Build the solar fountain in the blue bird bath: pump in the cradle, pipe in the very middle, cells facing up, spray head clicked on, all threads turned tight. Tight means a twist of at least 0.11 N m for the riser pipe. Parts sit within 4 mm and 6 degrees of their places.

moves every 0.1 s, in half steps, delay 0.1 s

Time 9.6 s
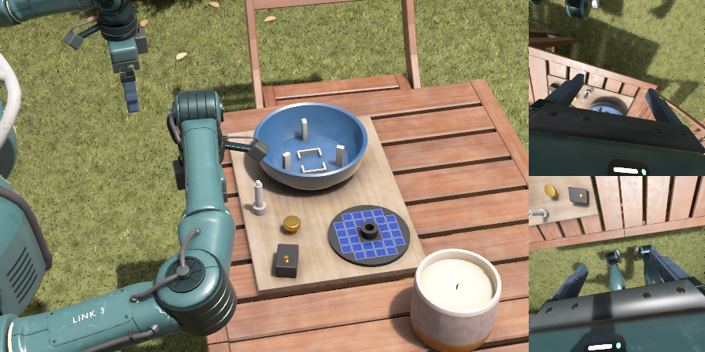C543 R469751500501600500525500403110e473705425 L426750583499600500474500596110e356717597

hold
B504502494
B515508479
B528515461
B537520449
B538520449
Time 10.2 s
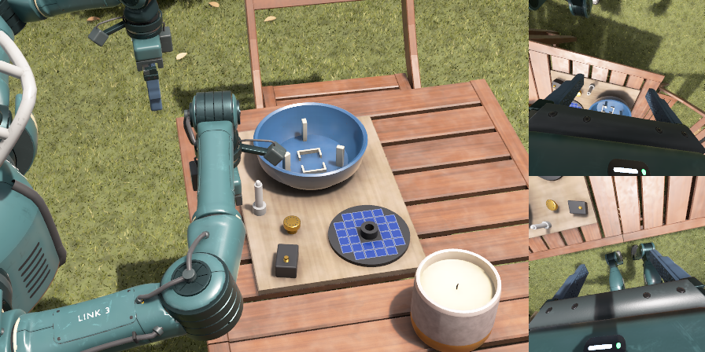C543 R481751498501600500516500401110e477705423 L446750585500600500483500599110e378717606

B529515461
B516508478
hold
hold
hold
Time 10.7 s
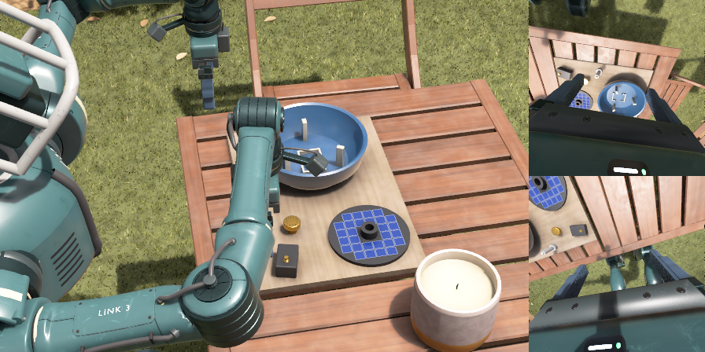C543 R490751496500600500508500400110e481705421 L462750585499600500491500600110e396717611

hold
hold
hold
R494500480 L512514482500486500460
R488500461 L529532461500470500460e527478498
R482500441 L544554440500454500460e548472494
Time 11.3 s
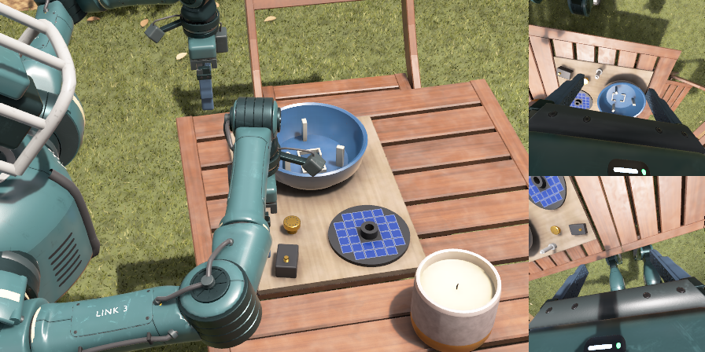C543 R490751494501600499508499400110e480705420 L463751584500600500487500599105e396716611

R479500430 L553572428500442498462e566472490
R476500423 L557580420500438498500e582472483
R478500425 L557582420498438498500e589480477
R481500438 L559584421498436498500e597488470
R487502456 L556584422498434498500e601494461
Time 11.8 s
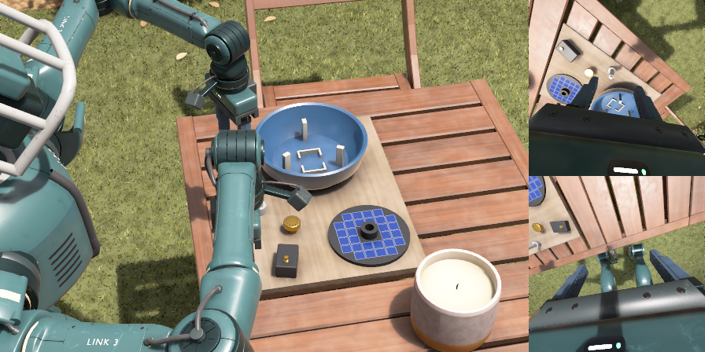C543 R484751474501600500508500400110e478707398 L478772563500600500436499577058e420708605

R493502476 L556584422498434498500e603500453
L558586423500434500500
R500500500 L557584427500438498500
L553580430498440498500
L544564442498450498500
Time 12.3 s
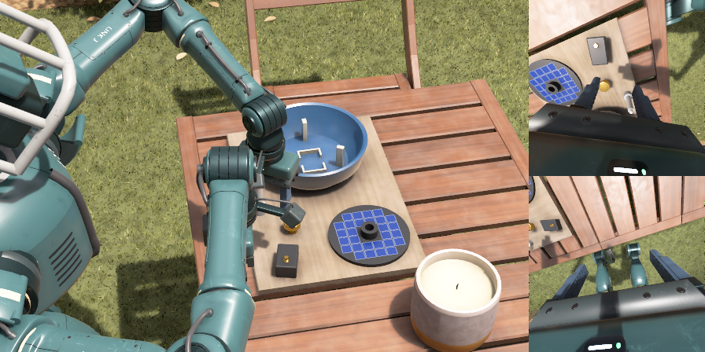C543 R482751470500600500508500400110e477707395 L492795542499600500404499528058e447712590

L531546460500464498500
L519526478500482498500
L511514488
L505504497500498498500
hold
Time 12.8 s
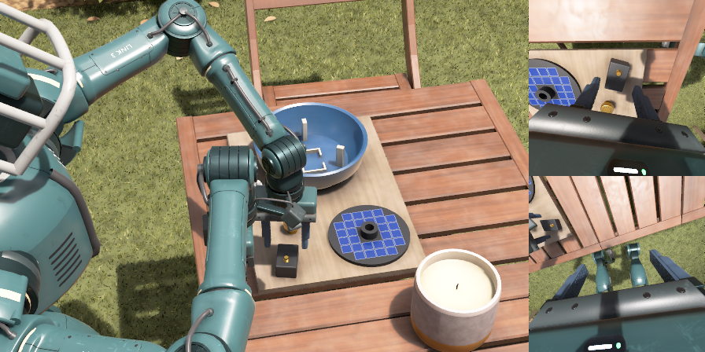C543 R482751470500600500508500400110e477707395 L498804534500600500400500506058e453715584

L500498500500500500500
hold
hold
L500518500500504500500e506500493
L498536498500506500500e508510492
L498546498
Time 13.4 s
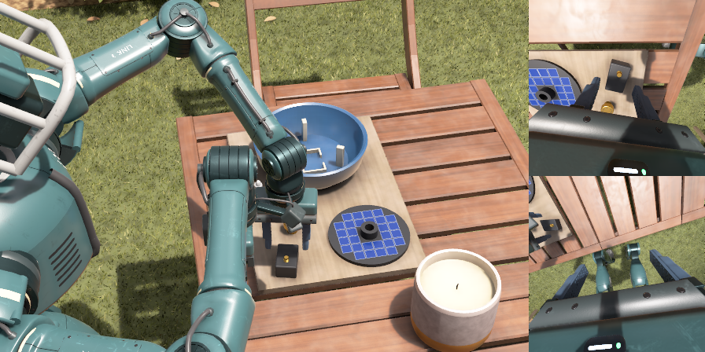C543 R482751470500600500508500400110e477707395 L498807534500600500400500507058e455716583

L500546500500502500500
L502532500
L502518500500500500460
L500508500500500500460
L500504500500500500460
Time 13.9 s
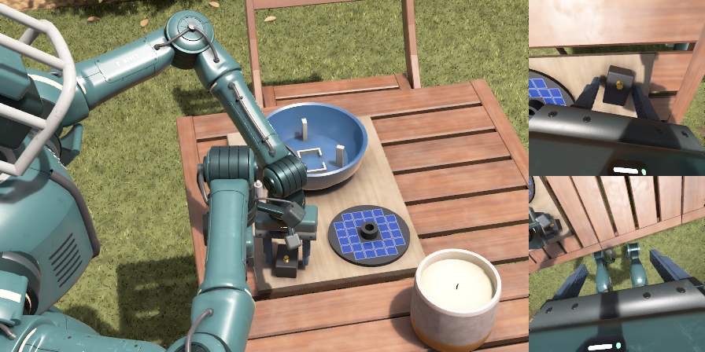C543 R482751470500600500508500400110e477707395 L498815533500600500400500508052e456721581

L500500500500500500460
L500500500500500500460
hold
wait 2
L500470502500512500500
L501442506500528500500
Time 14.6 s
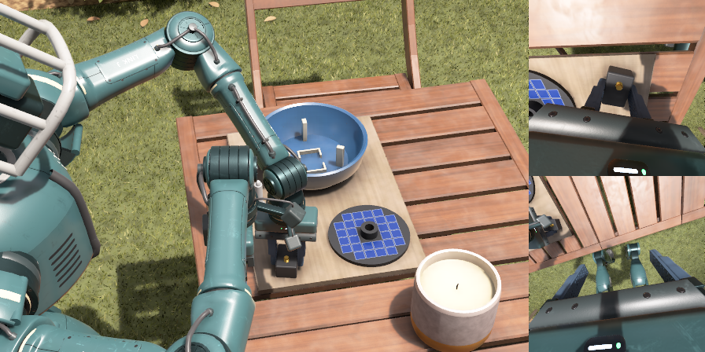C543 R482751470500600500508500400110e477707395 L498815533499600500400499509039e456720582

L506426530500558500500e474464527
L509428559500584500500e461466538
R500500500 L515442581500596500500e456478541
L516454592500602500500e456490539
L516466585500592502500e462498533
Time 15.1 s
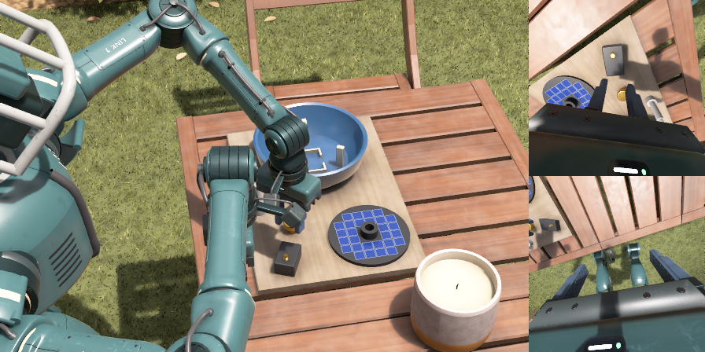C543 R482751470500600500508500400110e477707395 L500799545501600500421501562028e448713590

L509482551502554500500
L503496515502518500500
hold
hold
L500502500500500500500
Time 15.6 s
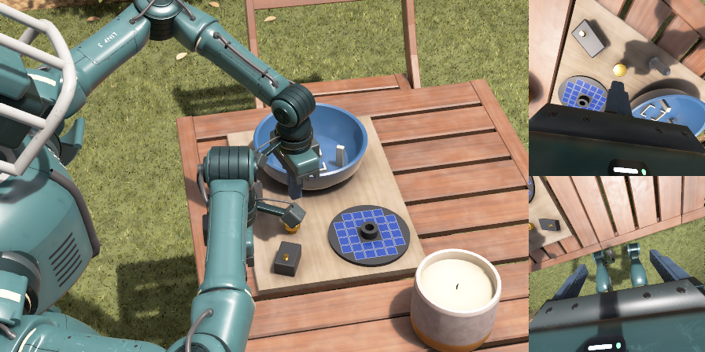C543 R482751470500600500508500400110e477707395 L503794556500600500454500589000e443713594

hold
hold
L497504479500478500540
L492512455500452500540
L487528431500426500540
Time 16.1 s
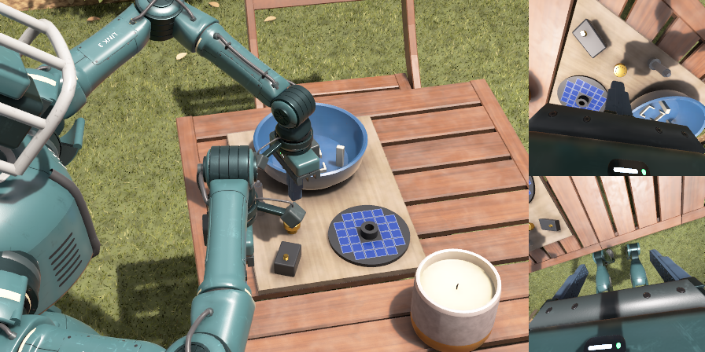C543 R482751470500600500508500400110e477707395 L502795553500600500445500583007e445713592

L485544421500412500540e541506464
L485544429500422500537
L489534446500440500500
L492520470498466500500
L497510485498486500500
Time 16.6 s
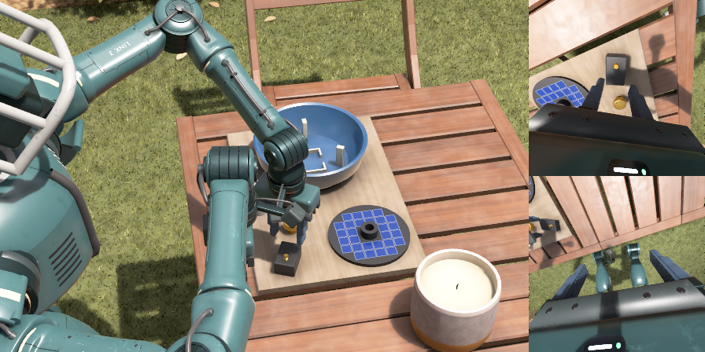C543 R482751470500600500508500400110e477707395 L499804536500600500406499534052e453715585

L499504494
hold
hold
L500500500
L500504500500498500500
L502528498500492500500
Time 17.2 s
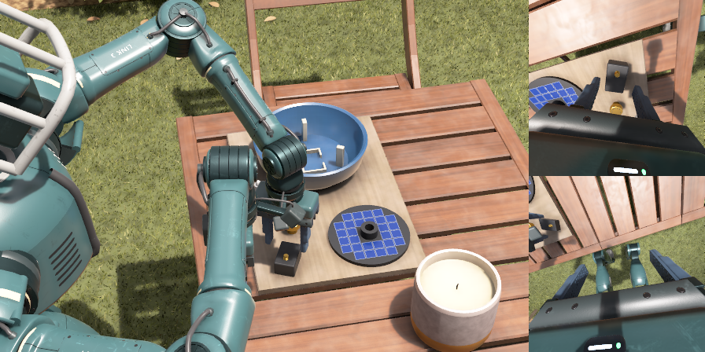C543 R482751470500600500508500400110e477707395 L498805535500600500405500531058e453716585

L503550497500488500500
L503550497500490500500
L502534498500496498460e508512490
L500518500500500498460
L500506500500500500460
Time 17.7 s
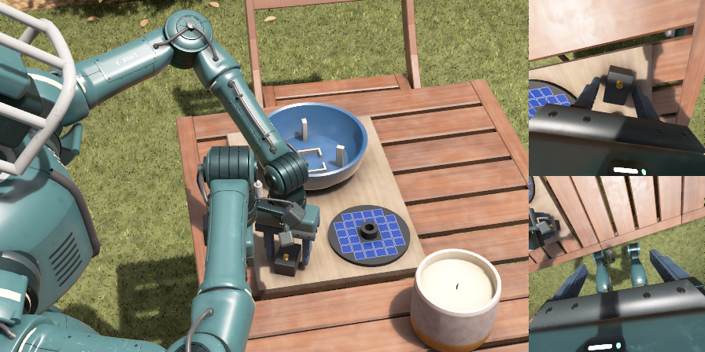C543 R482751470500600500508500400110e477708395 L499815534500600500403500525052e456721582

L500500500500500500460
L500500500500500500460
hold
hold
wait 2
L500472502500510500500
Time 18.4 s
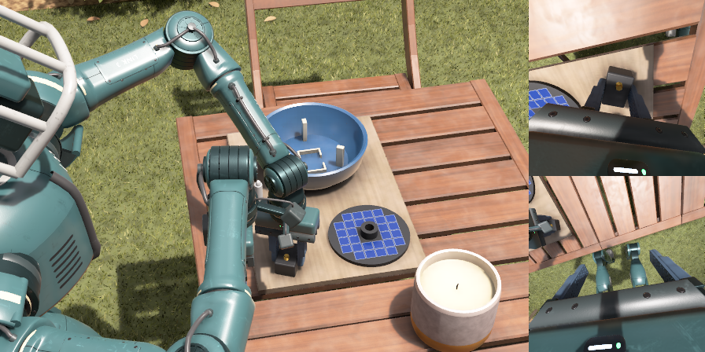C543 R482751470500600500508500400110e477707395 L499816534500600500403500525039e456721582

L501444506500524500500
L506428530500554500500
L510428557502580500500e464470535
L513436579502592500500e456476539
L515450587500596500500e457486538
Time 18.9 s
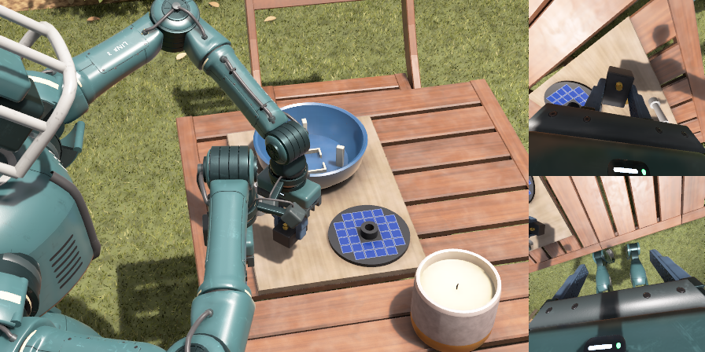C543 R482751470500600500508500400110e477707395 L500800543500600500424500565039e450715588

L518460596500598502500e460496534
L519468598502596500500e463498529
L519476600502596500500
L518482602502598500500
L518488602502598500500
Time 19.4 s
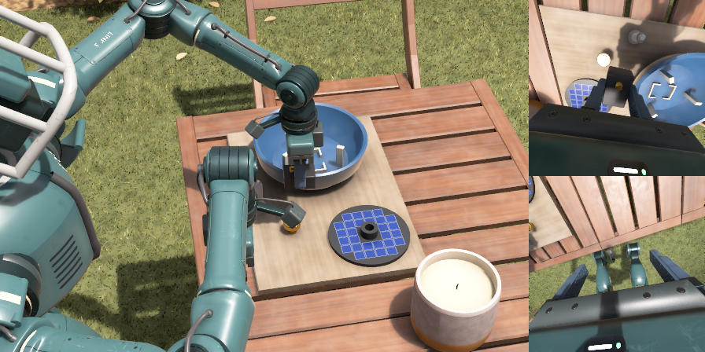C543 R482751470500600500508500400110e477707395 L506791572500600500511500599039e438714597

L518494602502598500500e488510510
L519504600500596500500e497512503
L517518598500596500500e504518499
L517540588500596498500e513530495
L514558573502594498500e519534490
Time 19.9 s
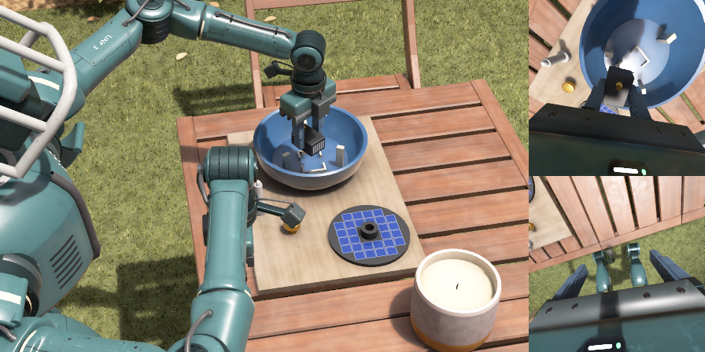C543 R482751470500600500508500400110e477708395 L510793596500600499579501561039e437718598

L509562541502574498500
L505558513502550498500
L502538500500524498500
L500520498500508500500
hold
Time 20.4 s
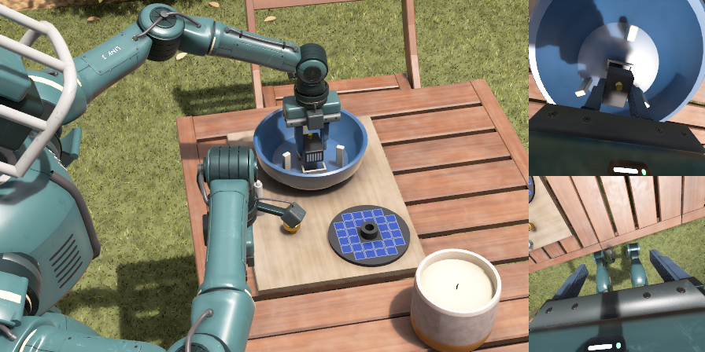C543 R482751470500600500508500400110e477707395 L512807604500600500598500518039e441726596

L500502498
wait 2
L500502500
L500506500
L500508498
L500510498
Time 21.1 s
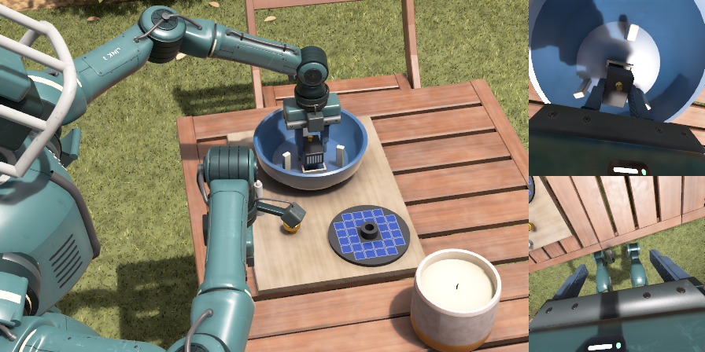C543 R482751470500600500508500400110e477707395 L512808604500600500598500518039e442727596

L500512500
L500512500
L500510500
L500510500
L500510500
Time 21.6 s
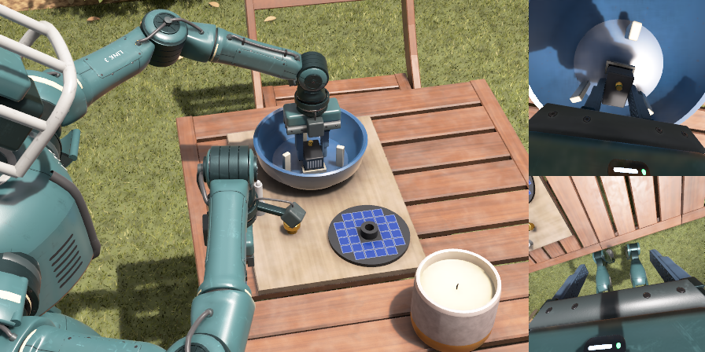C543 R482751470500600500508500400110e477707395 L512811604500600500598500518039e442729595

L500510500
L500510500
L500510500
L500510500
hold
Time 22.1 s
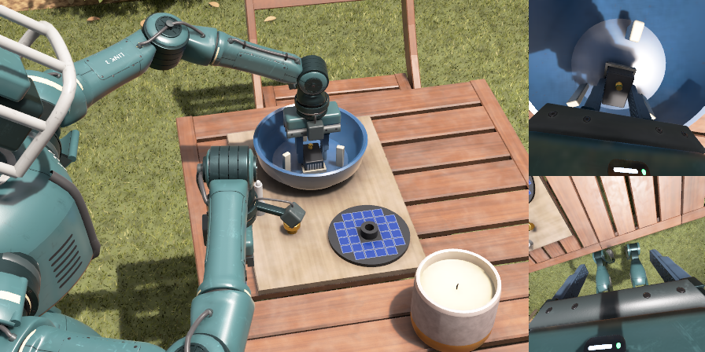C543 R482751470500600500508500400110e477707396 L512813604500600500598500518039e443730594

L500500500
hold
hold
hold
hold
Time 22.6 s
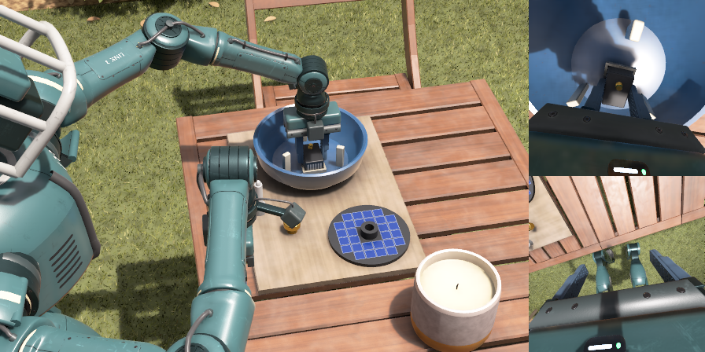C543 R482751470500600500508500400110e477707395 L512813604500600500598500518039e443730595

hold
L500500500500500500515
hold
L500498500
L500490500500498500500
L498464498500486500500
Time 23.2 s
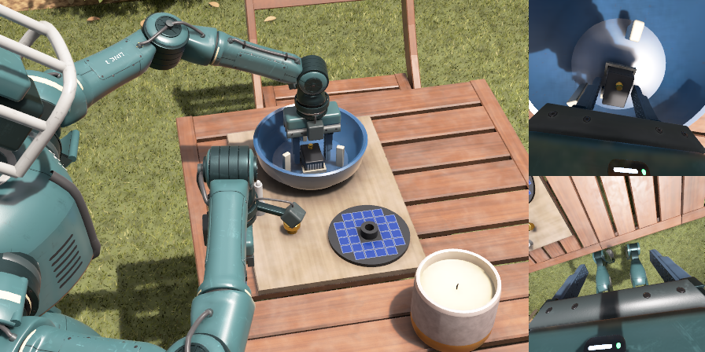C543 R482751470500600500508500400110e477707395 L512812604500600500598500518054e442729595

L497438495500472500484
L489428487500444500500
L477432472500418500500e464460523
L464446459500406500500e462464524
L454460447500404500500e458470523
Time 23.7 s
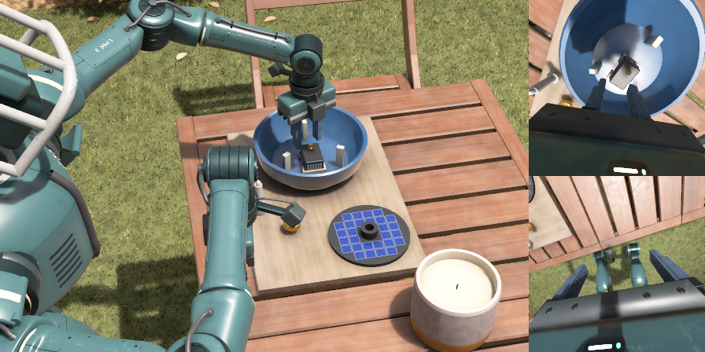C543 R482751470500600500508500400110e477707395 L507796598501600500573499568038e435720600

L449476442500404502500e456480521
L450486440498404500500e465488517
L446498437498402500500
L447502435498402500500
L448508437498404502500
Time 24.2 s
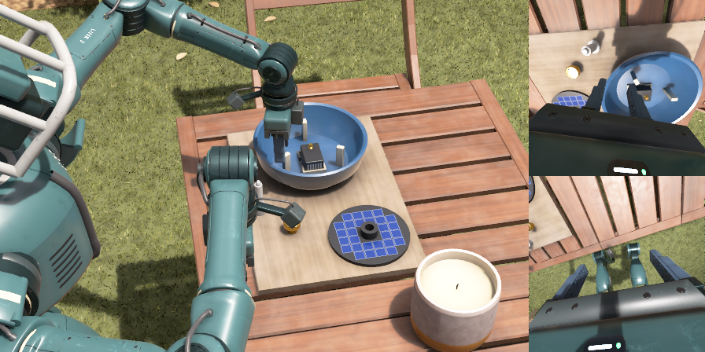C543 R482751470500600500508500400110e477707395 L493792582501600501494499600038e424717605

L453514442498410502500
L463516455500428500500e493502503
L474514470500450500500e493498503
L485512482498472500500e502498498
L493510492e500502500
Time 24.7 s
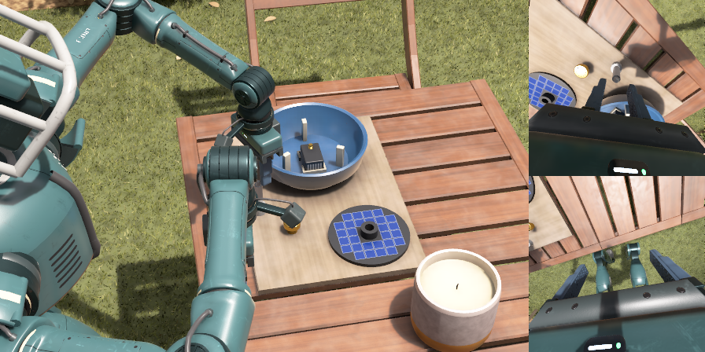C543 R482751470500600500508500400110e477707395 L484796571500600501441500581038e422718606

L498506498
hold
hold
hold
L502520500
L502540500
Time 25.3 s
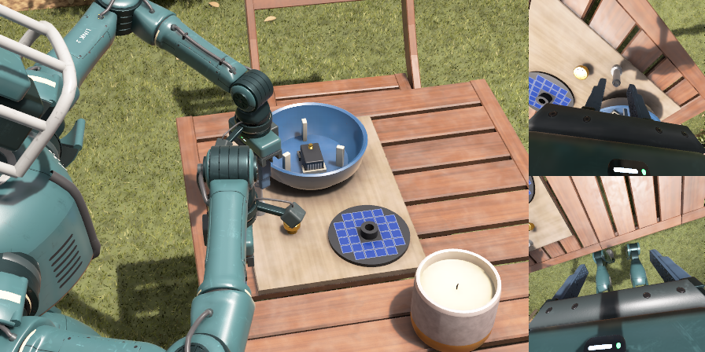C543 R482751470500600500508500400110e477707395 L484797571501600500440500580038e422718606

L502554500
L500554500
L500540500
L500522500500498500462
L500508500
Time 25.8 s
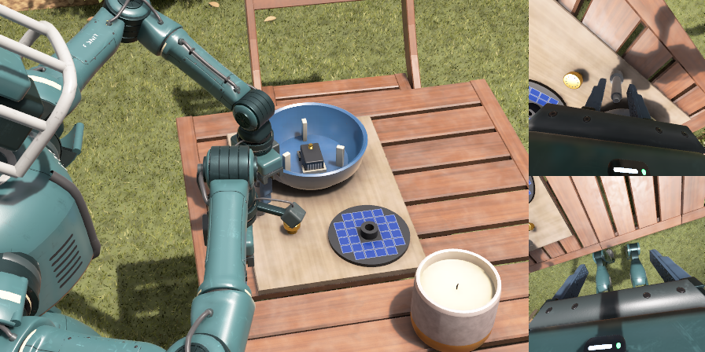C543 R482751470500600500508500400110e477707395 L485809571500600500440500580038e426722605

L500504500500500500500
hold
hold
hold
hold
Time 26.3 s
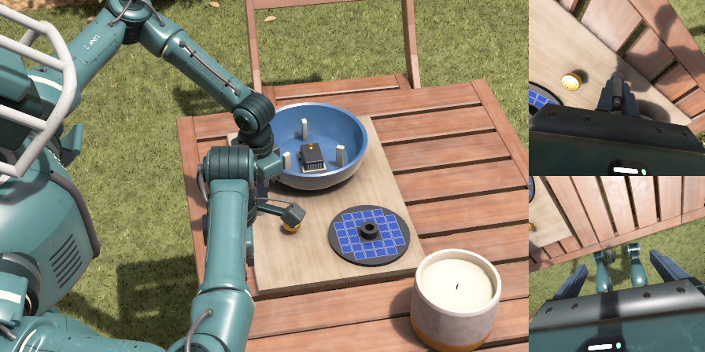C543 R482751470500600500508500400110e477707395 L484810571500600500440500580015e426722605

hold
L500472500500496500500
L502440502500486500500
L505416507500454500500e478472507
L512410519500422500500e483470504
L525420536500408502500
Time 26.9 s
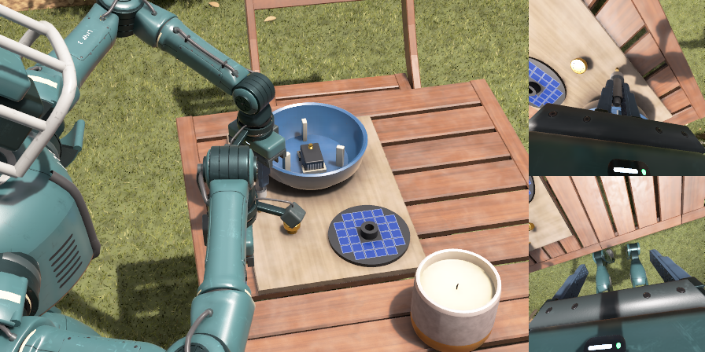C543 R482751470500600500508500400110e477707395 L486794573501600500418500557015e422717606

L539434556500404502500
L550456571500406500500
L556478578500406498500
L558498581500406500500e534496485
L560510581500406500500e544496479
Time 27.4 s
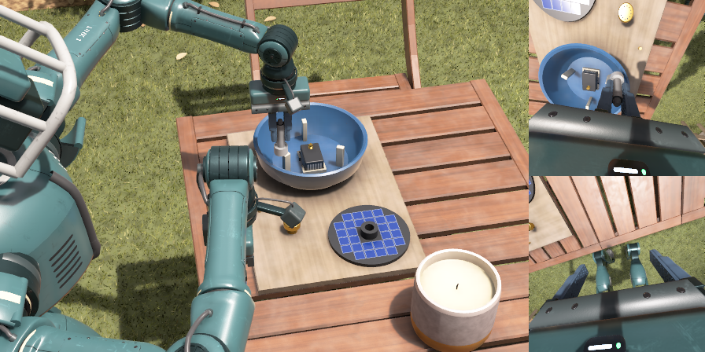C543 R482751470500600500508500400110e477707395 L499784591499600500404499472015e426715604

L560522581500406498500e553502475
L555532576500410498500
L537538553502430498500
L519542527502454500500
L508534510500476500500
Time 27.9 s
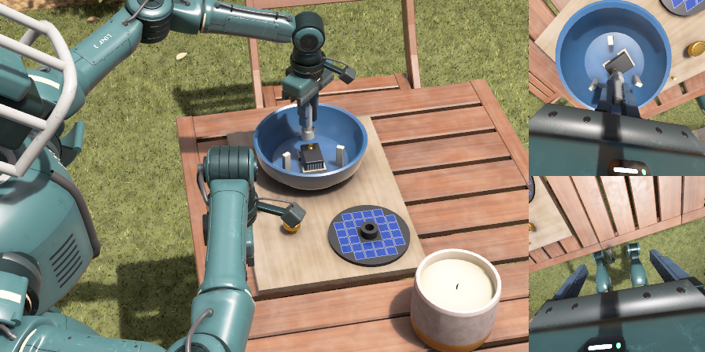C543 R482751470500600500508500400110e477707395 L510792607499600500445500417015e438719598

L503520503
L500508500
hold
hold
L500504500500496500500
L500508500500486500500
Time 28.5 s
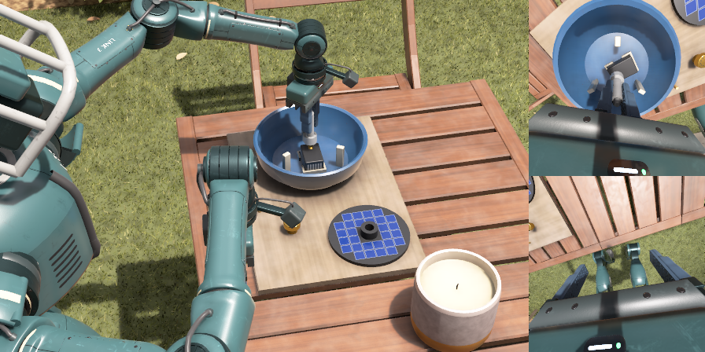C543 R482751470500600500508500400110e477707395 L511795607500600500448500415015e439720598

L502510500500480500500
L502510500500480500500
L502512500500488500500
L500512500
L500512500
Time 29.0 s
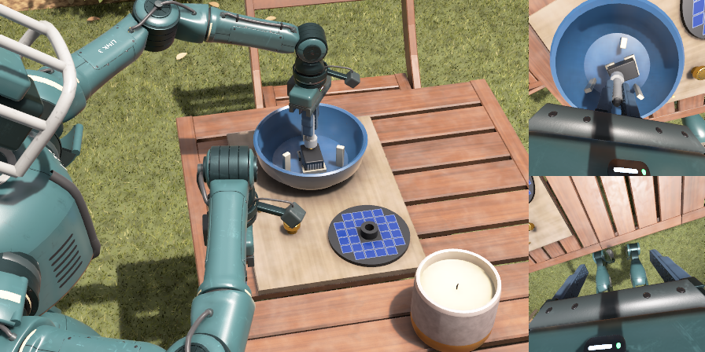C543 R482751470500600500508500400110e477707395 L511798608500600500460500408015e440721597

L500512500
L500514500
L500500500
hold
hold
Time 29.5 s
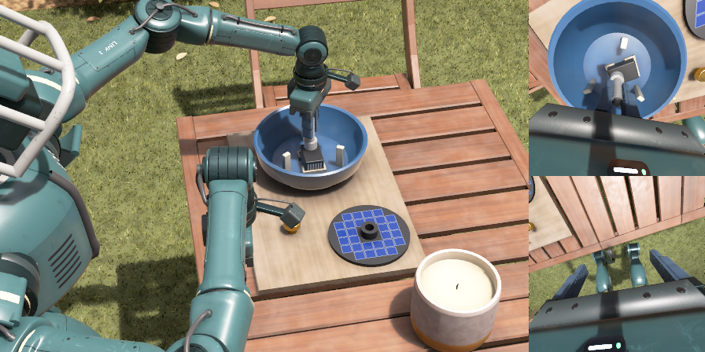C543 R482751470500600500508500400110e477707395 L511798607499600500460500408015e440722597

hold
hold
hold
L502500500500546498500
L502500500500594498500
L502500500500612498500
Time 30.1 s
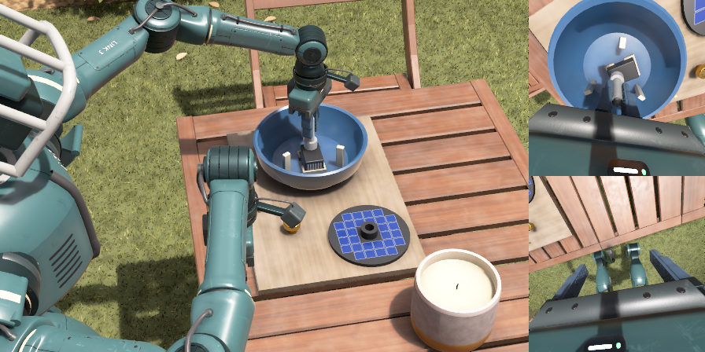C543 R482751470500600500508500400110e477707395 L511798607500600500449500414015e440722597

L502500500500612500500e503500497
L502500500500614500500
L504500501500616498500
L502500500500614498500
L502500500500614498500e500502502
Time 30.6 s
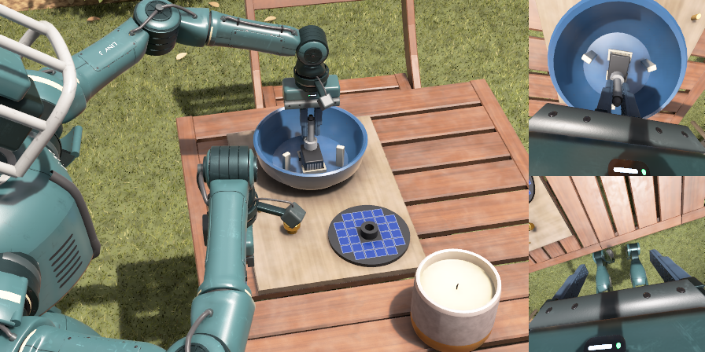C543 R482751470500600500508500400110e477707395 L511798607500600500401500512015e440724597

L502500500500614498500
L502500500500616498500
Re500500502 L502500500502612498500e502500498
L502500500502614498500
L502500498500614498500
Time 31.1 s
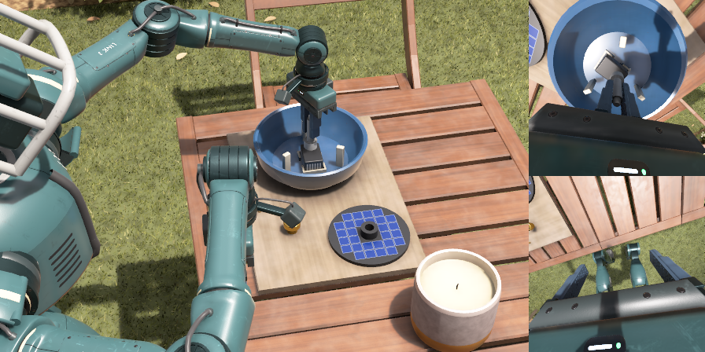C543 R482751470500600500508500400110e477707395 L511798607500600500460500592015e439724597

L502500500500616500500
L502500498500614498500e504500501
L502500498502614498500
L502500500502614498500
L500500500500616498500
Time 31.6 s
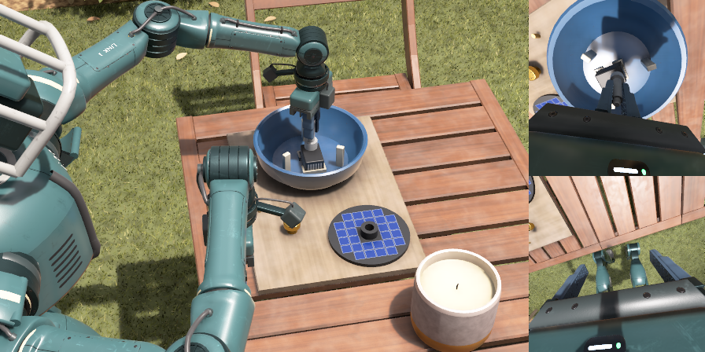C543 R482751470500600500508500400110e477707395 L512799607499600500560500580015e439725597

L500500500500614498500e495500503
L500500500500614498500
L500500500502614498500
L500500500502614498500e502500502
L500500500500614498500
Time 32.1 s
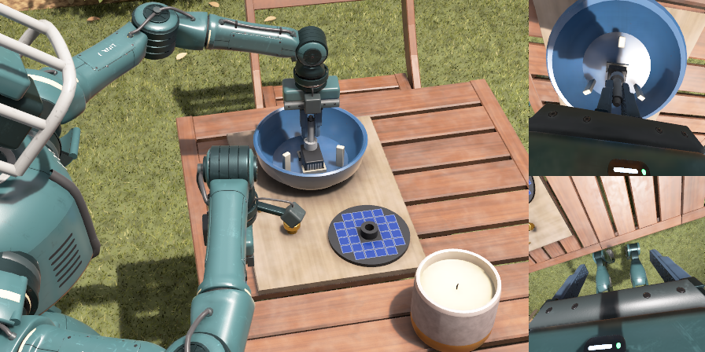C543 R482751470500600500508500400110e477707395 L511799607500600500599500487015e439726598

L500500502500616500500
L500500502500614500500
L500500500500608498515e502498502
L502500500500578498500
L502500500500534500500
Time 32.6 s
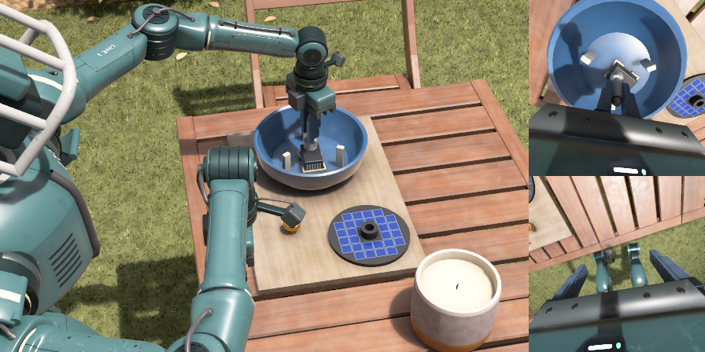C543 R482751470500600500508500400110e477707395 L511799607500600500542500409024e439726598

L502502500500470500500
L500502500500416500500
L500500500500390500500
L500500500500386500500e498492500
L500500500500386500500
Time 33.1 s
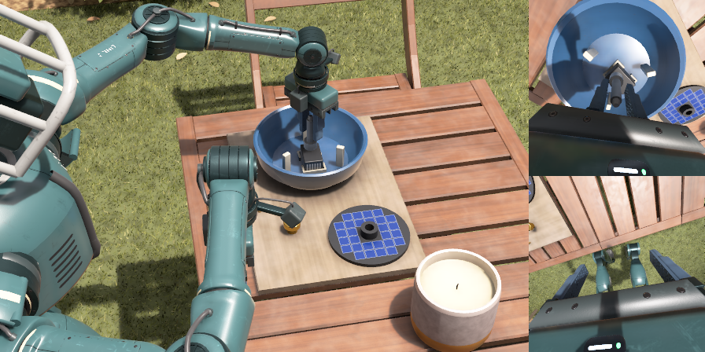C543 R482751470500600500508500400110e477707395 L511799607500600500575500434030e439727598

L500500500500384500500
L500500500498384500500
L500500500498386500500e500492500
L500500500500386500500
L500498500500386500500
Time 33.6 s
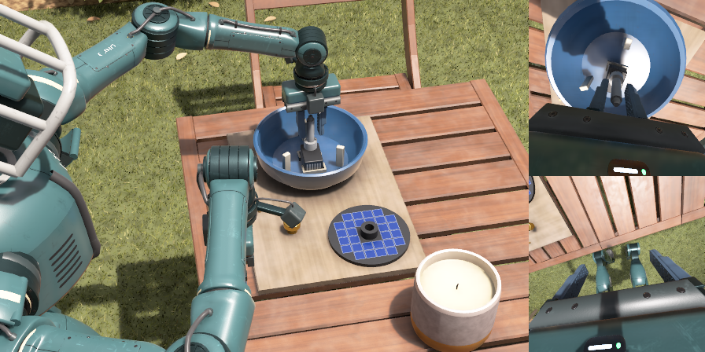C543 R482751470500600500508500400110e477707395 L511799607500600500590500543030e439725598

L498500500500386502500
L500500500498384500500
L502500500500386500500e502494498
L500500500500386500500
L500500500500386500500
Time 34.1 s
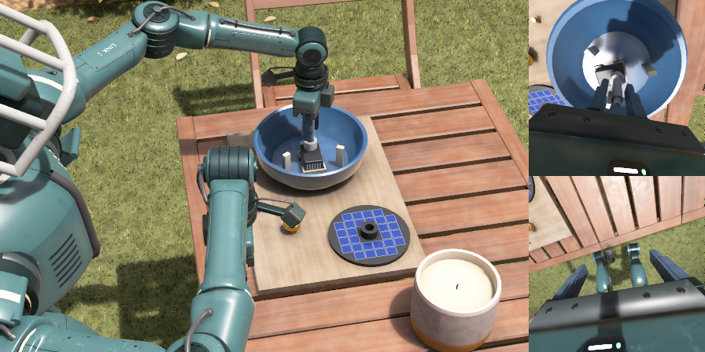C543 R482751470500600500508500400110e477707395 L511799607500600501506500600030e439724597

L500500500498386500500e502496500
L500500500498386500500
L500500500500388500500
Re500502500 L498502500500386500500e502494498
L500500500500384500500
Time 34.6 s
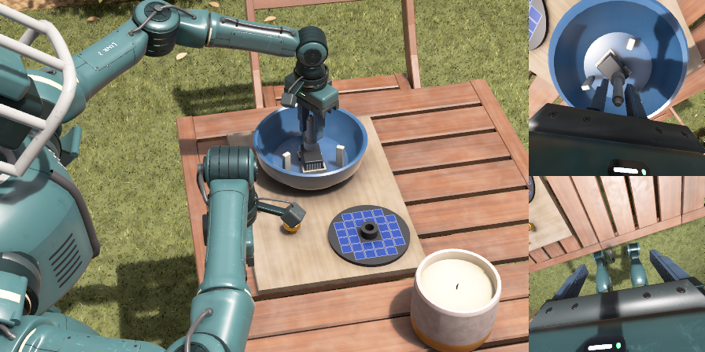C543 R482751470500600500508500400110e477707395 L511799607500600500417500555030e439724597

L500498500500386500500
L500500500498386500500
L500500500498386500500e500496498
L500500500500384500500
L500500500500386500500
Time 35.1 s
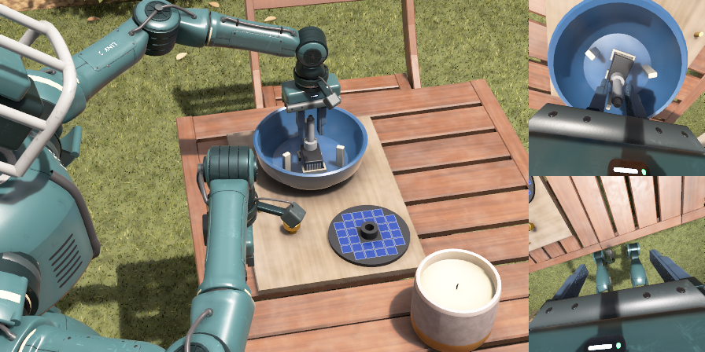C543 R482751470500600500508500400110e477707395 L511799607500600500411500455030e440723597

Re500502502 L500502500500392500470e502494498
L500500500500426500500
L500498500500466500500
L500500500500488500500
hold
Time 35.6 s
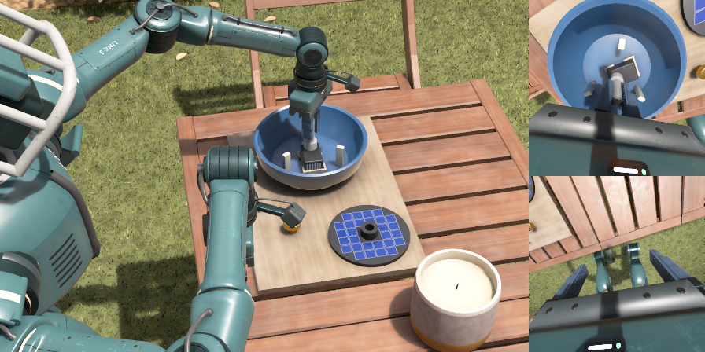C543 R482751470500600500508500400110e477707395 L511799607500600500458500409015e440722597

hold
hold
hold
L500500500500548500500
L500500500500594500500
L500500502500612500500e498502500
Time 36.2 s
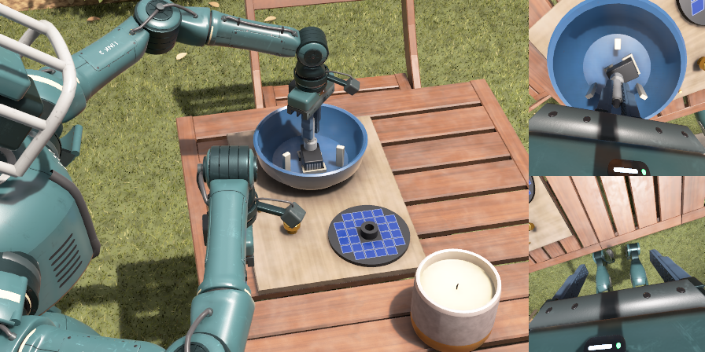C543 R482751470500600500508500400110e477707395 L511799607500600500439500421015e440722597

L500500502500612500500
L500500502500614498500
L500500500500612498500
Re500500500 L502500500502614498500e500500500
L502500500502616500500
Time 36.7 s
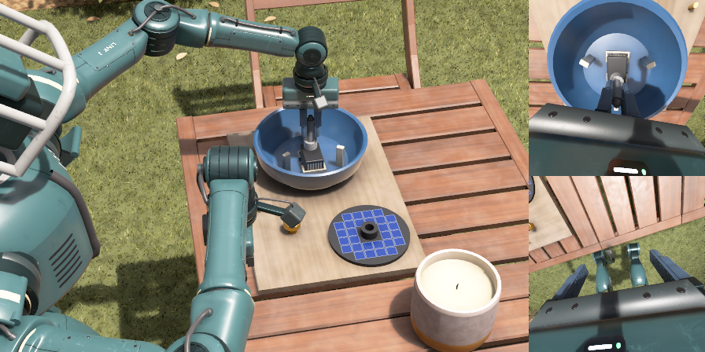C543 R482751470500600500508500400110e477707395 L511799607500600500401500513015e439724597

L502500500500614500500
L502500500500616498500e497500503
L502500500500614498500
L504500501500612498500
L504500499500614498500
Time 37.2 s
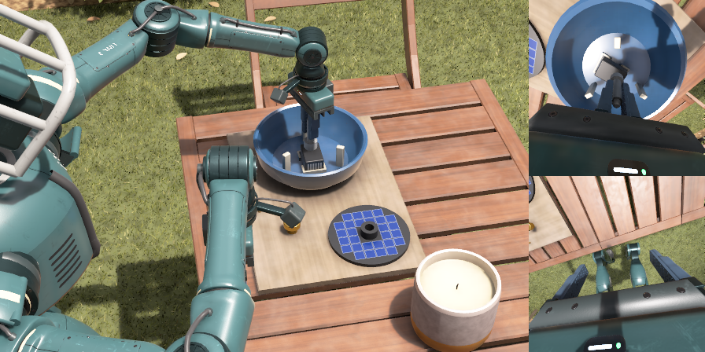C543 R482751470500600500508500400110e477707395 L511799607499600500472500596015e439725597

L504500499500614498500e496500501
L504500499500616498500
L504500499498616498500
L503500497498614498500e500498502
L502500498500614498500
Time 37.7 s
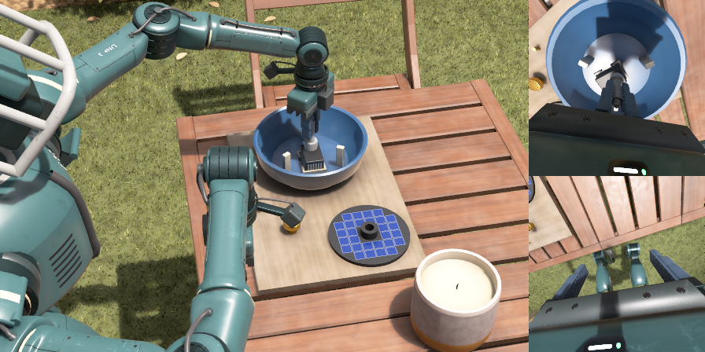C543 R482751470500600500508500400110e477707395 L511799608499600500561501579015e439726597

L502500498500614498500
L502500498500614498500
L502500498500614500500
L502500498500614500500e498500500
L500500500498616500500
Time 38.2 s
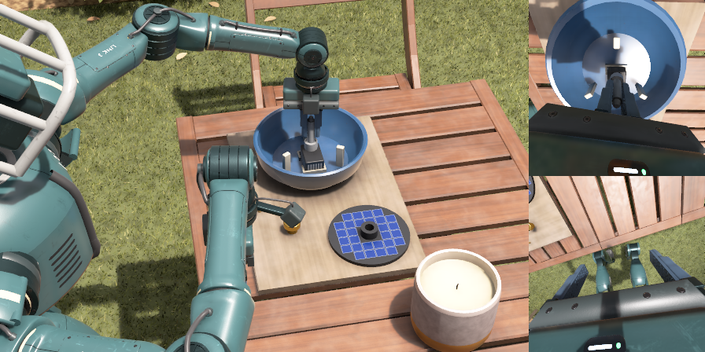C543 R482751470500600500508500400110e477707395 L511799607499600501599501486015e439726597

L500500500498612500500
L500500500500612500500e500498500
L498500500500606500515
L500500498500578500500
L500500500500534500500
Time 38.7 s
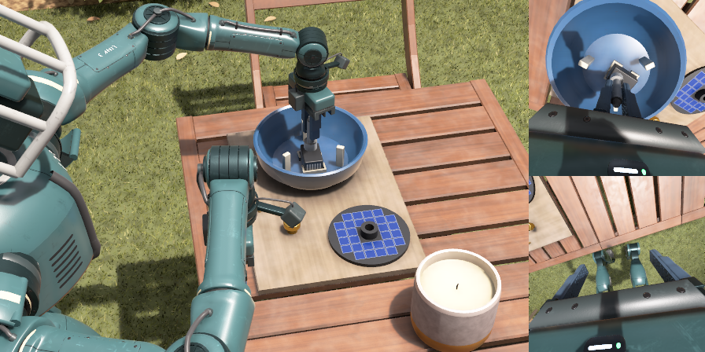C543 R482751470500600500508500400110e477707395 L511799607500600500537500407026e439727598

L500500500500470500500
L500500500500416500500
L500500500500392500500e498494500
L500500500500386500500
L500498500498384500500
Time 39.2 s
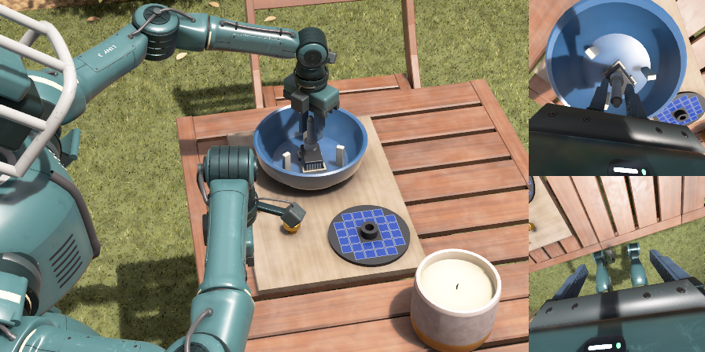C543 R482751470500600500508500400110e477707395 L511799607500600500582500442030e439726598

L498500500500386500500e502494500
L500502502500388500500
L502500500500386500500
L500500500500386500500
L500500498500386500500e500496500
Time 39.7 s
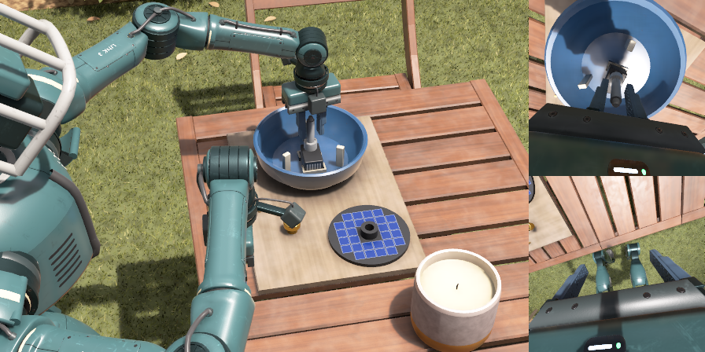C543 R482751470500600500508500400110e477707395 L511799607500600500591500542030e439726597

L498500500498384500500
L500500500498386500500
L500500500500384500500e504492499
L500500500500388500500
L500498500500388500500
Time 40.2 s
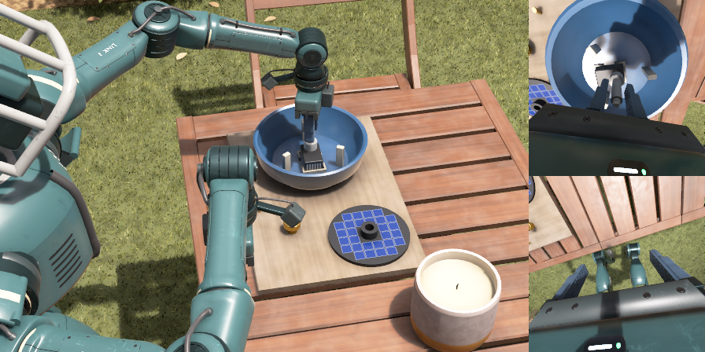C543 R482751470500600500508500400110e477707395 L511799607500600501498499600030e439724597

L500500500498384500500
Re500502500 L500500500498386500500e502494498
L500500502500386500500
L500500500500386500500
L500500500498386500500
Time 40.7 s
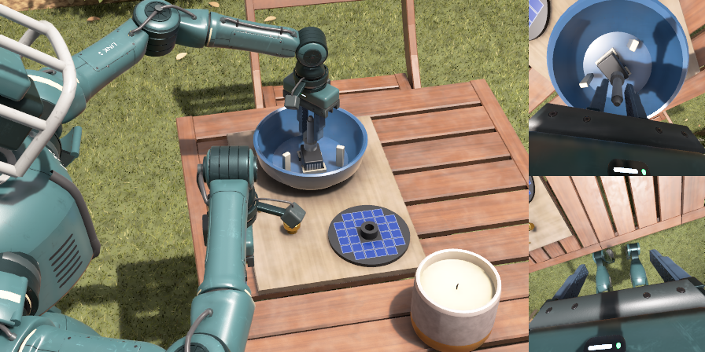C543 R482751470500600500508500400110e477707395 L511799607500600501417500556030e439724597

Re500500500 L500500500498386500500e502494498
L500500500500386500500
L500500498500384500500
L500500500500386500500
Re500500500 L500500502498386500500e502492498
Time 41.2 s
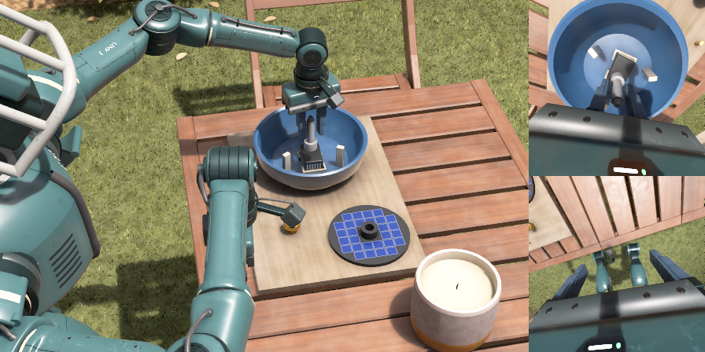C543 R482751470500600500508500400110e477707395 L511799607500600500410500456030e440723597

L500500500498392500470
L500498500500428500500
L500500500500466500500
L500500500500488500500
hold
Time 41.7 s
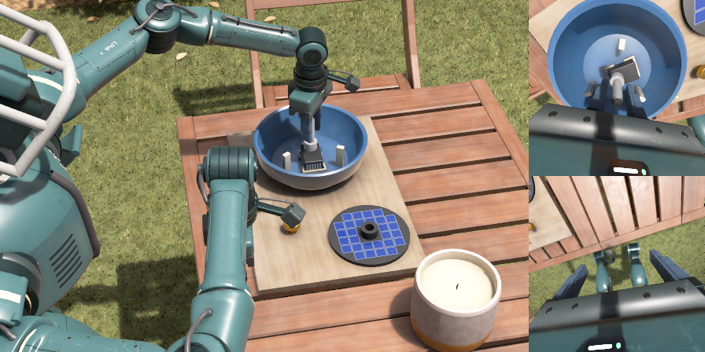C543 R482751470500600500508500400110e477707395 L511799607500600500457500410023e440722597

hold
hold
hold
hold
L500500500500548500500
L500500500500594500500
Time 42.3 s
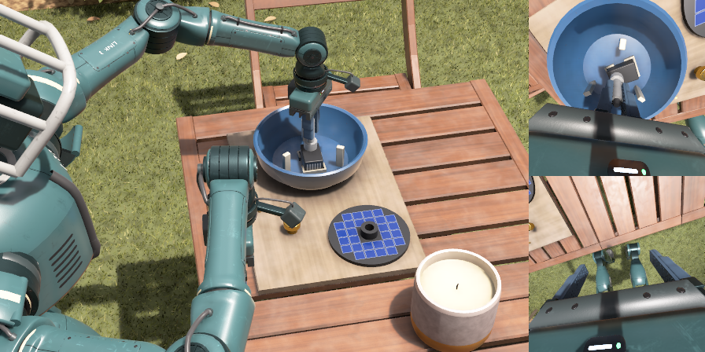C543 R482751470500600500508500400110e477707395 L511799607500600500446500416015e440722597

L500502500502610500500e502502498
L500500500502612500500
L500500500502614500500
L502502502500616500500
L502502502500614500500e502502500
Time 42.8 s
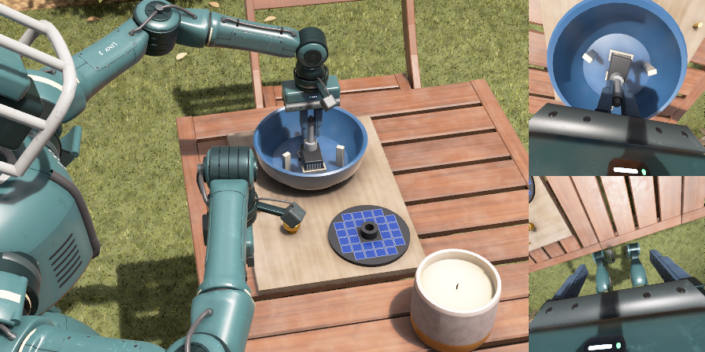C543 R482751470500600500508500400110e477707395 L511799607499600500400499504015e440724597

L502502502500614498500
L502500500502612498500
L502500500502614498500e500500502
L504500501500614498500
L504502501500614498500
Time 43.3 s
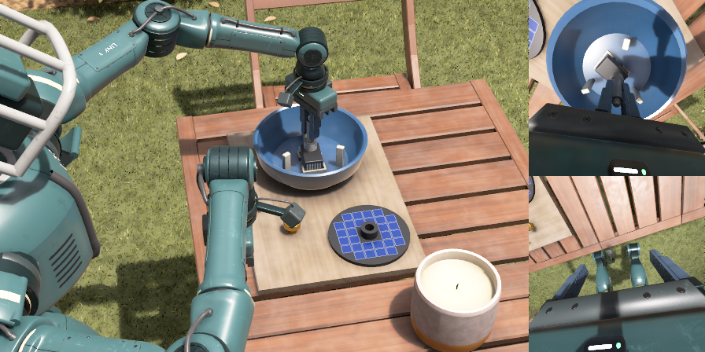C543 R482751470500600500508500400110e477707395 L511799607499600500445500583015e440724597

L504500501500614498500e500500500
L502500500501614496500
L502500500501614496500
L504500501500614498500
L504500499500612498500e502500500
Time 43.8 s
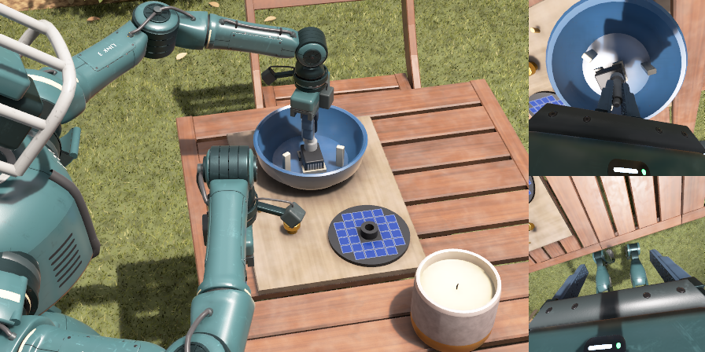C543 R482751470500600500508500400110e477707395 L511799607499600500554500584015e439726597

L502500498500614498500
L502500498498614498500
L502500498498612498500e500502502
L502500498500612498500
L502500498500616498500
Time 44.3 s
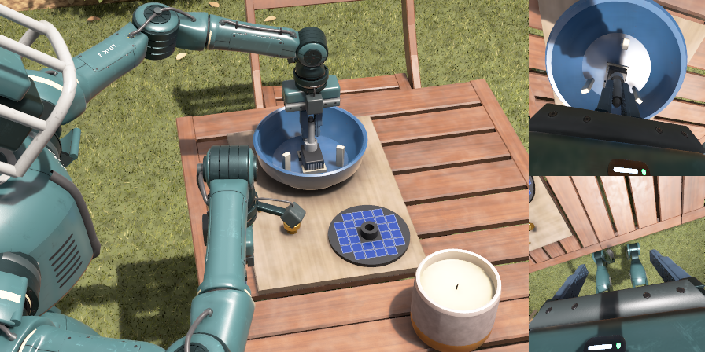C543 R482751470500600500508500400110e477707395 L511799607500600500600500506015e439726597

L500500500500614500500e502500500
L500500500500612500500
L500500500500612500500
L500500500498608500515
L500500500498576500500
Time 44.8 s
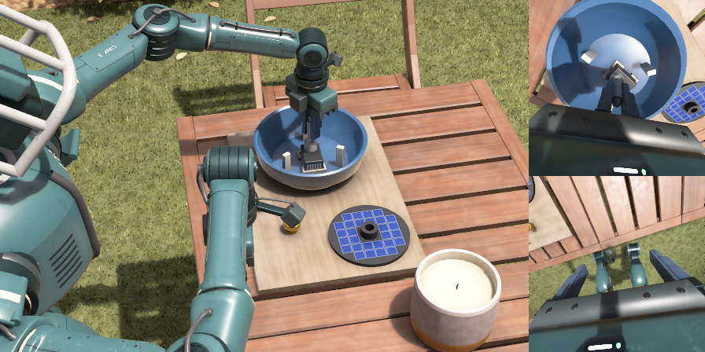C543 R482751470500600500508500400110e477707395 L511799607500600500548500412017e439727598

L500500500500536500500
L500502500500470500500e498494500
L500502500500416500500
L500500500500390500500
L500500500500386500500e500494500
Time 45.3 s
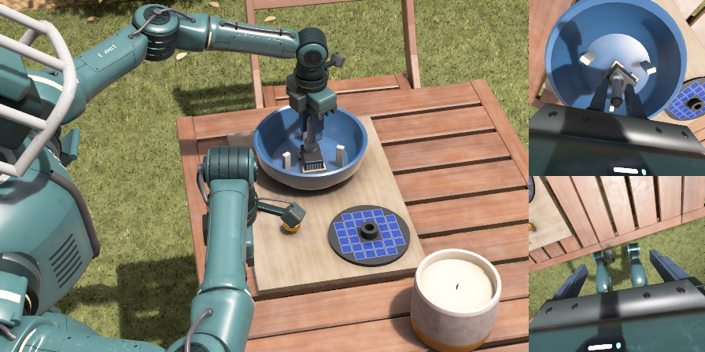C543 R482751470500600500508500400110e477707395 L511799607500600500575500434030e439727597

L500500500500386500500
L500498500500384500500
L500500500500386500500
L500500500500386500500e498496500
L500500500498386500500
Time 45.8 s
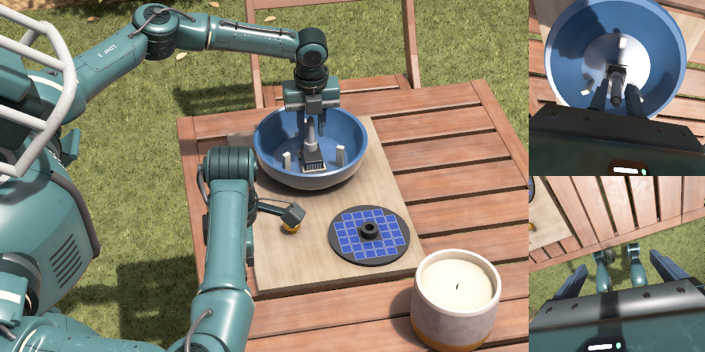C543 R482751470500600500508500400110e477707395 L511799607500600501595500532030e439726598

L500500500498386500500e500494500
L498502500500386500500
L500500498500388500500
L500500500500386500500e504494499
L500500502498386502500
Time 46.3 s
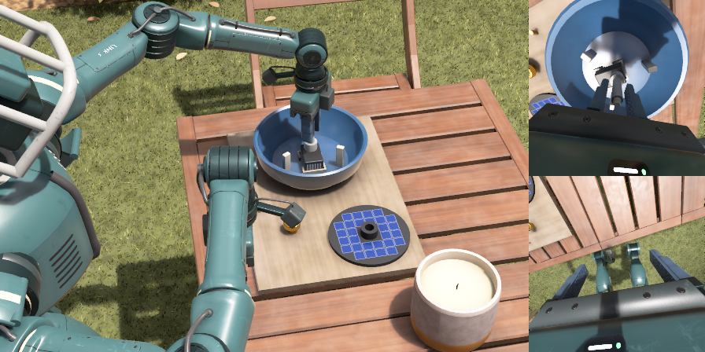C543 R482751470500600500508500400110e477707395 L511799607500600500529500596030e439725598

L500498500498386500500
L500500500500392500470
L500500500500428500500
L500500500500466500500
L498500500500488500500
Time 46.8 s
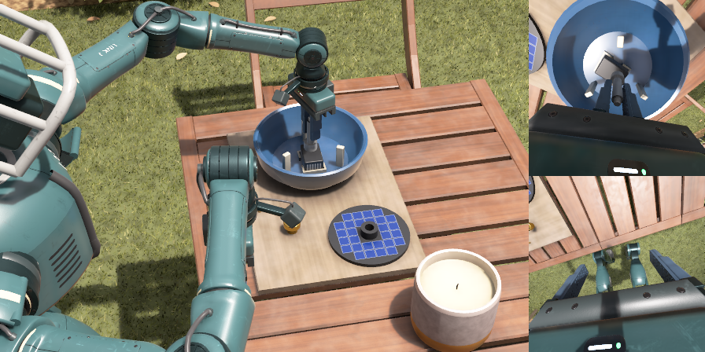C543 R482751470500600500508500400110e477707395 L511799607500600500447500585016e439725597

L500500500
hold
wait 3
L500500500500546500500e500494500
L500500500500594500500
L500500500500612500500
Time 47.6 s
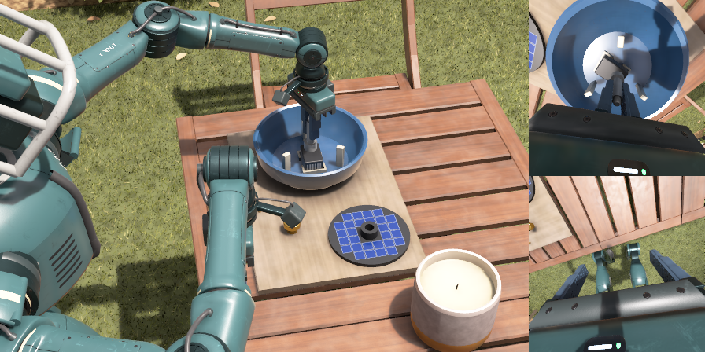C543 R482751470500600500508500400110e477707395 L511799607500600500465500594015e439725597

L500500500500614500500e500500500
L500500500500612500500
L500500500502614500500
L500500500502614500500
L500500502500606500500e500500500
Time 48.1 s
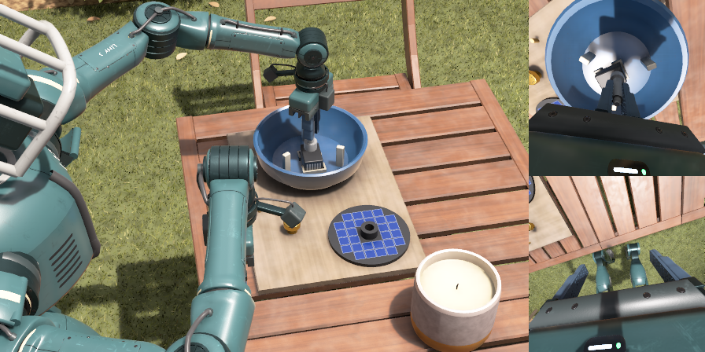C543 R482751470500600500508500400110e477707395 L511799607500600500564500577015e439726597

L500500502500580500500
L500500502502550498500
L502500502502536498500
L502500502500532500500
L502500500500532500500
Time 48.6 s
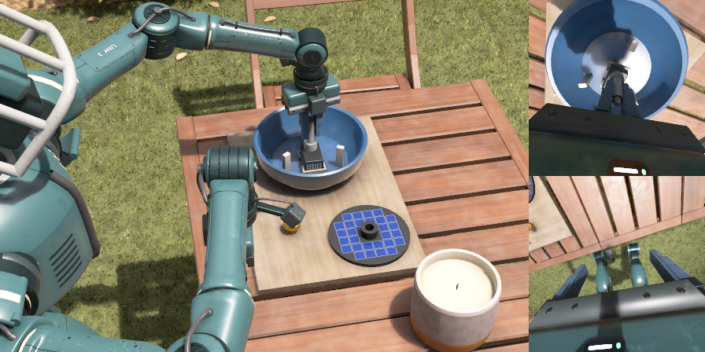C543 R482751470500600500508500400110e477707395 L511799607500600500596500529015e439726597

L500500500502530498500
L500500500500530498500
L502500500500532500500
L502500500500532500500
L502500500502532498500
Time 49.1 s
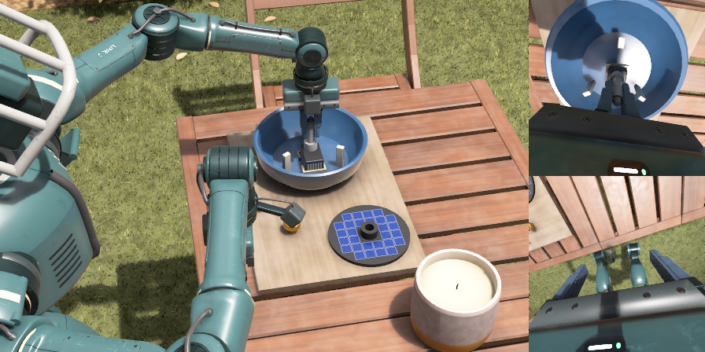C543 R482751470500600500508500400110e477707395 L511799607499600500600501500015e439727597

L502500500500530498500e496492501
L502500500500530498500
L502500500500532498500
L502500500500532498500
L502500500500530498500
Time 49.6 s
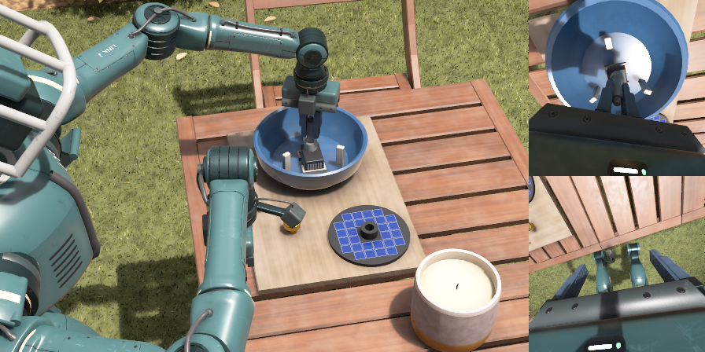C543 R482751470500600500508500400110e477707395 L511799607499600500597500474015e439726597

L502500500500530498500
L502500500500532498500
L502500500500532498500
L502500500500532498500
L502500500500530498500
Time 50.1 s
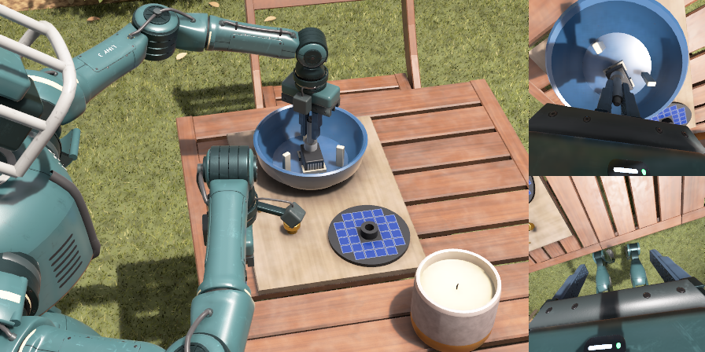C543 R482751470500600500508500400110e477707395 L511799607499600500584500445015e439727598

L502500500500522498500
L504500501500516498500
L504500501500512498500
L500500500500500500500
hold
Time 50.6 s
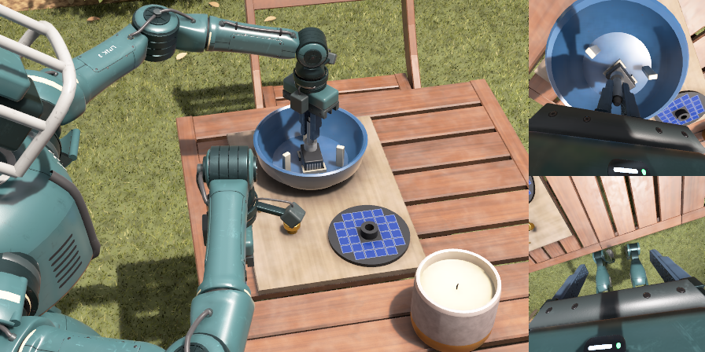C543 R482751470500600500508500400110e477707395 L511799607499600500574500432015e439727597

hold
hold
hold
L500500500500498500521
L500500500500500498500
L500500500500500498500
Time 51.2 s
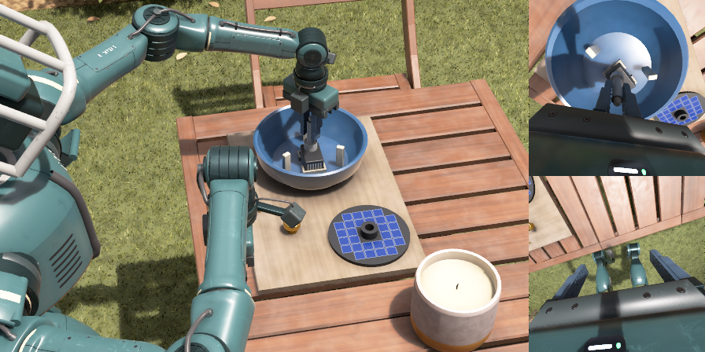C543 R482751470500600500508500400110e477707395 L511800607500600500575500434027e438727598

hold
hold
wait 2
L500468500500500500518
L500430498
L505396489
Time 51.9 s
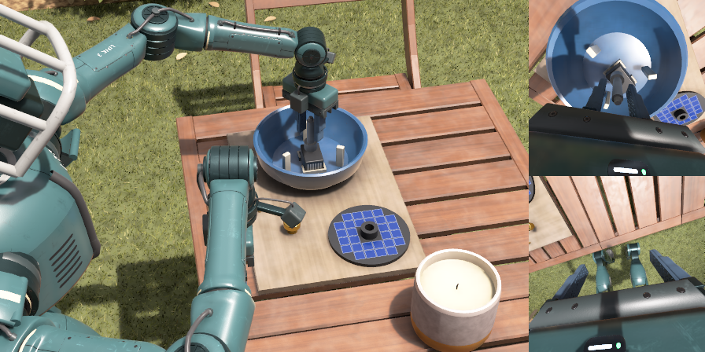C543 R482751470500600500508500400110e477707395 L511795607500600500575500434045e437724599

L512388472
L533424434e531464478
L551478399
L560526386
L557558390
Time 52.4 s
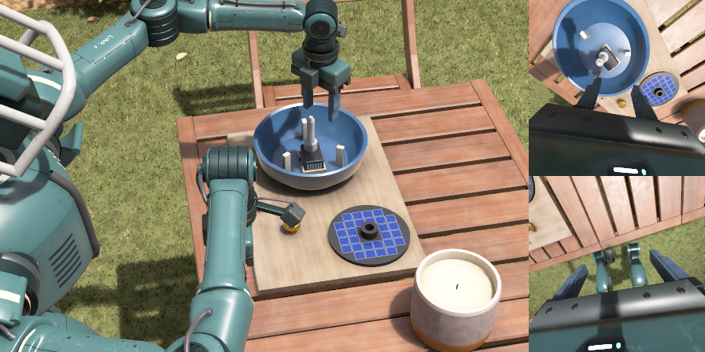C543 R482751470500600500508500400110e477707395 L518777594500600500575500434054e442718595

L554576397
L551584399500500500500e562534432
L550586403
L547586408
L539576425
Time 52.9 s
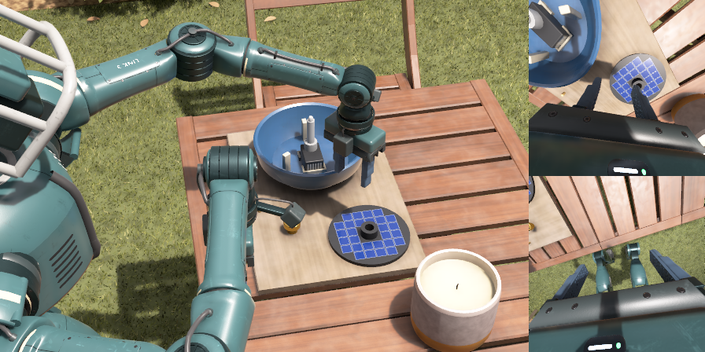C543 R482751470500600500508500400110e477707395 L533799563499600500575500434054e462729572

L529560443
L518536465
L509518486
L505506497
hold
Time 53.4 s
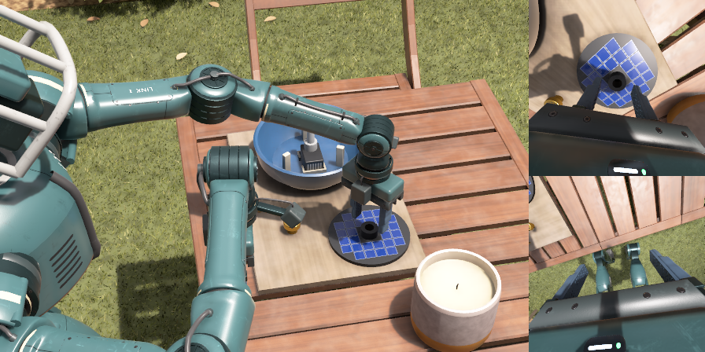C543 R482751470500600500508500400110e477707395 L539810553500600500575500434054e466736562

hold
hold
L500516500
L498532500
L498532500
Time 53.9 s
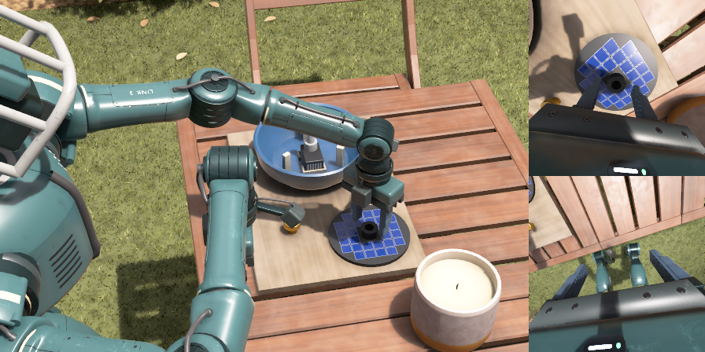C543 R482751470500600500508500400110e477707395 L539813552500600500575500434054e467737561

L500518500500500500460
L500510498500500500460
L502504500500500500460
L502500500500500500460
L500500500500500500466
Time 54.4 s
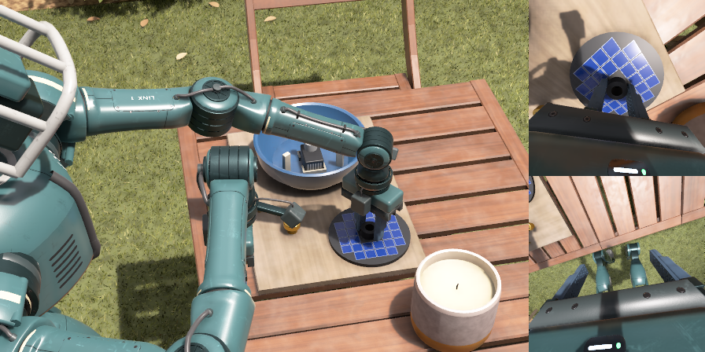C543 R482751470500600500508500400110e477707395 L539816552500600500575500434033e467740558

hold
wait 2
L500468502
L497432505e494454538
L489402522e485438558
L476394544e474436570
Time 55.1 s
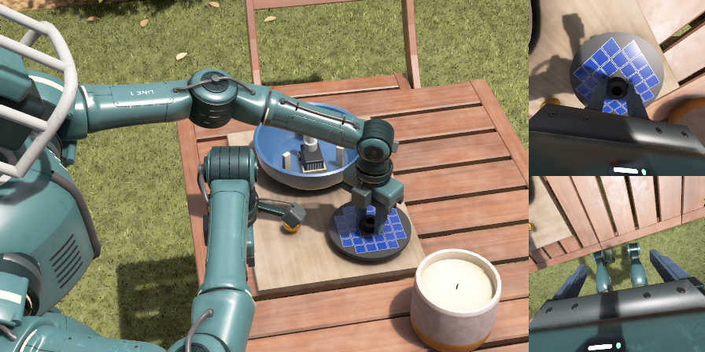C543 R482751470500600500508500400110e477707395 L538807553500600500575500434033e465732566

L464400570e459442581
L454416586e450450579
L450432597
L448446603500502500500
L447458609
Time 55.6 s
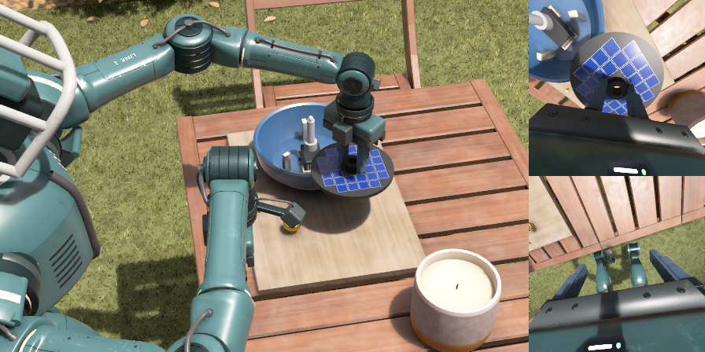C543 R482751470500600500508500400110e477707395 L529786571500600500575500434033e455721583

L444468615
L444480613
L445496607e446496539
L460520577
L477538548
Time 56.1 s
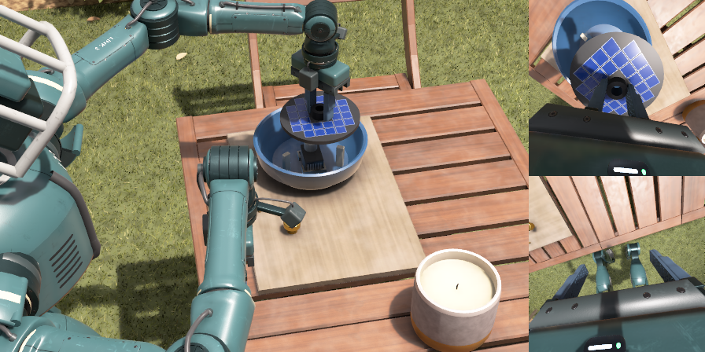C543 R482751470500600500508500400110e477707395 L514779601500600500575500433033e439719597

L492536519
L499522506
hold
hold
hold
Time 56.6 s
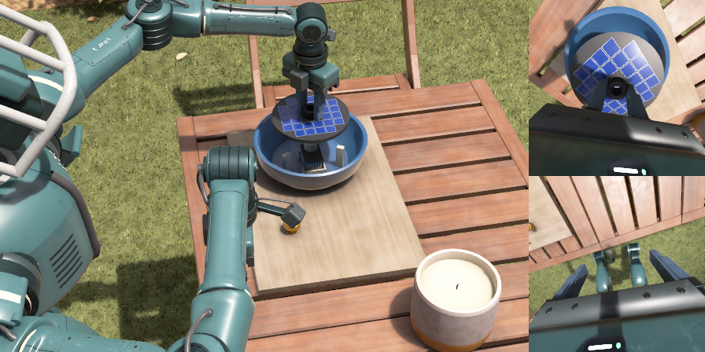C543 R482751470500600500508500400110e477707395 L511786608500600500575500433033e437722599

L501502496
L501504496
L500506498
L500508500
L500508500
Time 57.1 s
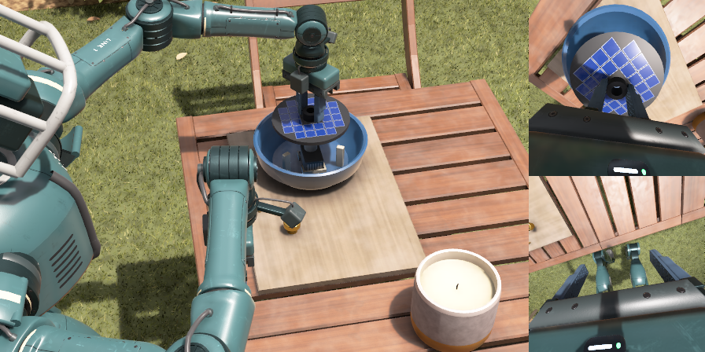C543 R482751470500600500508500400110e477707395 L511787607500600500575500433033e437722599

L500508500
hold
hold
hold
L500520500
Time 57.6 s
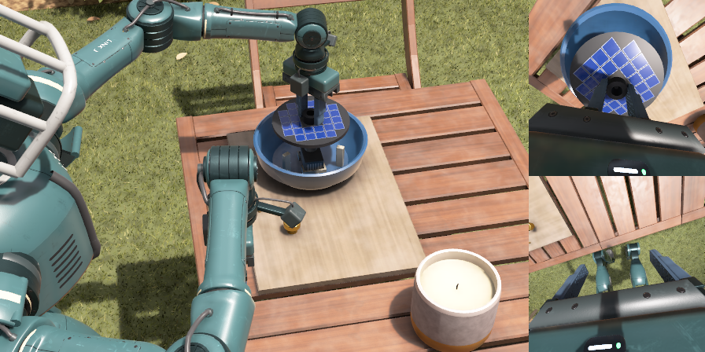C543 R482751470500600500508500400110e477707395 L511789607500600500575500433033e437723599

L500540500
L500550500
L500546500
L500534500
L500518500
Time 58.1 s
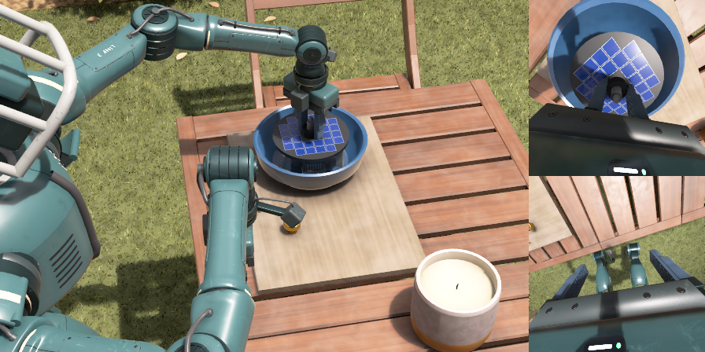C543 R482751470500600500508500400110e477707395 L511800607500600500575500433033e438728598

L502504500
L500502500
hold
hold
L500502500500500500515
L500500500
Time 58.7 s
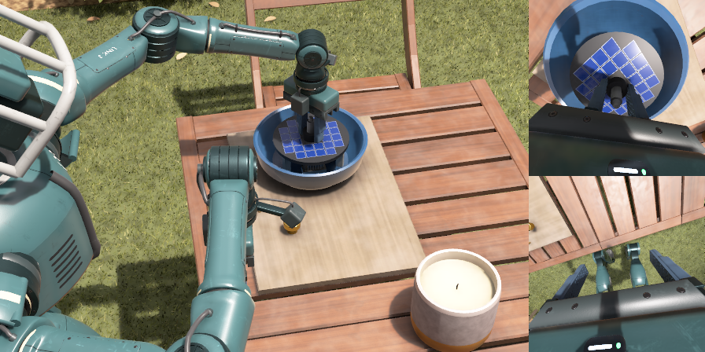C543 R482751470500600500508500400110e477707395 L511800607500600500575500433033e439728598

L500498500
L500490500
L500458500e495474505
L498422498500500500506
L495398485
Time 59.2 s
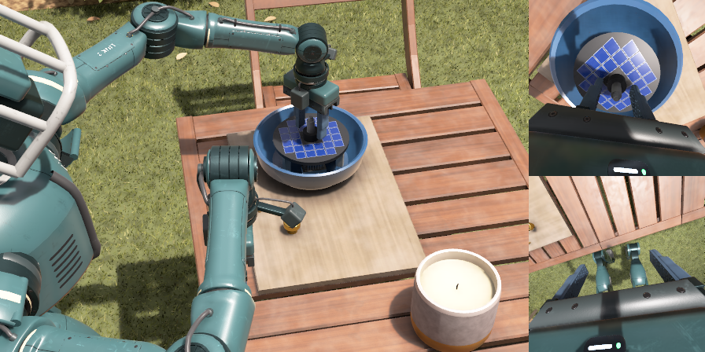C543 R482751470500600500508500400110e477707395 L511792607500600500575500433054e438723598

L491396465
L486434427
L480480397
L478526387e495500503
L478552387e502504498
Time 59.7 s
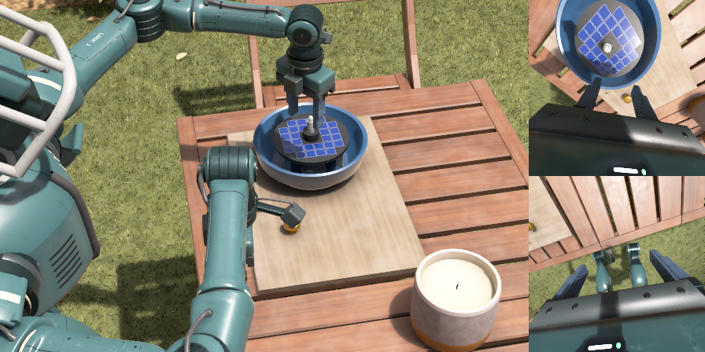C543 R482751470500600500508500400110e477707395 L508778590500600500574500433054e434718601

L479570393
L479580399
L481590410500500500500
L484590425
L490580444
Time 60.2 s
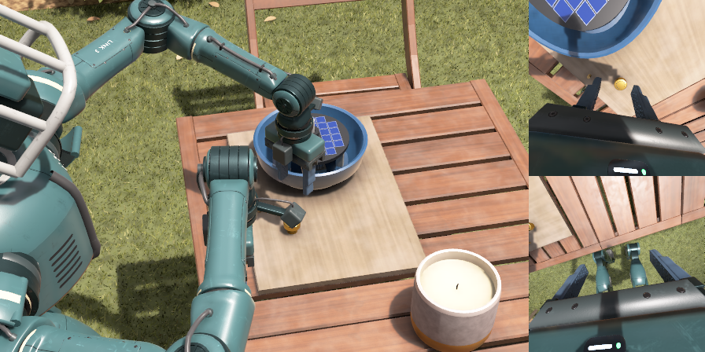C543 R482751470500600500508500400110e477707395 L502801561500600501575501434054e439725597

L495560468
L499538487
L499520496
hold
hold
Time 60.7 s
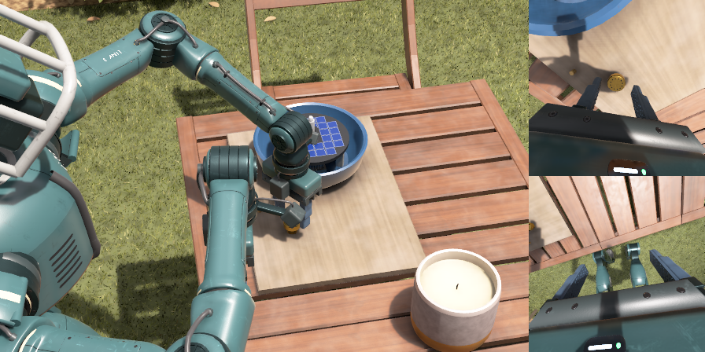C543 R482751470500600500508500400110e477707395 L501810557500600500575500433054e442729595

hold
hold
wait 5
L500518500e505498497
L500534500
L500532498
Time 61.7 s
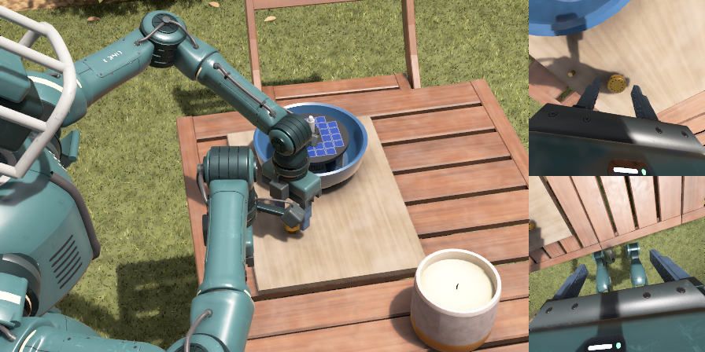C543 R482751470500600500508500400110e477708396 L501814557500600500575500433054e443729595

L500520498500500500460
L500512500500500500460
L500506500500500500460
hold
hold
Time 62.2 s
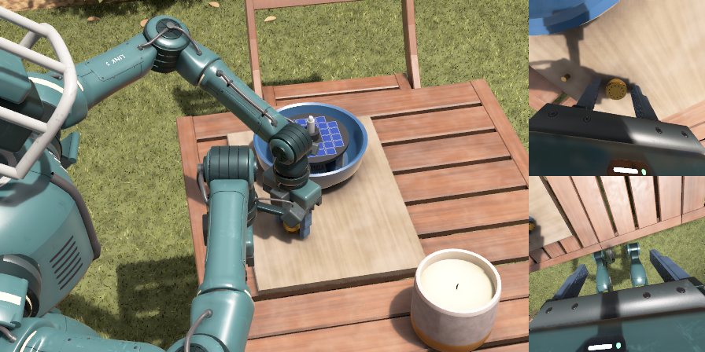C543 R482751470500600500508500400110e477708396 L501817557500600500575500433048e443731594

L500500500500500500460
L500500500500500500461
hold
hold
hold
L500468502
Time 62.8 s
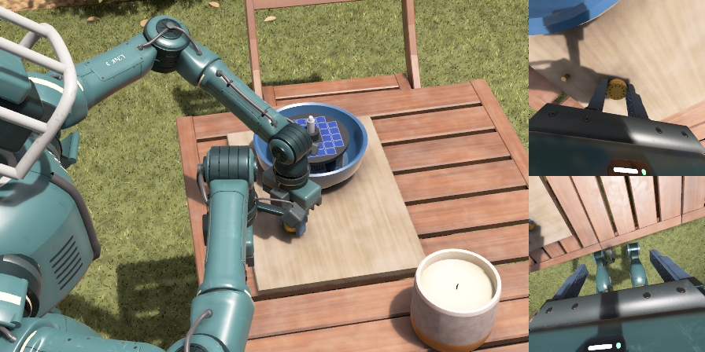C543 R482751470500600500508500400110e477708396 L501817557500600500575500433032e443731594

L502434511
L508412537
L512406564
L516414585e471468520
L519424598e472468516
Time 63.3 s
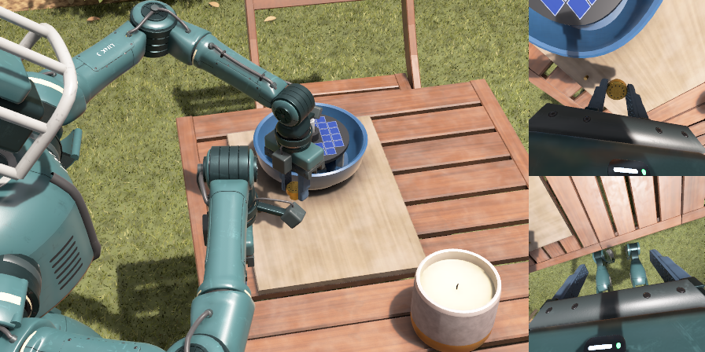C543 R482751470500600500508500400110e477707395 L503796569500600500575500433032e437723599

L522434605
L521442609
L524448614
L522462612500500500500
L519486590
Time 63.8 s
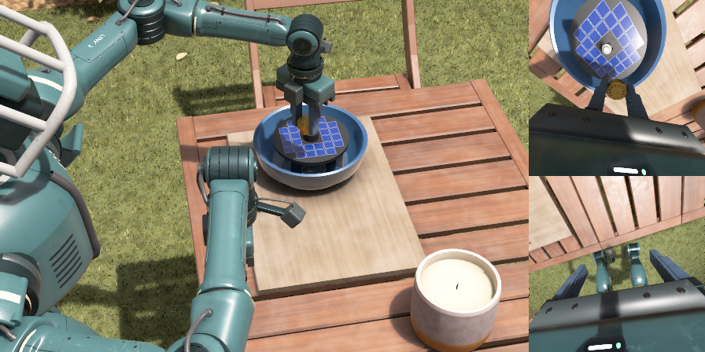C543 R482751470500600500508500400110e477707395 L510781599500600500575500433032e435720600

L513508562
L507516532
L504514511
L502508500
hold
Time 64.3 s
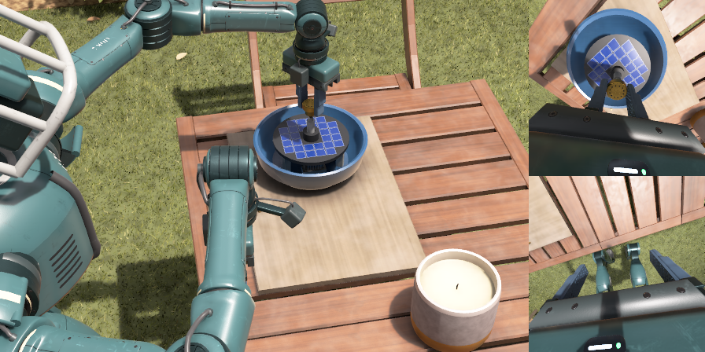C543 R482751470500600500508500400110e477707395 L511783608500600500575500433032e437721599

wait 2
L500502498
L500506498
L500508498
L500508500
L500508500
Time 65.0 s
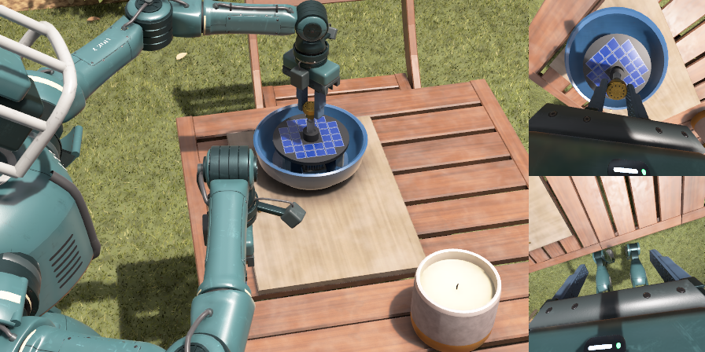C543 R482751470500600500508500400110e477707395 L511785607500600500575500433032e437722599

L500510500e502496498
L500510500
L500512500
L500516500
L500520500
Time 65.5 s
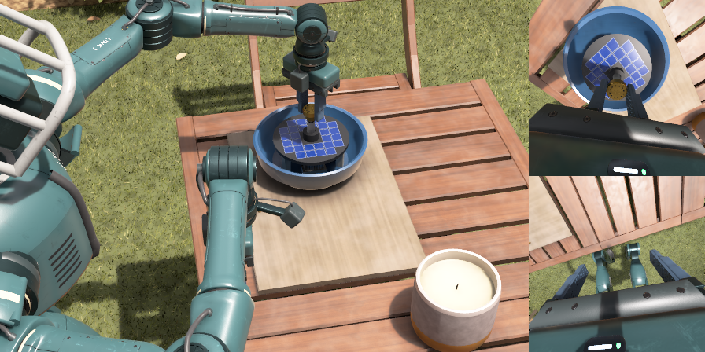C543 R482751470500600500508500400110e477707395 L511786607500600500575500433032e437721599

L498524500
L498526500
L500530500
L500532500
L498532500
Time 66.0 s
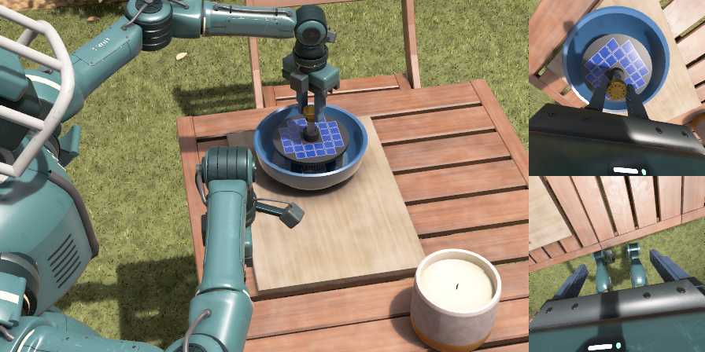C543 R482751470501600500508500400110e477707395 L512787607500600501575500434032e438722598

hold
hold
L498514500
L498500500
L498494500
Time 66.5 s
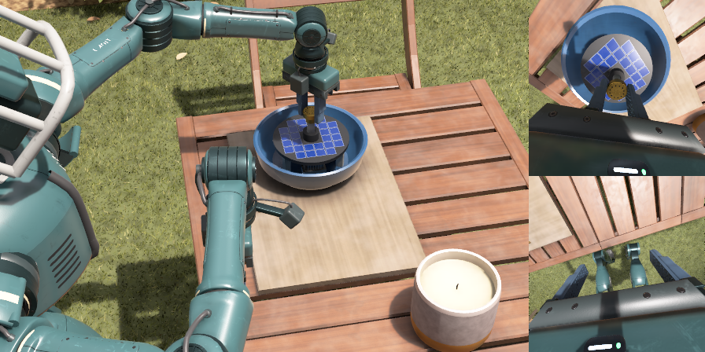C543 R482751470500600500508500400110e477707395 L511788607501600501575500434032e437722599

L500490500
L500490500
hold
L500496500
hold
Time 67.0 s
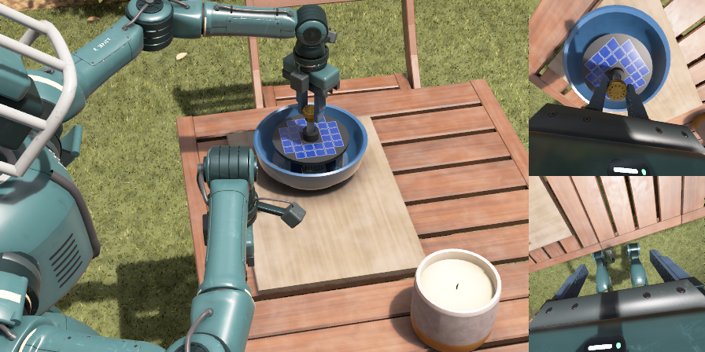C543 R482751470500600500508500400110e477707395 L511787607500600500575500433032e437722599

hold
L500502500
L500508500500500500524
L500508500
hold
L500500500
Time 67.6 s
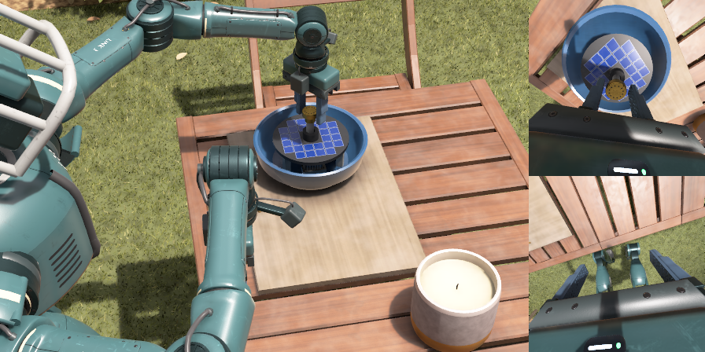C543 R482751470500600500508500400110e477707395 L511788607500600500575500433047e437722599

L498492500
L496456499
L490418500
L466400497e459462519
L440402495e438464529
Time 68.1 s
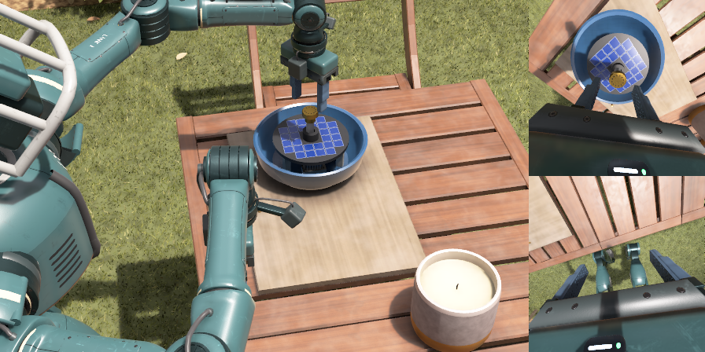C543 R482751470500600500508500400110e477707395 L508773607500600500575500433056e433717601

L430424495
L440454495
L464480496
hold
hold
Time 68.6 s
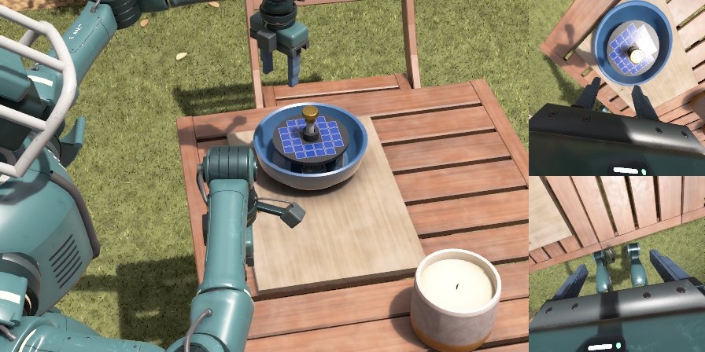C543 R482751470500600500508500400110e477707395 L496761606500600500575500433056e421715606

hold
hold
hold
L500500500
hold
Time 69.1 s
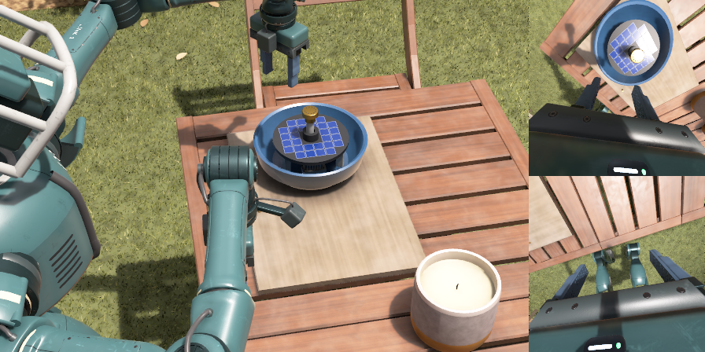C543 R482751470500600500508500400110e477707395 L496761606500600500575500433056e422715606

hold
hold
hold
hold
hold
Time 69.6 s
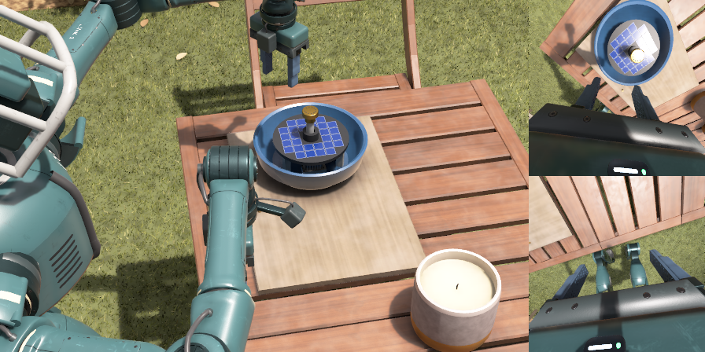C543 R482751470500600500508500400110e477707395 L496761606500600500575500433056e422715606

done
